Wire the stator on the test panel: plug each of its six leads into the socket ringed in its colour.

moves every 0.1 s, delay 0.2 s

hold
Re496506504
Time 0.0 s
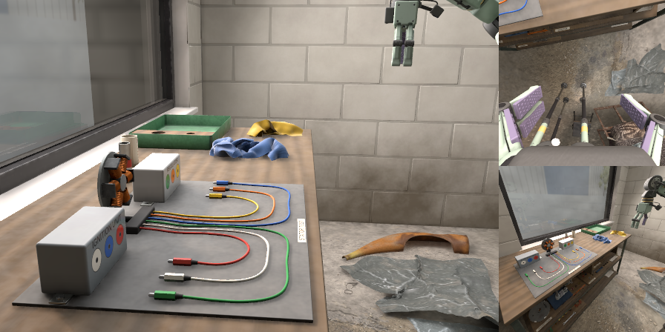C515 R589516545500600500528500596120e668489575

Re489515509
Re484521512
Re487518510
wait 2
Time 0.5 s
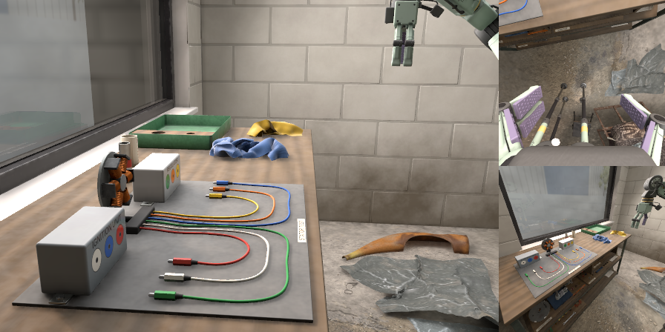C515 R589516545500600500528500596120e664495578

hold
B503503500
B510508500
B520516500
B529524500
B537531500
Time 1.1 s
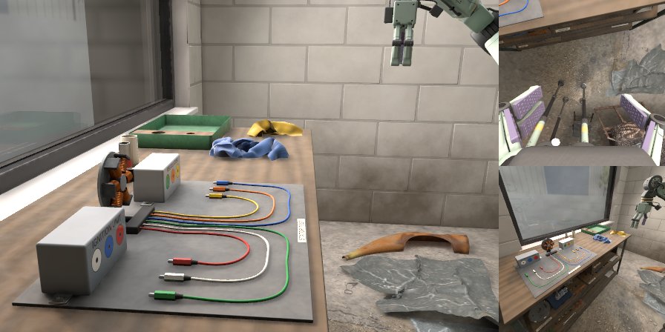C515 R588516545500600500528500596120e661497578

B543536501
B546538501
B547539501
B547539500
B544537500
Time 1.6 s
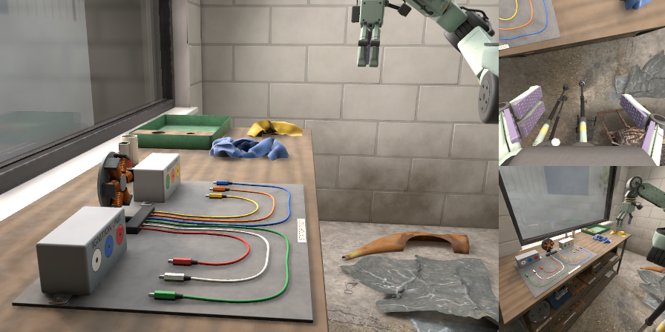C515 R564516534500600500528500596120e637497568

B541534500
B535529500
B527523500
B517515500
B508506501
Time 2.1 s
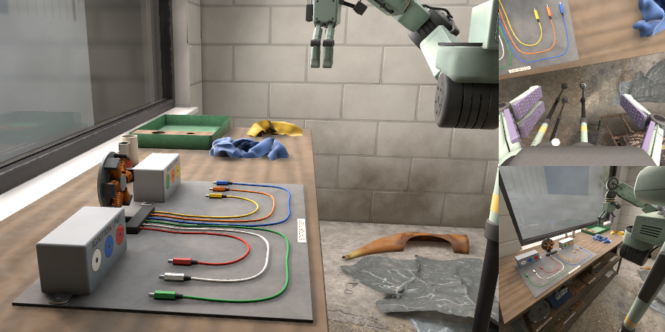C515 R537516522500600500528500596120e610497556

hold
hold
hold
hold
hold
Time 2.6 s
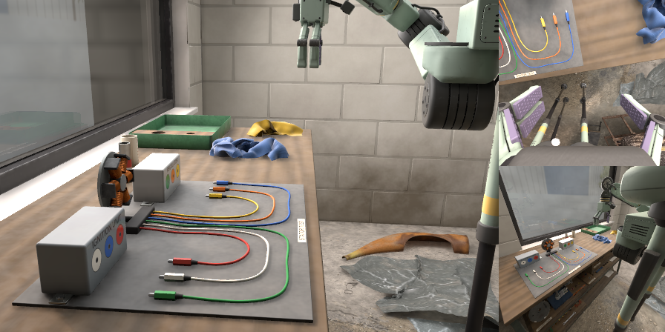C515 R532516520500600500528500596120e604497554

hold
R496502491500499501460e502491496
R490506481500499503460e502482492
R484509469501498504460e493482493
R479512460501497505460e479489497
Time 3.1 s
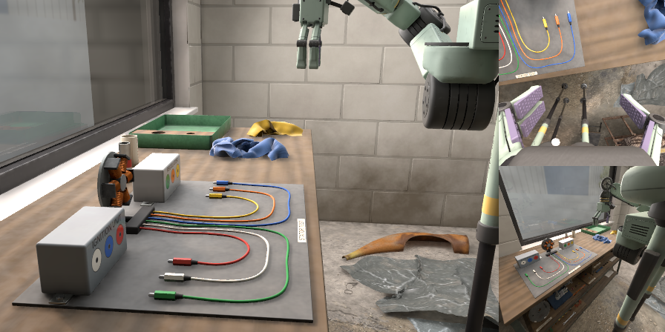C515 R530517517499600500527501596117e605495553

R476514454500497505460e467496501
R475514451500497506460e463494499
R476514452500497506460e462491495
R476515451500497506460e456495494
R475515452500497505460e445505495
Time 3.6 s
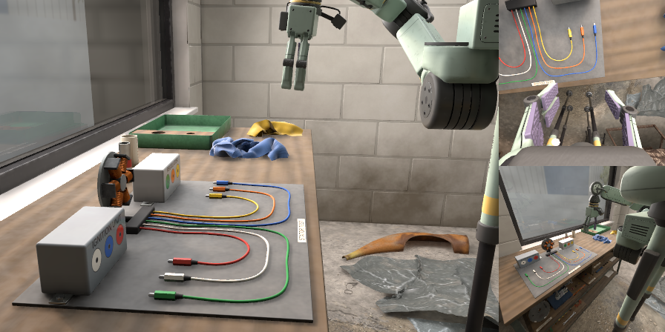C515 R519524495490600501522501597074e593489551

R475515451500497505466e438511493
R475515452500497505500e438511488
R476515453501497505500e439513483
R475516452501497505500e444507477
R475517451500498505500e446507472
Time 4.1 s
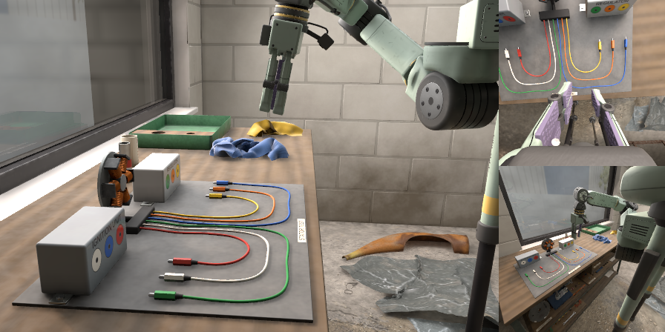C515 R507531470482598502517501598029e565490547

R475516452500498505500e448509470
R476517453500497505500e455506467
R476519453500497504500e456510464
R476519454501498504500e457514462
R476521454501498504500e461513461
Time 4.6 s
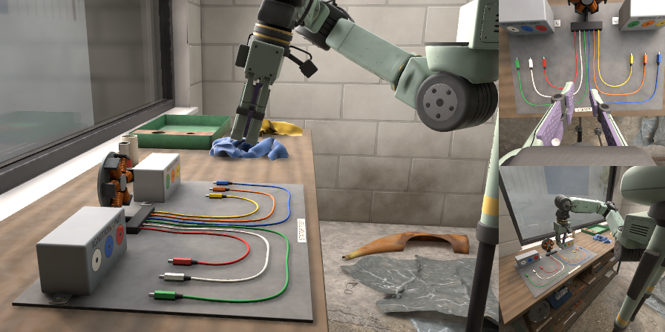C515 R494540445474597502513501599027e537493532

R477521455500498504500
R479521458500498504500
R481520465
R486516474500499502500
R490512483500499502500
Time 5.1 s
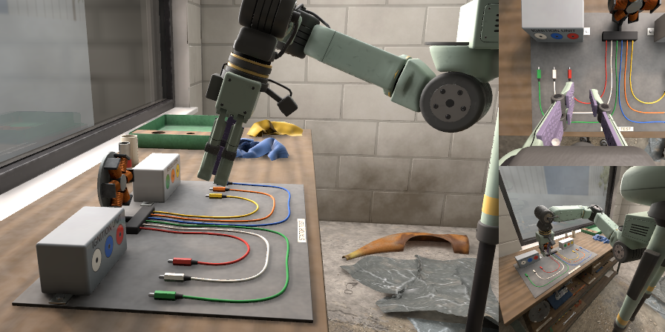C515 R484550424470595503510500600027e519498511

R495506492
hold
hold
R500500500
hold
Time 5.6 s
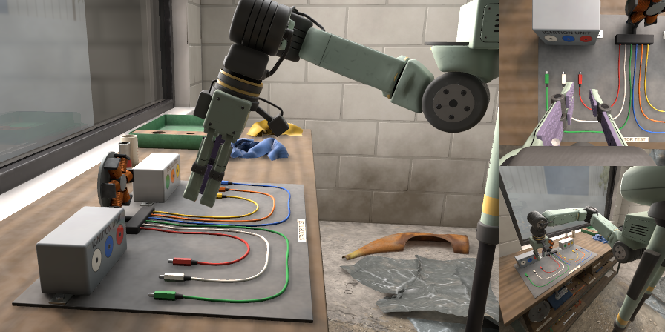C515 R479555416467594503508500600027e514500503

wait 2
R497508500500500496500
R494518499499500492500
R491529498499500488500
R490535498499500486500
R490537498498500486500
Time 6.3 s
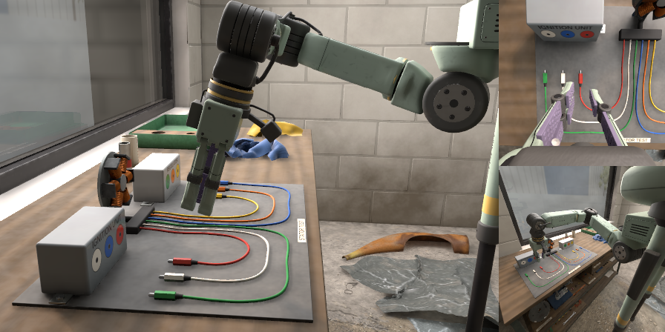C515 R478560415475597502508500600027e513502503

R491535499498500487500
R492531499499500490500
R495526499499500493500
R498520499499500496500
R499514500
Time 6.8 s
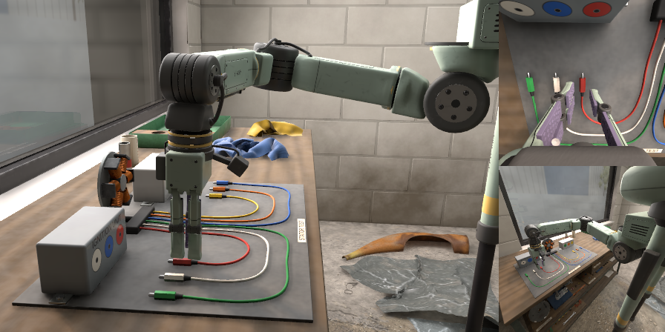C515 R473578415497600500508500600027e509516499

hold
hold
R499504500500500500500
hold
hold
R499502500
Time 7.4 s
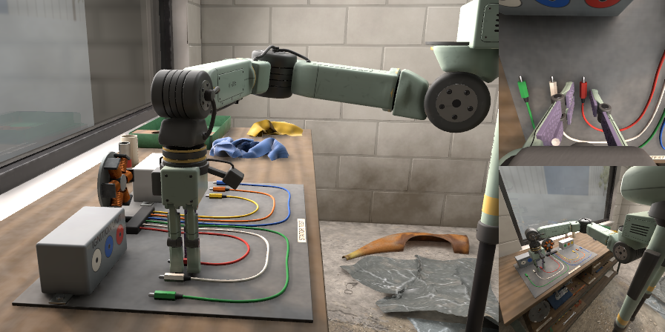C515 R473583414500600500508500600027e508519498

R499501500
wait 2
R499501500500500500490
R499501500500500500490
R499501500500500500490
R500500501500500500476
R500500500
R500500500
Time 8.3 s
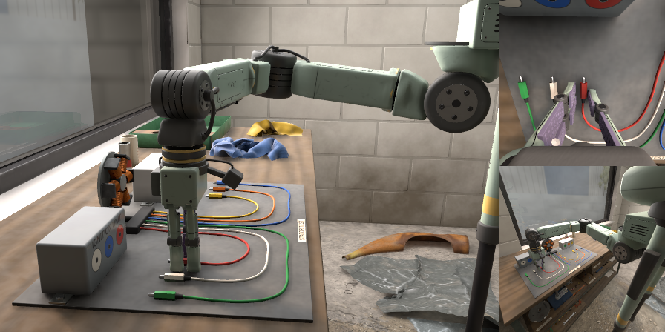C515 R473583414500600500508500600017e508519498

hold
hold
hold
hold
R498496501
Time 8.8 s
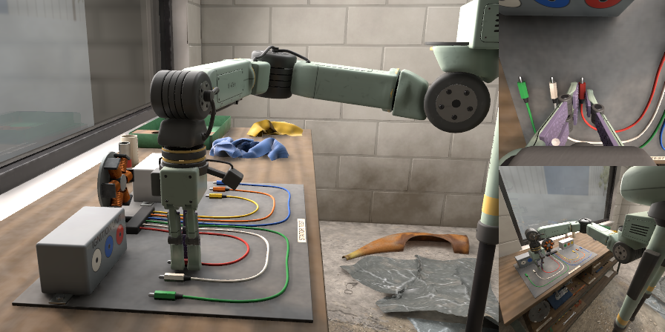C515 R473583414500600500508500600011e508519498

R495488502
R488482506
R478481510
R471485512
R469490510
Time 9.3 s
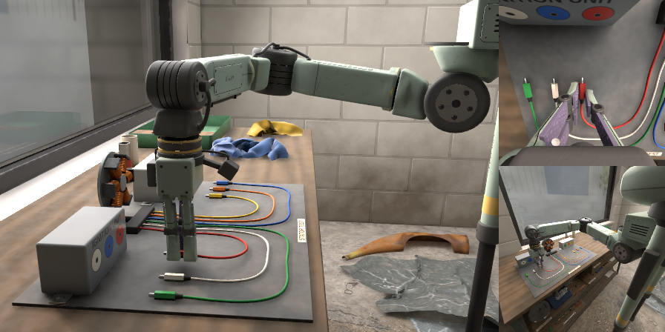C515 R470578416500600500508500600011e508517498

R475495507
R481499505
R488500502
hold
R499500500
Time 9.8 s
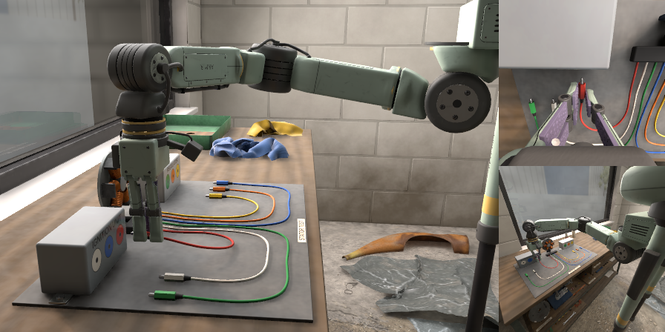C515 R457574420501600500508500600011e507516495

hold
hold
hold
R499501500500501497500
R498501501500501495500
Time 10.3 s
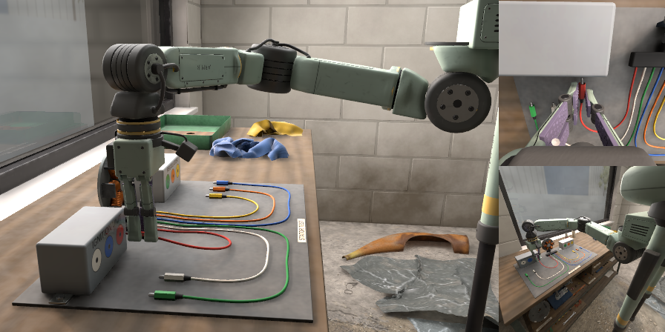C515 R455574420500600500508500600010e507516495

R497501501500500496500
R495500500
R488500501
R482501502500500500500
R486501502
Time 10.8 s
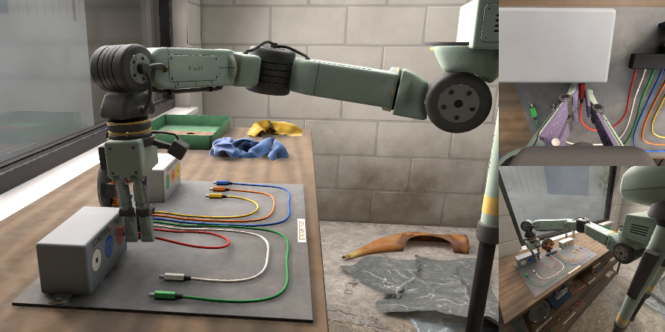C515 R454574421505600500509500600010e506517492

hold
hold
R498499501500501505500
R503498501500501508500
R505498500500500507500
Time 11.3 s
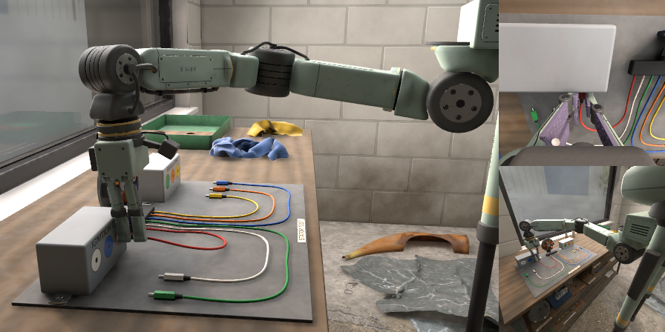C515 R451574421507600500509499600010e506518489

R507497500
R512497500
R518497499
R520498499
R512499500
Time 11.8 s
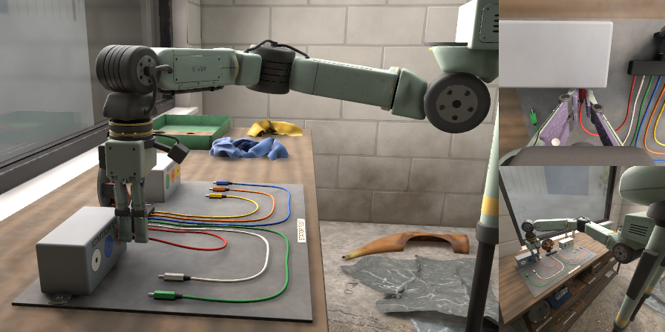C515 R453574421499600500509500600010e507516494

R506501499
R502500499500500499500
hold
hold
hold
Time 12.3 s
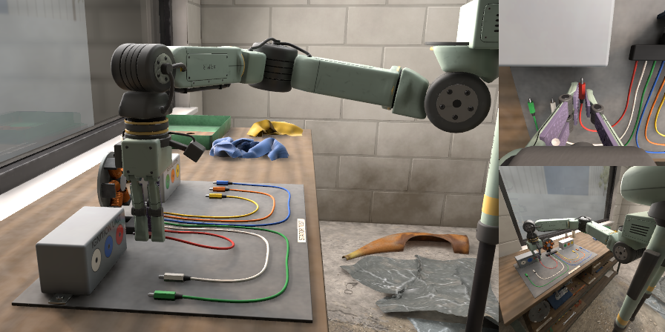C515 R458574420500600500509500600009e508516496

R500501500
R500501499
hold
R496500499
R480500502
R466500503
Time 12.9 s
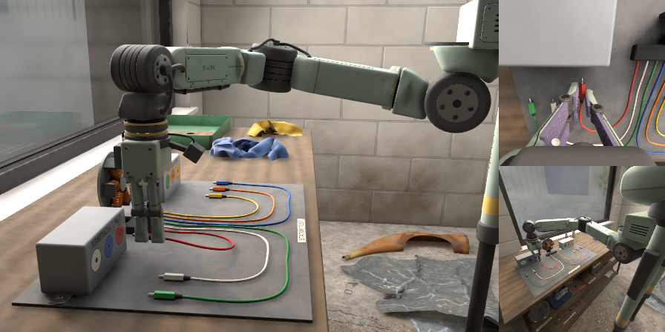C515 R458574420500600500509500600009e507516496

R473501503
hold
R492500501
hold
hold
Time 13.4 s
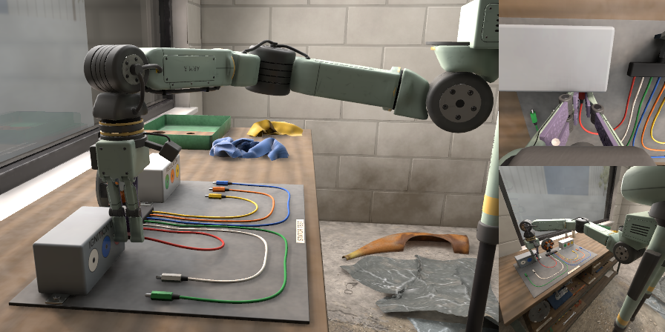C515 R450574421502600500509500600009e506517490

R496500500
R498500500
R499499500
R500499500
R501499500
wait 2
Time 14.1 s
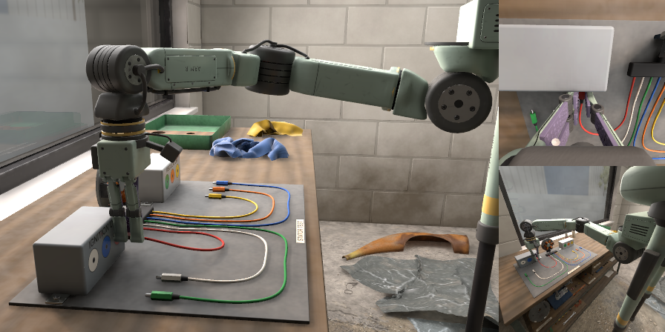C515 R450574421501600500509500600009e506517491

R501499500500500501517
hold
hold
hold
hold
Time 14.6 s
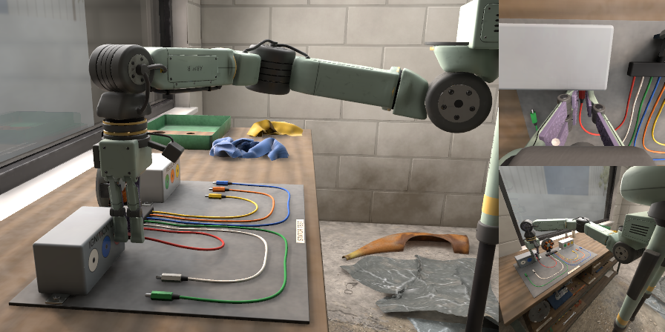C515 R450574421500600500509500600016e506517492

hold
R503496499
R507490498500500502500
R516485493501500506500
R528483486501500512500
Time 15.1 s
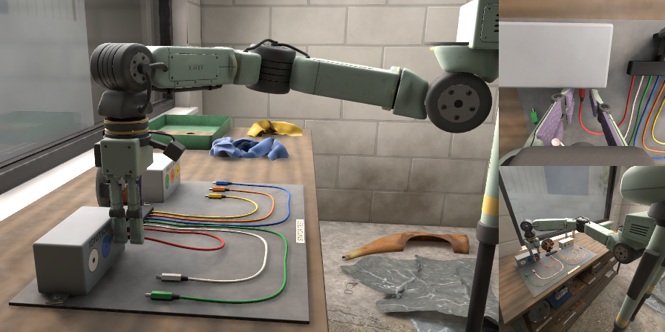C515 R451573420499600500509500600027e506516492

R536485480501500515500
R538490475501500515500e504485502
R535496473501500513500
R531500473501500510500
R525501477501500507500
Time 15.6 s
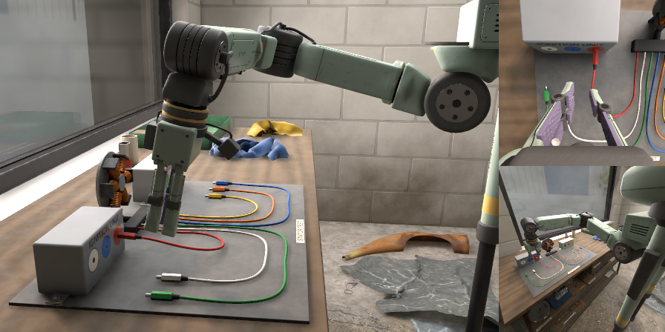C515 R467566411476597502509500600027e509508496

R517501483501500505500
R510501490
hold
hold
hold
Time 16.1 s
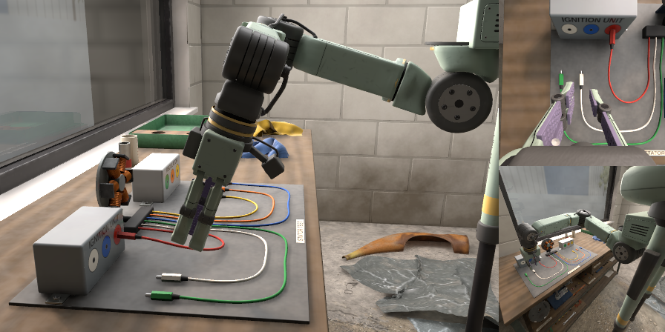C515 R477567402466594503509500600027e509504490

hold
hold
R498503500499500497500
R495507500499500493500
R492512500499500489500
R491515500499500486500
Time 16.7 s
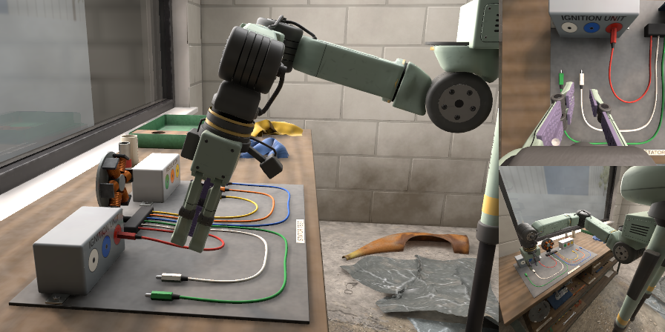C515 R476567402469595503509500600027e508505490

R491517500498500485500
R492519500498500486500
R493520500499500489500
R495520500500500492500
R497517500500500495500
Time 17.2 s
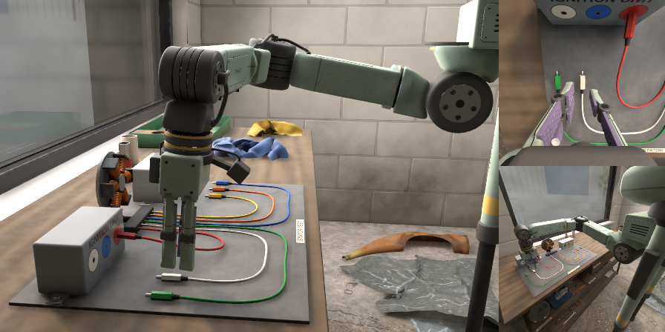C515 R472576402493600500509500600027e506514488

R499513500
R500507500
hold
R499501501500500500500
hold
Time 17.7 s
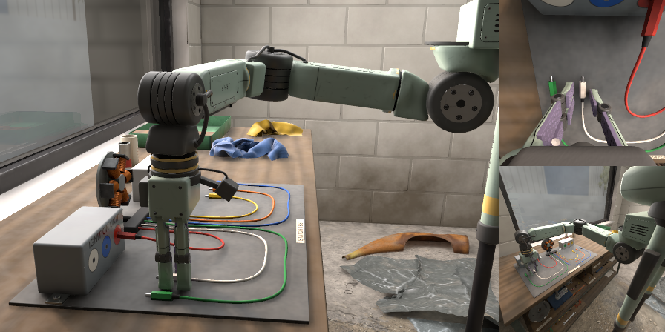C515 R471582402500600500509500600027e505519486

hold
R500501500500500500473
hold
hold
hold
hold
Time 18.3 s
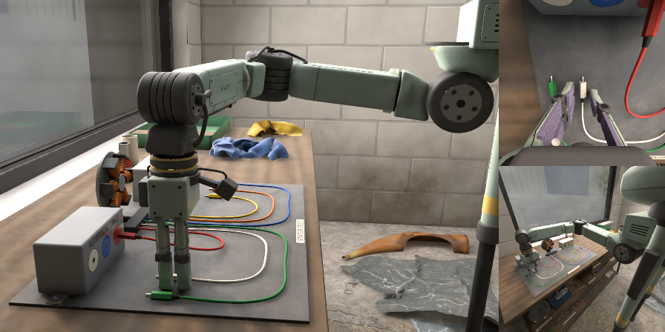C515 R471583402500600500509500600023e505519486

hold
hold
hold
R498496499
R495488498
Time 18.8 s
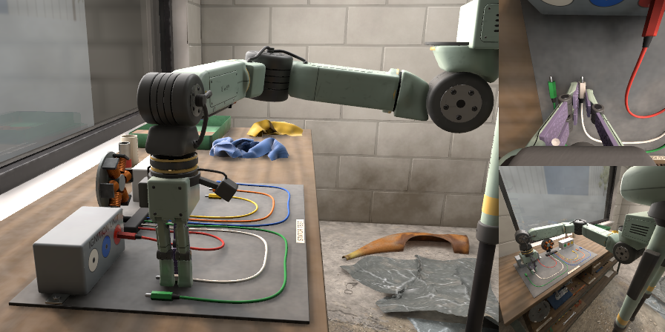C515 R471583402500600500509500600010e505520486

R487482495
R476481491
R469485490
R468490492
R474495495
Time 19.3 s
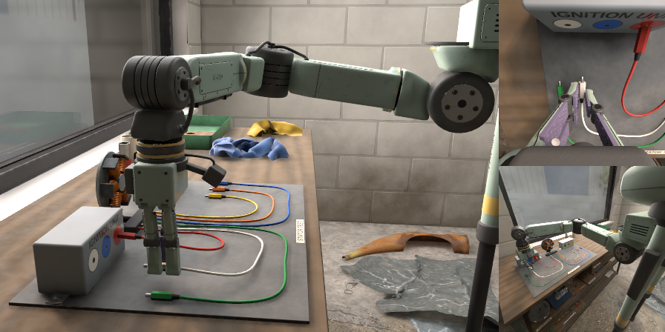C515 R465577400500600500509500600010e504517482

R480499498
R488501500
hold
hold
hold
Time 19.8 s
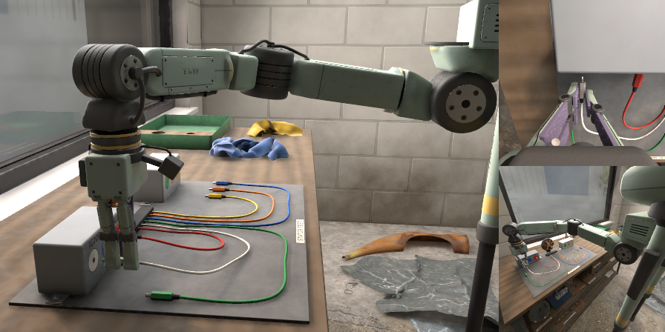C515 R453574398500600500509500600010e504517472

hold
hold
R497500500
R493500501
R486500502
R481501502
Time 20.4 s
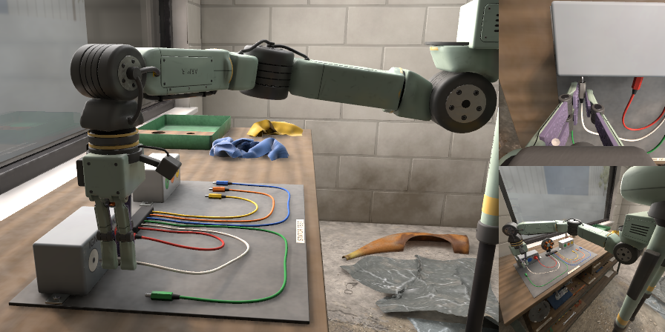C515 R452574398500600500509500600010e504517472

R486501501
R490501501
hold
hold
R496501501
R498500500
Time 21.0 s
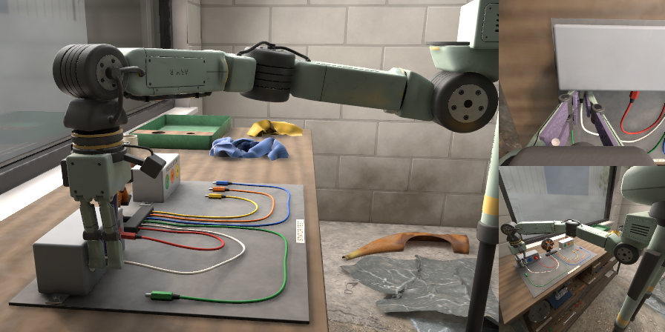C515 R448574398502600500509500600010e504518468

R499500500
R500500500
R501499500
hold
hold
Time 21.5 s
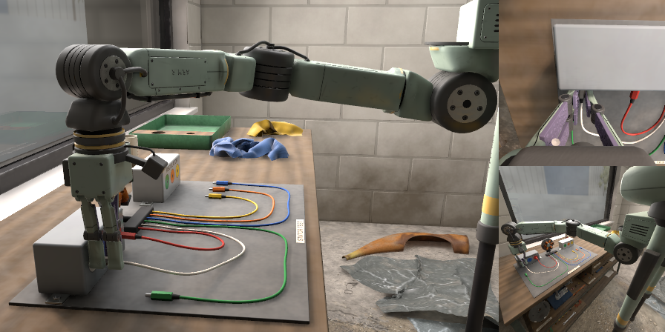C515 R448574398500600500509500600010e504517469

R501499500500500500516
hold
hold
R500500500
hold
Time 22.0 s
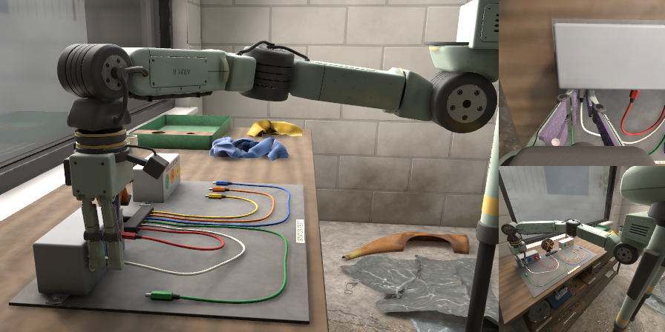C515 R448574398500600500509500600018e504517470

hold
hold
R505495499500500502500
R512487498500500505500
R523481494501500510500
R535482490502500515500
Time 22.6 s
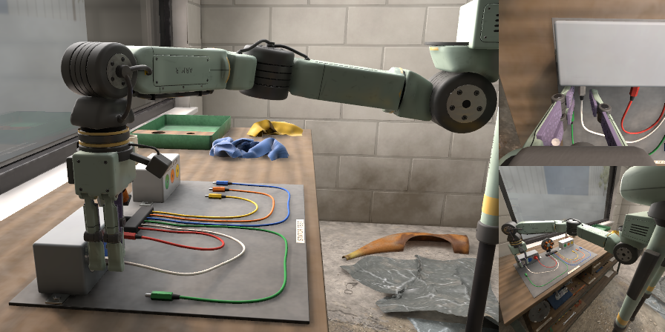C515 R450573398498600500509500600026e504517470

R543488486502500517500
R545495485502500517500
R538499486501500514500
R528501488501500509500
R516501493500500504500
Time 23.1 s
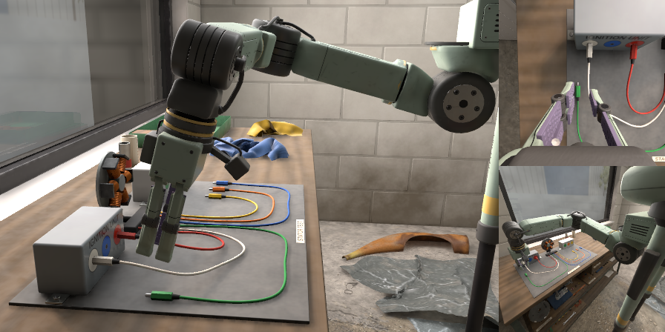C515 R469566392470595503509500600026e506506479

R506501497500500501500
hold
hold
hold
R498503500500500496500
R496507500499500492500
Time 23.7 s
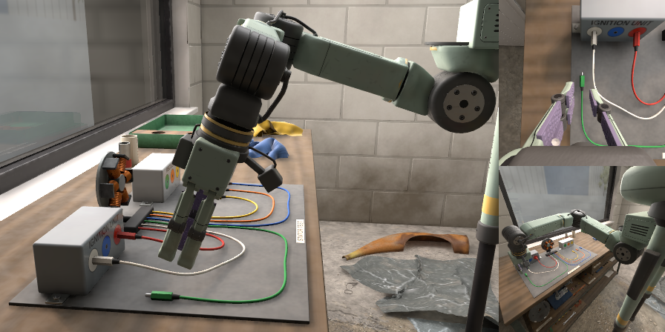C515 R475566389464593503509500600026e507503477

R493512500499500488500
R492516501499500485500
R492518501498500485500
R493519501498500486500
R495519500499500488500
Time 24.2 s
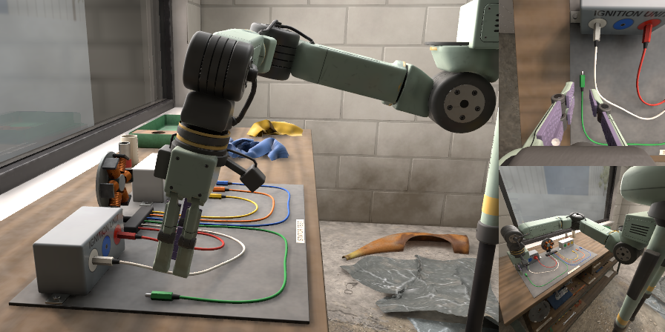C515 R473571389480598502509500600026e505509476

R496520500499500491500
R497518500500500495500
R498514501500500498500
R500507500
hold
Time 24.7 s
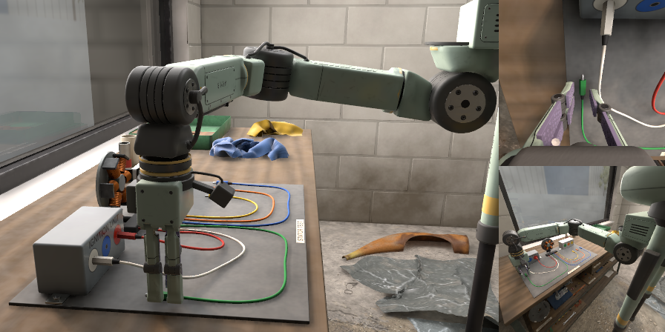C515 R470581390499600500509500600026e504518474

hold
hold
hold
R500501500500500500474
hold
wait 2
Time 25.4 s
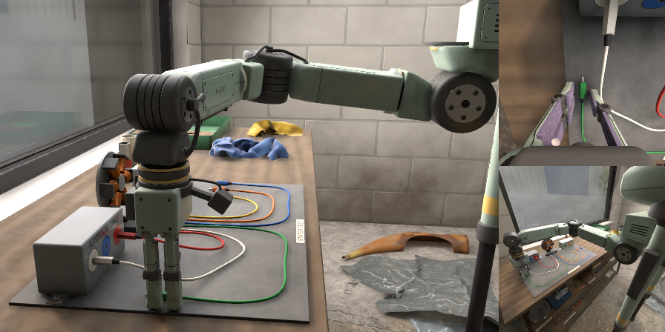C515 R470583390500600500509500600026e504519474

hold
hold
hold
hold
R500494501
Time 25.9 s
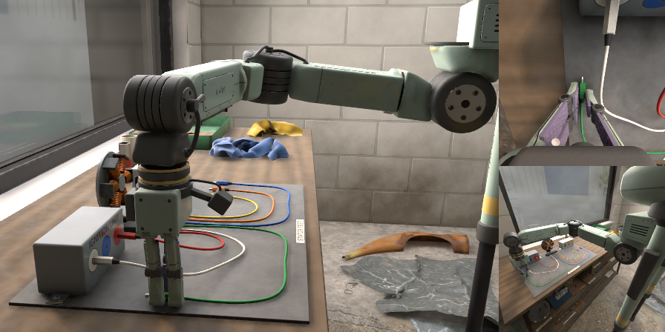C515 R470583390500600500509500600011e503519474

R501485502
R503473506500500503500
R505463514501500507500
R507458524502500511500
R509460534502500513500e512472538
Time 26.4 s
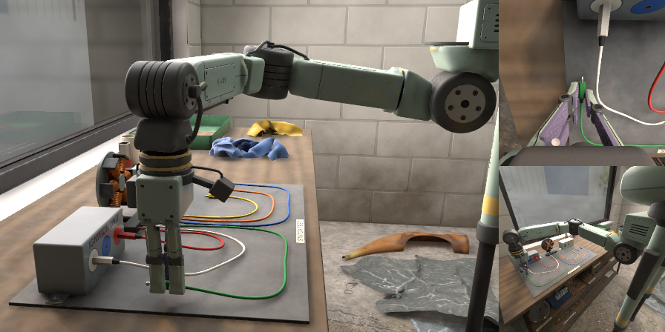C515 R470577391498600500509500600010e504516475

R510468542501500513500
R509476547501500511500
R508482551502500509500
R508488553502500507500
R506493553501500505500
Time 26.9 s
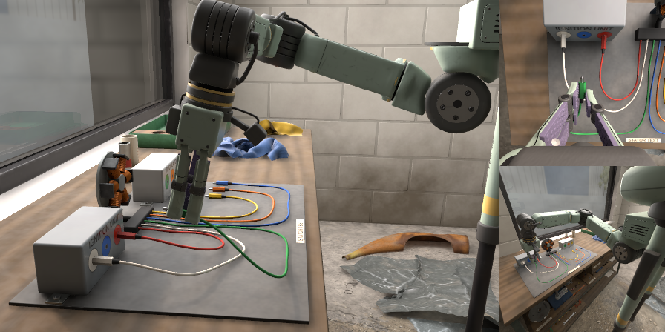C515 R475559409476597501509501600010e511502496

R504496554
R504499556500500501500
R503502554
R502504555501500499500
R501506555501500497500
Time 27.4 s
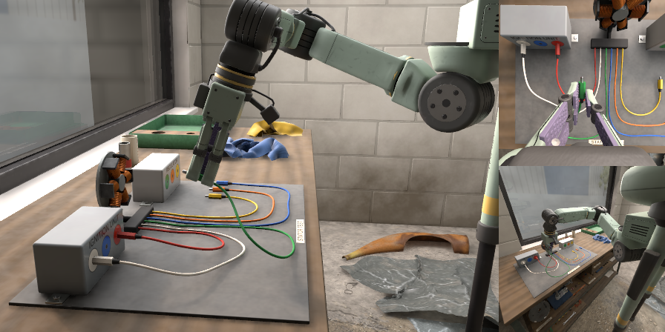C515 R478555437467594502509501600010e525500522

R500508554500501495500e530516533
R498510554500501493500
R495513553500500491500
R492517551499500489500
R488521547499500487500
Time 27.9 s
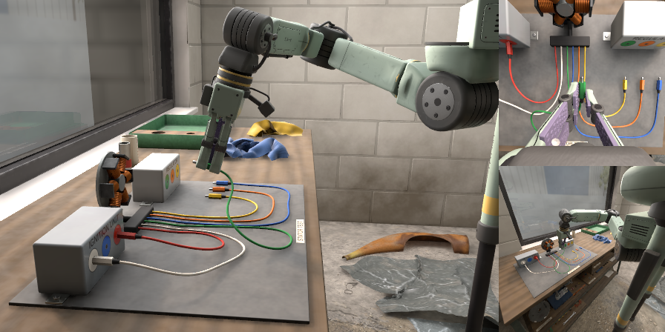C515 R478558466473596502509500600010e542506541

R483525541499500485500
R478526532500500487500
R475523521500500492500
R476516511500500496500
R480508505
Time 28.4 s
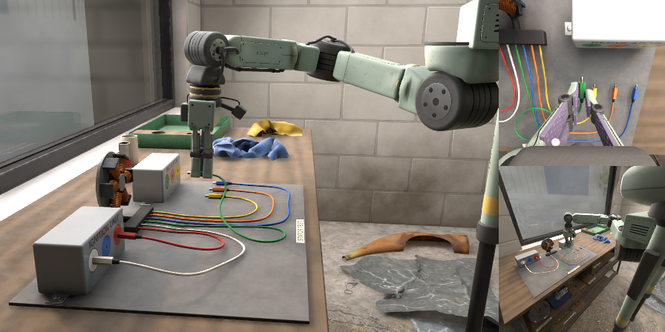C515 R470569489497600500509501600010e543515544

R486503501
hold
hold
hold
hold
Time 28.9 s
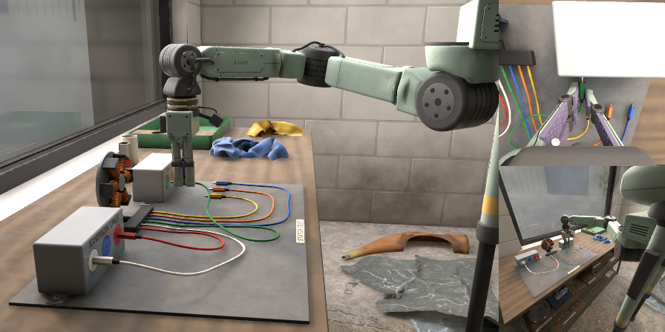C515 R461574492501600500509500600010e538517541

hold
R498500501
R495500501
R487501502
R481501502
R486501501
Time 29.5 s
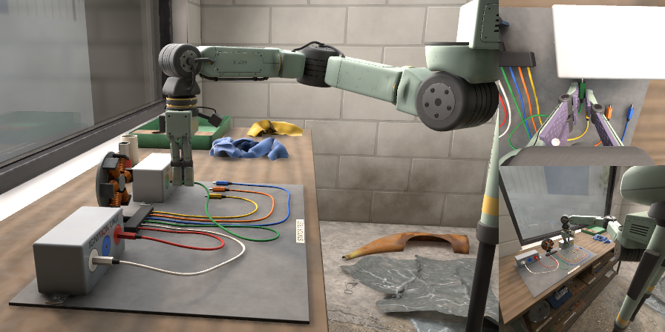C515 R461574492500600500509500600010e537517540

R491501501
hold
hold
R496501500
R498500500
R499500500
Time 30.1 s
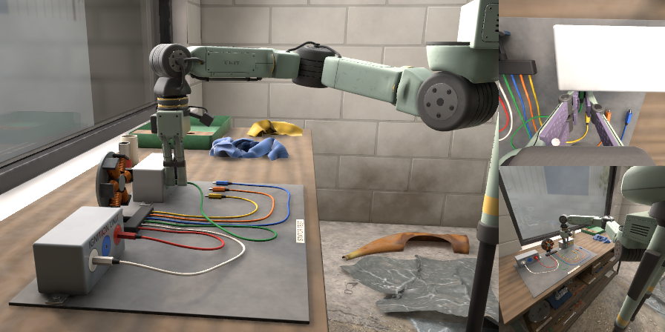C515 R457574493502600500509500600010e534518538

R500500500
R501500500
hold
hold
R501499500500500500516
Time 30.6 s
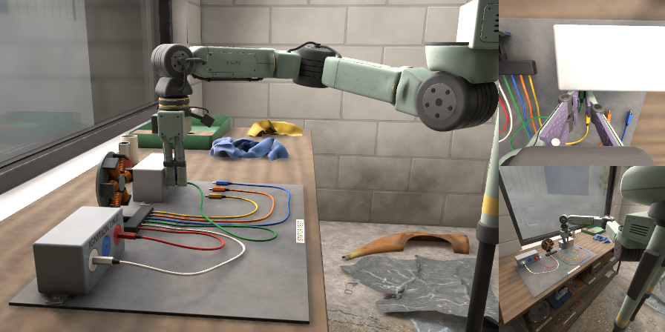C515 R457574493500600500509500600010e535517539

hold
hold
hold
hold
hold
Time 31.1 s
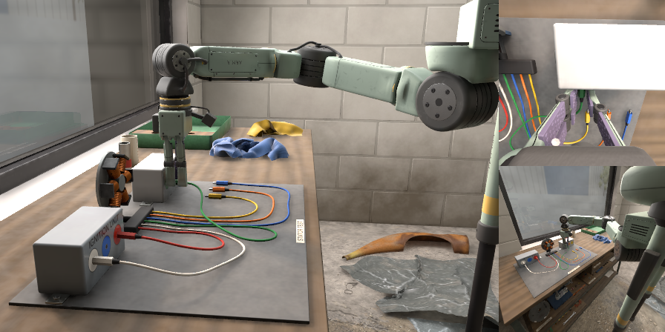C515 R458574493500600500509500600021e535517539

R502497500500500501500
R507490500501500502500
R517484503501500506500
R529483507501500510500
R538486514501500513500
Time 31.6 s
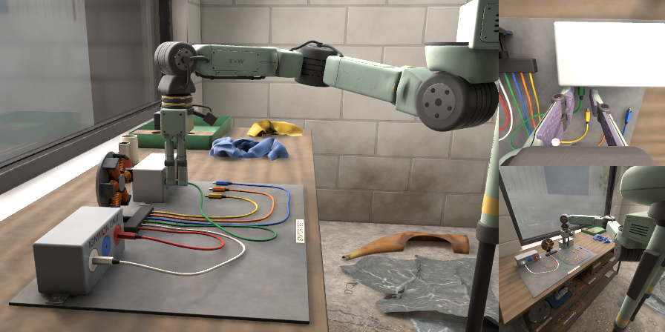C515 R459572493499600500509500600026e537516540

R541491518501500513500
R540495520501500512500e558507527
R535499520500500510500e554510521
R526501517500500506500e542509514
R518502514500500504500
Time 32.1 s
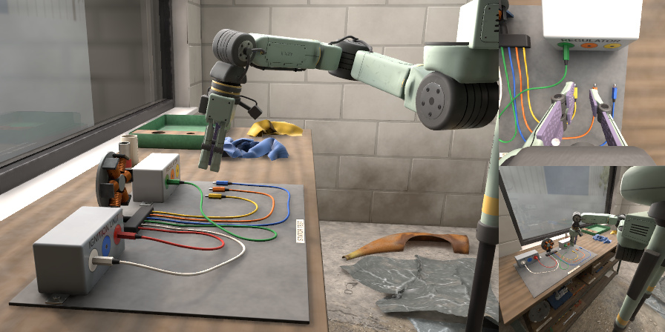C515 R477566500477597503509499600026e562515554

R510502508
R505501504
hold
hold
hold
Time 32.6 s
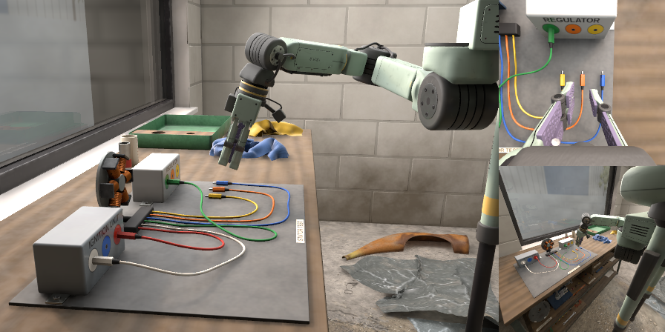C515 R486566506469595502509500600026e577518558

hold
R498503500500500497500
R496507500500500494500
R493513500499500489500
R493516501499501487500
R492518501499501486500
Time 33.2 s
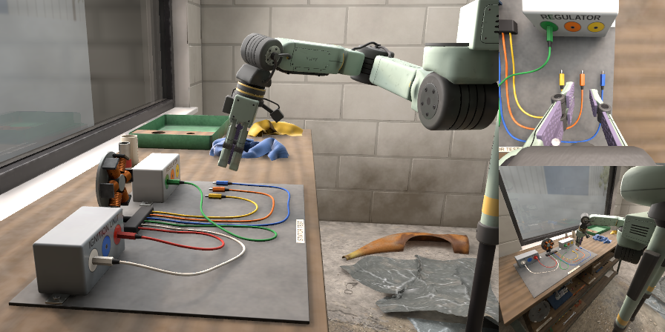C515 R485568506474596502509500600026e574517558

R493519501499500488500
R495520501499500490500
R497520501499500493500
R498516500500500496500
R499512500
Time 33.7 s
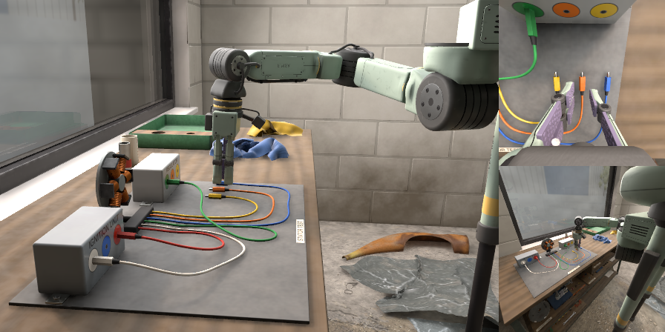C515 R482577507496600500510500600026e561519554

R500507500
hold
R500501500
hold
hold
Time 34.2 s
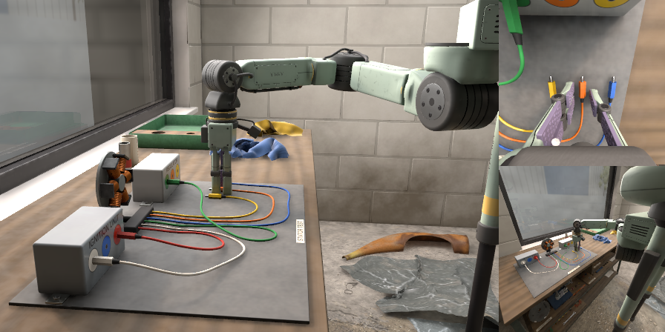C515 R481582507500600500510500600026e559521553

R500501500500500500474
hold
hold
hold
hold
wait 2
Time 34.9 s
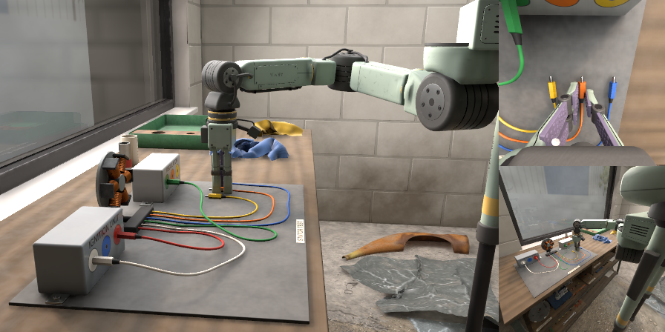C515 R481583507500600500510500600011e558521553

hold
R498496500
R495488498
R487483496
R476481493
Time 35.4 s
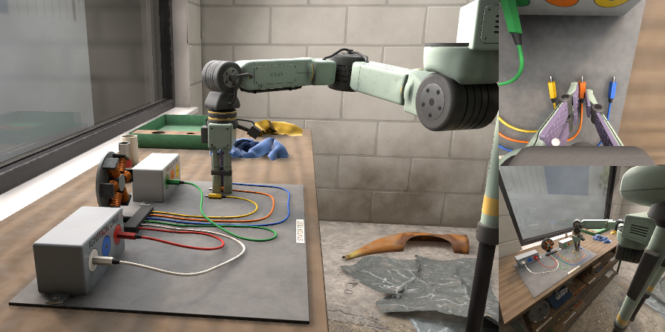C515 R481582507500600500510500600010e558521553

R469484492
R468490494
R474496497
R481499499
R488500500
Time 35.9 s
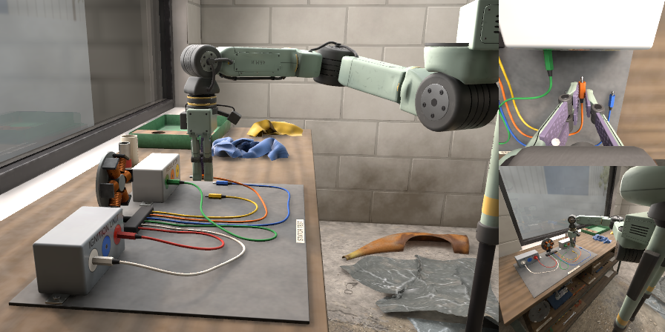C515 R469574504500600500509500600010e548517547

hold
hold
hold
hold
hold
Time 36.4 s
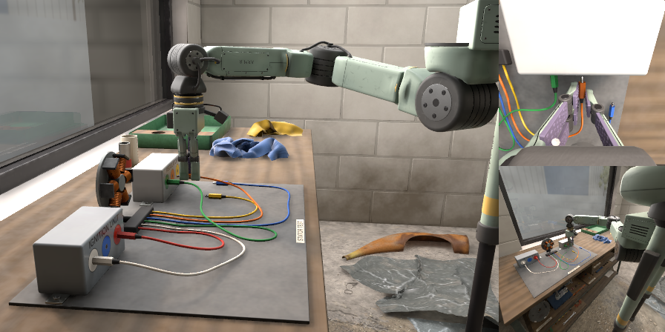C515 R463574503500600500509500600010e543517545

R497500500
R493500501
R486501502
R481502502
R486501501
hold
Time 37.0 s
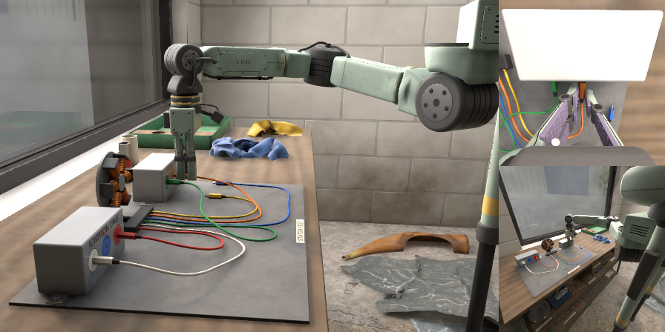C515 R460574504500600500509500600010e541517543

hold
R496501501
R498501500
R500500500
R501500500
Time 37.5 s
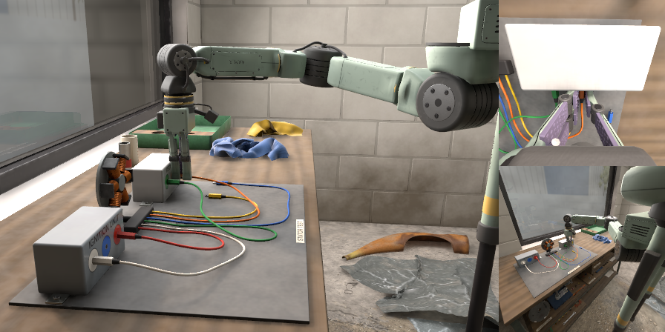C515 R458574504501600500509500600010e539518542

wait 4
R501499500
R502499500
hold
hold
R500499500500500500500
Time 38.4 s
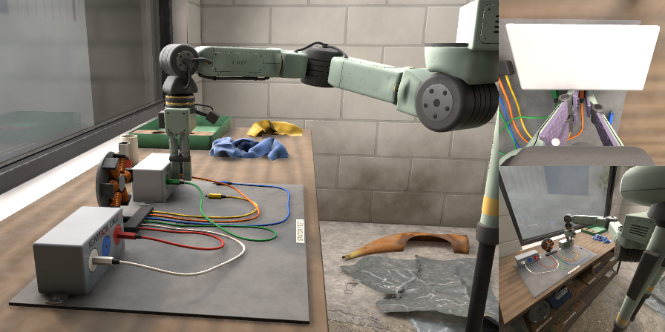C515 R458574504500600500509500600010e540517543

hold
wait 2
R501500500500500500516
hold
R500500500
hold
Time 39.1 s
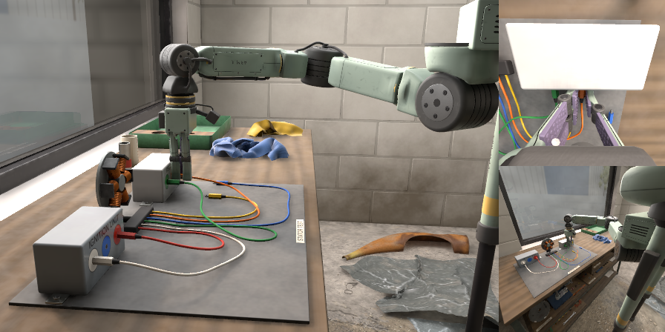C515 R459574504500600500509500600014e540518543

hold
hold
R503497499500500501500
R511489498500500502500
R522483496501500506500
R535482491501500512500
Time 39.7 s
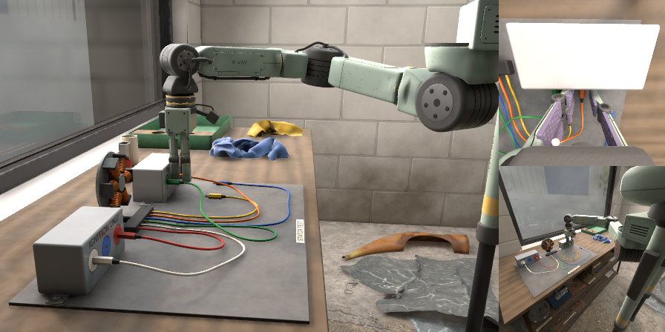C515 R459574504499600500509500600026e541517543

R544485485501500515500
R546491482501500515500
R540498482501500512500
R529501486501500508500
R518502491500500504500
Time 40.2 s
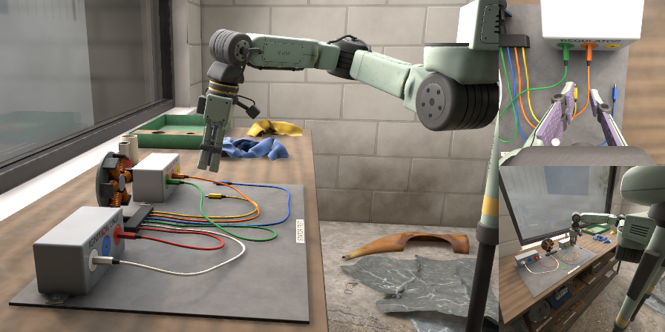C515 R477566498478598502509500600026e561513553

R508501496
hold
R500500500500500500500
hold
hold
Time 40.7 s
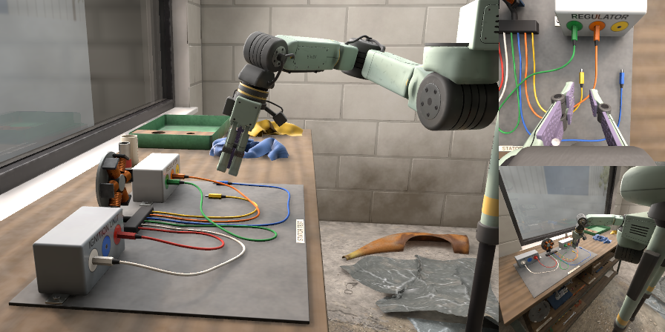C515 R486566494470595503510500600026e568513556

hold
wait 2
R499500499
R498500499
hold
hold
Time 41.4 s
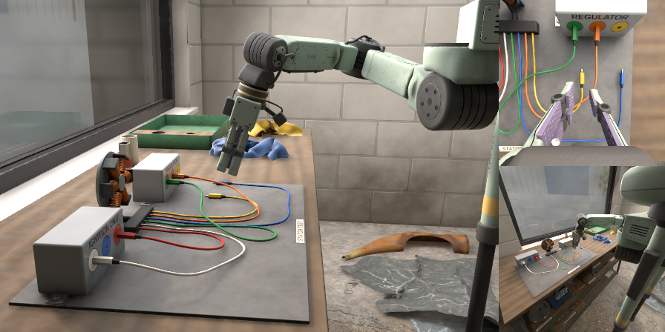C515 R486566494470595503509500600026e568513556

hold
R498504501499500497500
R496508501499500493500
R493512500499500489500
R491516500499500487500
R491518500499500487500
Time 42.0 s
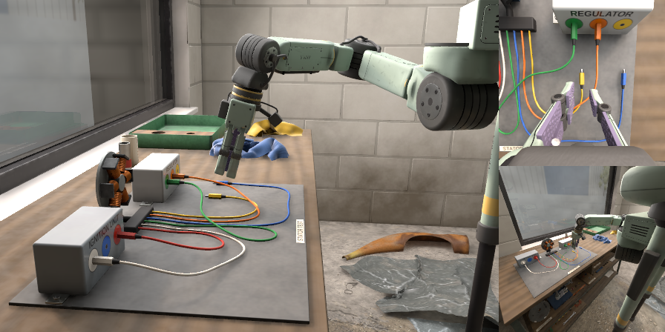C515 R484569494477597502509500600026e565514555

R492519500499500488500
R494519500499500491500
R495519501499500493500
R498517501
R499512500500500499500
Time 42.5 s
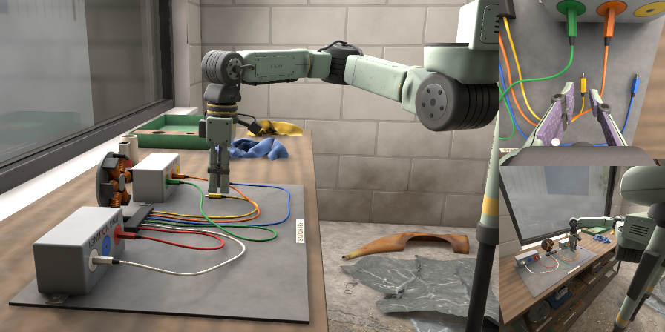C515 R480579494497600500509500600026e553516550

R500507500
hold
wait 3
R500501500500500500490
R500501500500500500490
R500501500500500500474
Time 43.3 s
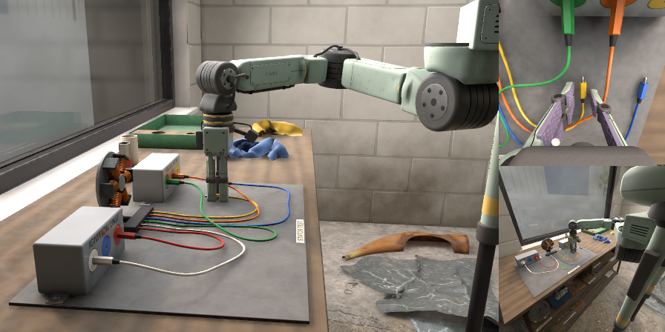C515 R480583494500600500509500600026e551519550

hold
hold
hold
hold
hold
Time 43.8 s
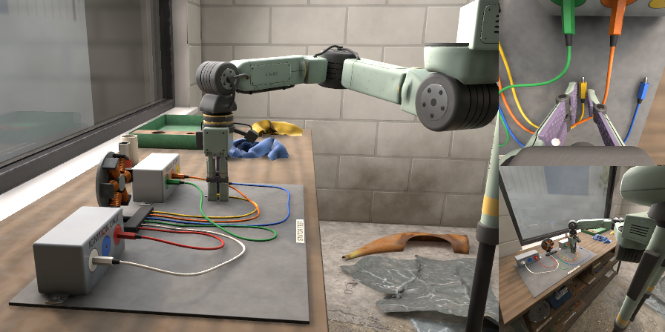C515 R480583494500600500509500600016e551519550

hold
hold
hold
hold
R499495501
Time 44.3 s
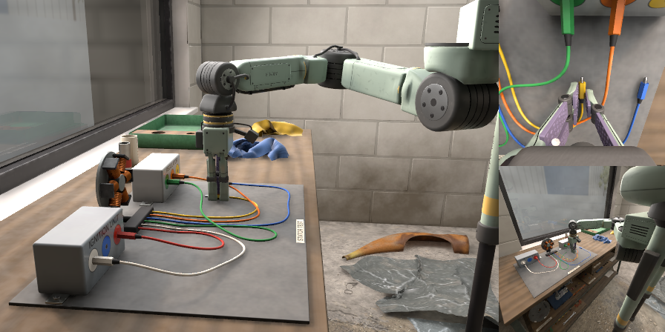C515 R480583494500600500509500600010e551519550

R499485502
R498476510
R496470522
R490474534
R483486541
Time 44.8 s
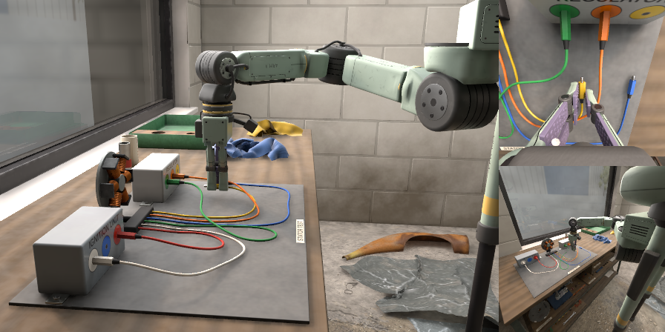C515 R479576497500600500509500600010e552517550

R477500537
R474509526
R475511513
R479508506
R487504502
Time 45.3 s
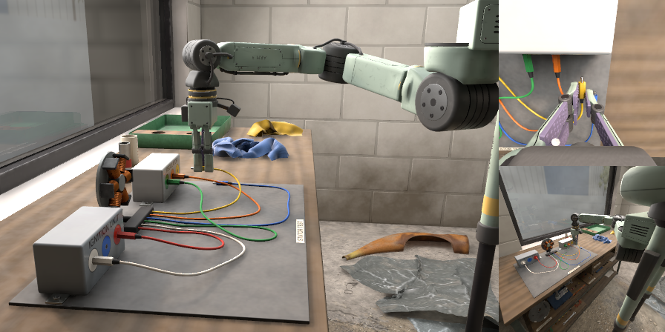C515 R468573514501600499510501600010e552516550

R494501500
hold
hold
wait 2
R498500500
R494500500
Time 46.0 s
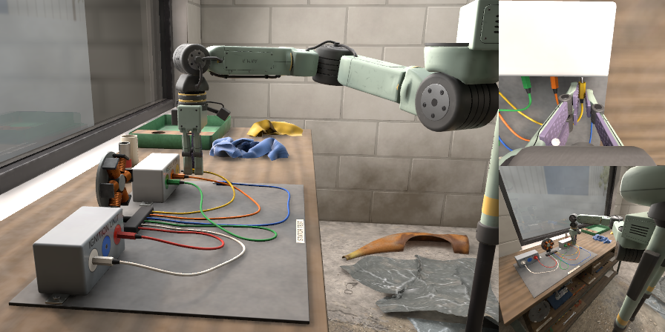C515 R464574515500600500509500600010e548517548

R487501501
R481502502
R485501502
R490501501501501502500
hold
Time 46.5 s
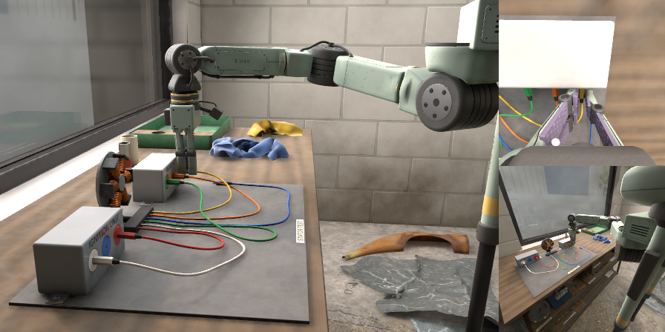C515 R459574515502600499509500600010e544517545

hold
R496501500
R498501500
R500500500
R501500500
hold
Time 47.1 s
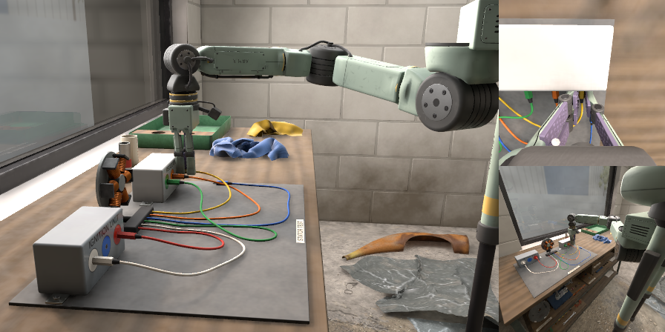C515 R459574515501600500510500600010e544517545

hold
hold
R501499500500500500516
hold
hold
R500500500
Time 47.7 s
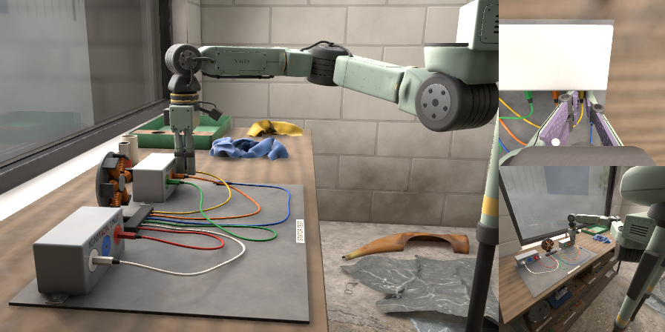C515 R459574515500600500510500599011e544517545

hold
hold
R504496500500500501500
R510488500500500503500
R523483501501500508500
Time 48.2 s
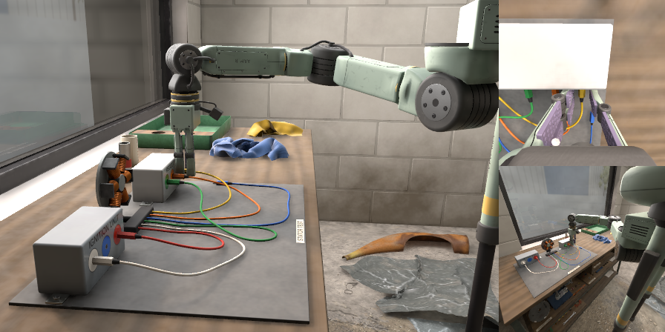C515 R460574515500600500510500599026e545517545

R538482502501500514500
R547487504501500516500e568502528
R549492506501500516500
R540498506501500512500
R528501505500500508500
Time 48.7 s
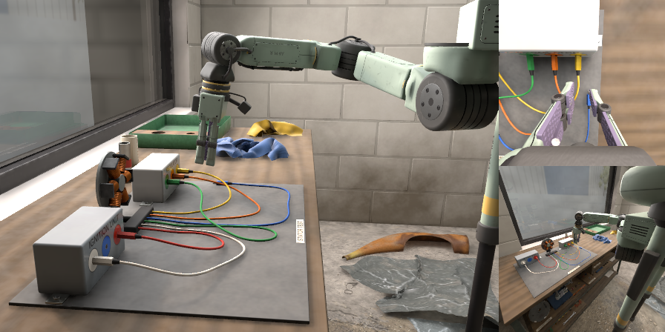C515 R474567516482598502510500599026e565514555

R516502504500500504500
R507501502
hold
R500500500
hold
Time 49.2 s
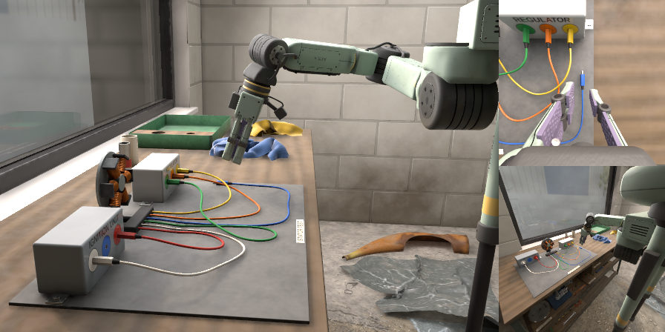C515 R487566518469595503510500599026e585518560

hold
hold
R498504500500500497500
R496508501499500493500
R494512501499499489500
R492516502499499487500
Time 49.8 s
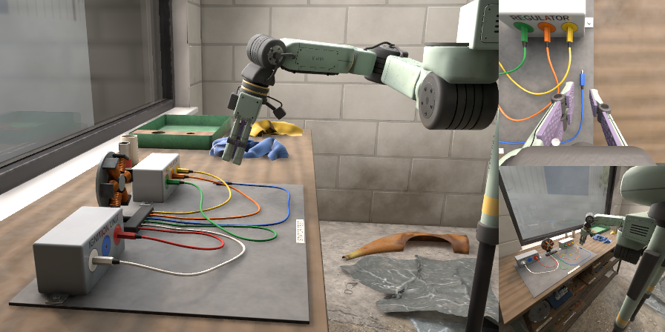C515 R487567518472596503510500599026e584517560

R492518501499500486500
R493519501499500487500
R495519501499500490500
R496520501499500493500
R498517500500500496500
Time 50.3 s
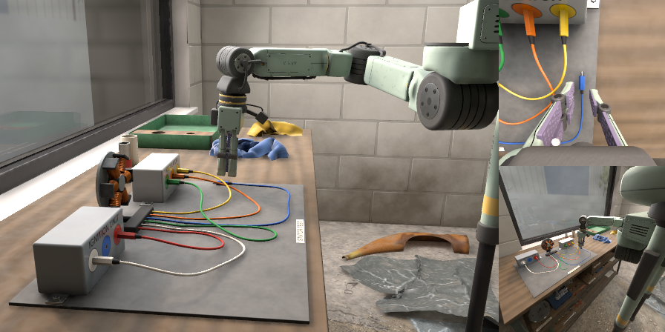C515 R483576519494600501509500600026e570517557

R499513500500500498500
R500507500
hold
hold
hold
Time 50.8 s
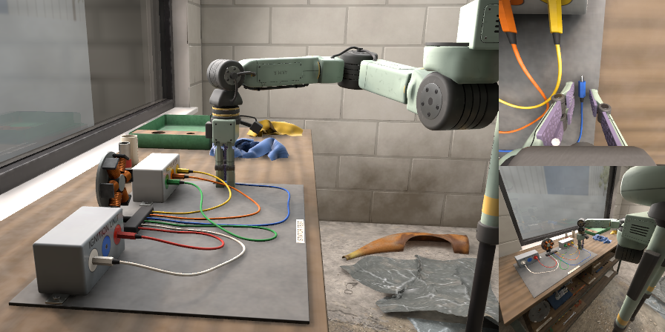C515 R482583519500600500509500600026e565520556

hold
R500501500500500500474
hold
hold
hold
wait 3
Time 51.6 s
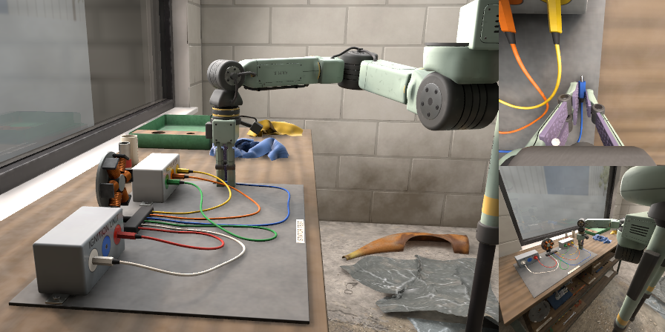C515 R482583519500600500509500600011e565520556

hold
R500495499
R500486498500500501500
R500473493501500504500
R501463485501500507500
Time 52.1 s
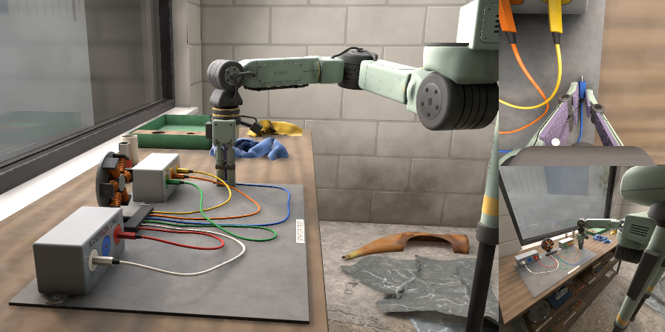C515 R482582519500600500509500600010e565520556

R502460474501500510500
R502463464501500512500
R501470457501500512500
R500476453500500511500
R498482450500500509500
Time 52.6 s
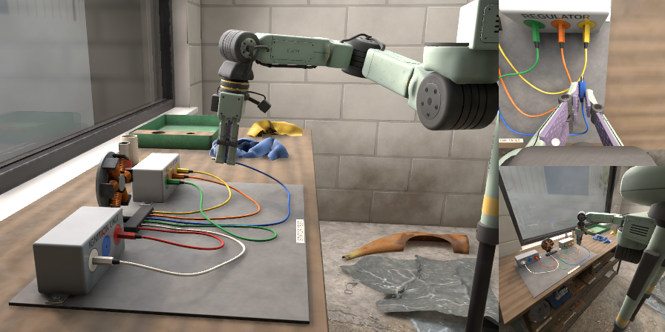C515 R483565509486599502509499600010e568511555

R497488449500500507500
R495492447500500506500
R495494446500500504500
R494497447500500503500
R493500448
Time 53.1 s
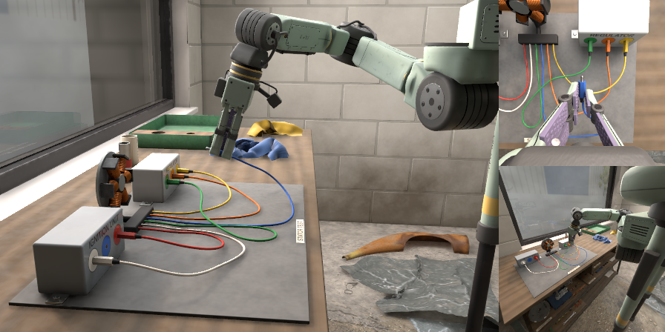C515 R482556482470595503510500600010e558504550

R492501446
R491503446499500499500
R491504447499500498500e458501462
R491506448499500497500e456517462
R489508447499499496500e457520458
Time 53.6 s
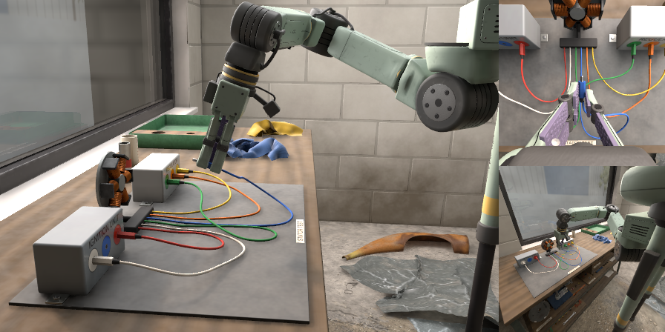C515 R478556454468595504510500599010e537497533

R488511450499500494500e464513456
R486513450499500492500e467510451
R484516452499500490500e470514450
R480521456498500488500e475515452
R475525462498500487500e479516453
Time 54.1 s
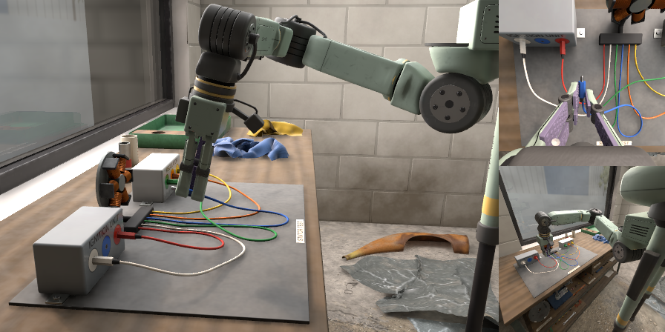C515 R473560427478598503510500599010e516504510

R472524472498500489500e484517459
R471521485498500493500
R474516494499500496500
R479509500
R486503501
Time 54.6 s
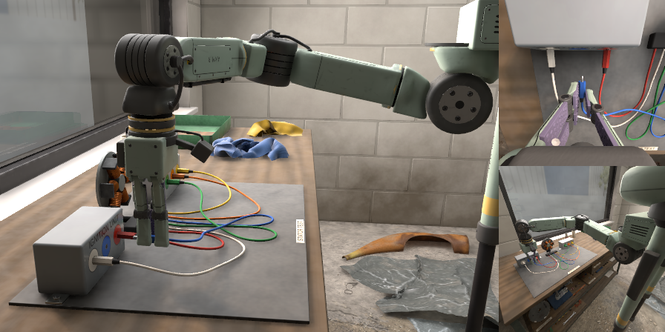C515 R460572409499600501510500599010e506513487

R493500502
hold
hold
hold
hold
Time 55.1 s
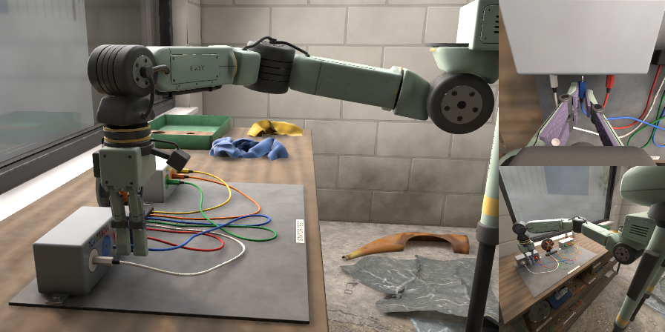C515 R454574409500600500510500599010e505515483

R497500500
R493500500
R486500501
R481501503
R486501502
hold
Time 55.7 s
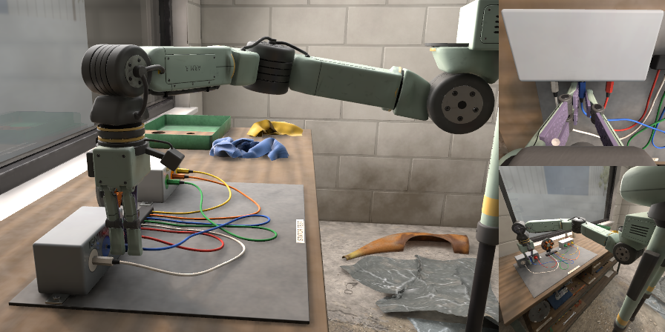C515 R451574409500600500510500599010e505515482

hold
R496501501499500502500
R498501501
R499500501
R501500500
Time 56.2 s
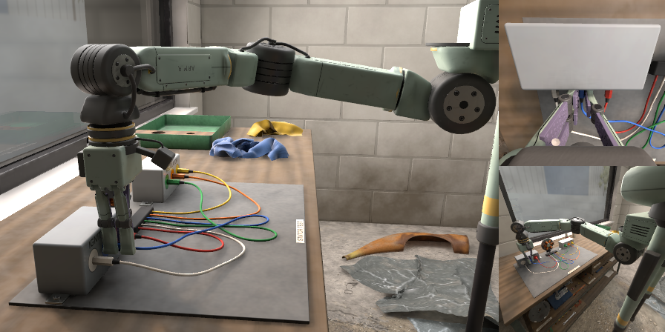C515 R449574409501600500510500600010e504516480

hold
hold
hold
R501500500500500500516
hold
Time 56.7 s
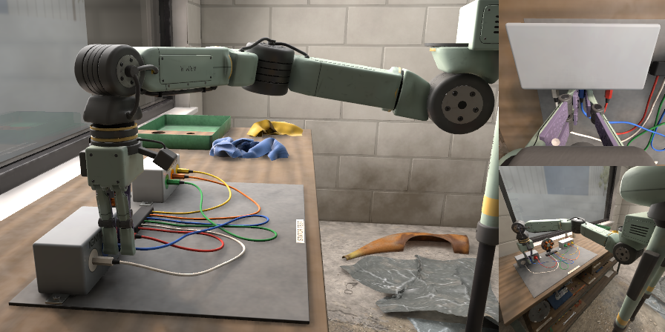C515 R449574409500600500510500600010e505516481

hold
hold
hold
hold
R500495502
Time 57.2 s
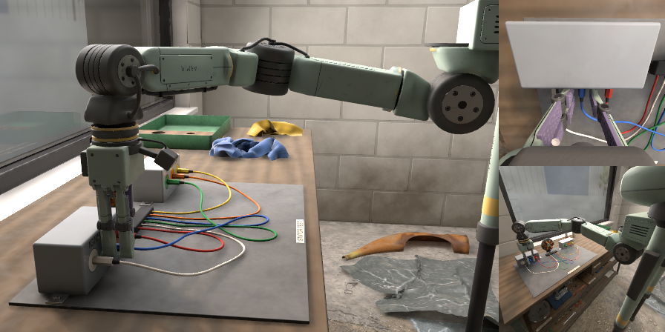C515 R450574409500600500510500600026e505516481

R501486504
R502482511
R503486522
R503496526
R502509522
R500516512
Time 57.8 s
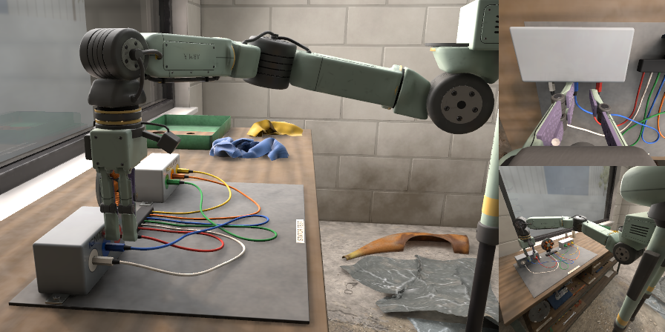C515 R450568414500600500510500600026e506513486

R500516506
R500509502
R500504501
hold
hold
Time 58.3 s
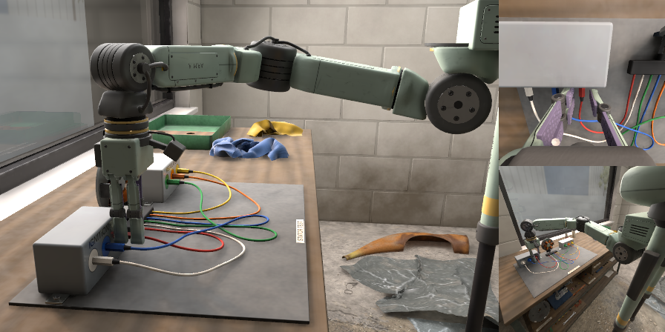C515 R451574421500600500510500600026e507515492

hold
hold
R500500500500500500474
hold
hold
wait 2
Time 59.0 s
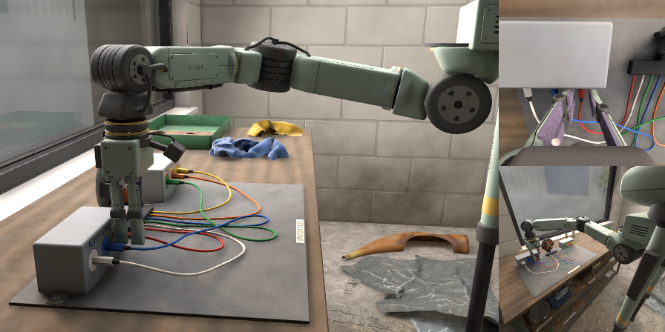C515 R451574421500600500510500600021e507515492

hold
hold
hold
R499499500
R497499500
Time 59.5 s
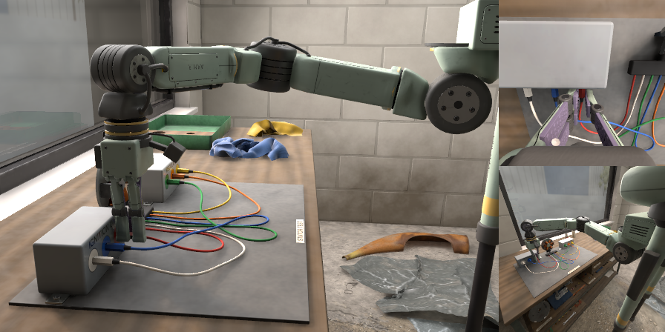C515 R451574421500600499509500600009e507515492

R495500500
R494500501
R493500501
hold
hold
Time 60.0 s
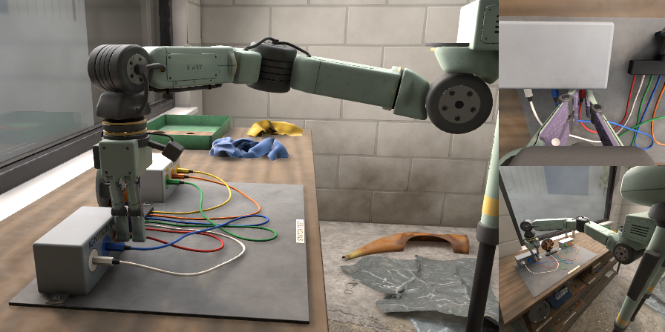C515 R451574420502600500509500600009e506516491

hold
R493500501
R492500501
hold
R492501501
hold
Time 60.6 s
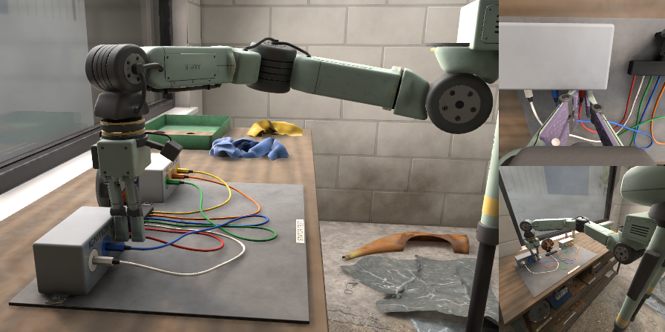C515 R450574420502600500509500600009e506516490

hold
R494501501
R497500501
R499500500
R500500500
R501500500
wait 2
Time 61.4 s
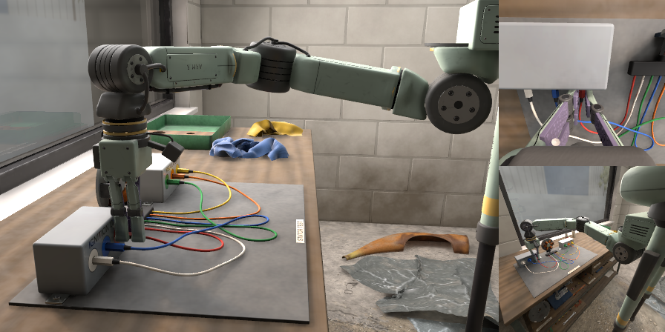C515 R451574420501600500509500600009e506515492

R501499500501500500517
hold
hold
hold
hold
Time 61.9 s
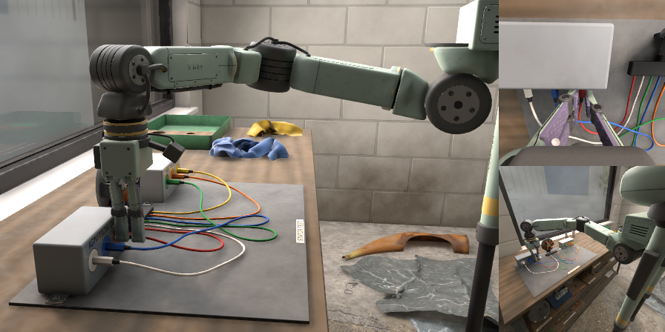C515 R451574420500600500509500600009e507515492

hold
R500500500
hold
R500499500
R504492500500500501500
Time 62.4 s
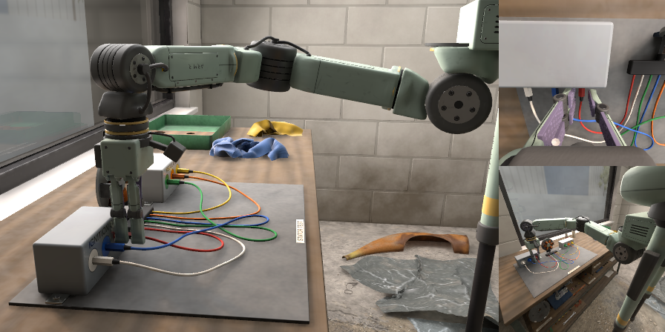C515 R451574420500600500509500600026e507515492

R509484499500500503500
R517476498500500506500
R525470497501500508500
R533468497501500510500
R537469496501500510500
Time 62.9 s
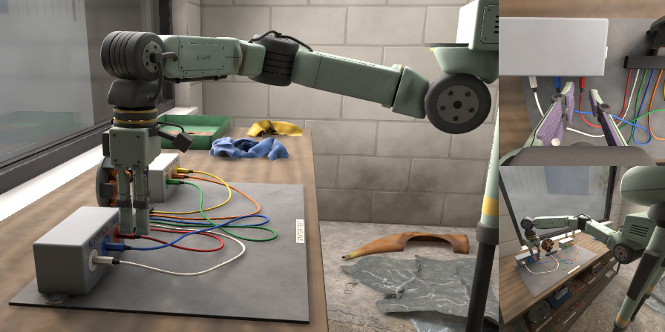C515 R454568420495600500509500600026e508511495

R539472496501501510500
R539475496501501510500e510484511
R537478496501500508500e505495508
R532482497501500506500e504495504
R523488497501500504500e504492501
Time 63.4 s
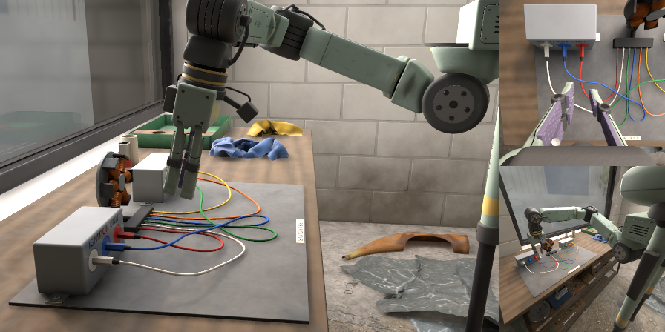C515 R473553418476597502510500599026e515498503

R516492498501500503500e503493500
R508496499
hold
hold
hold
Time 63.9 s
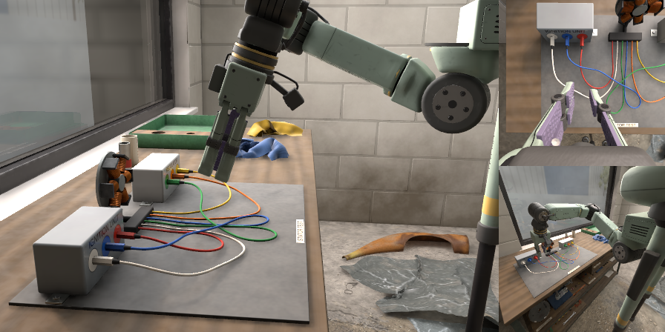C515 R485546417468595503510500600026e517496504

hold
hold
hold
hold
hold
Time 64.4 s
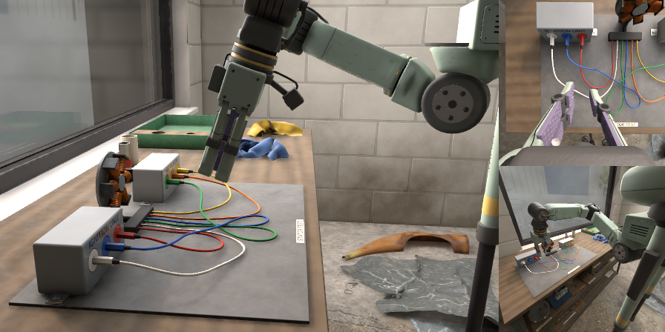C515 R485547417468595503510500599026e517496504

hold
hold
hold
hold
hold
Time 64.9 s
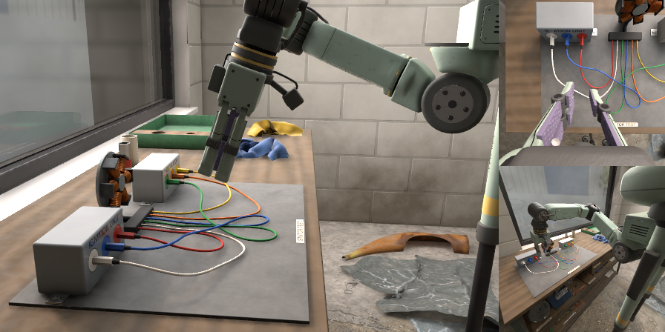C515 R485547417468595503510500599026e517496504

done
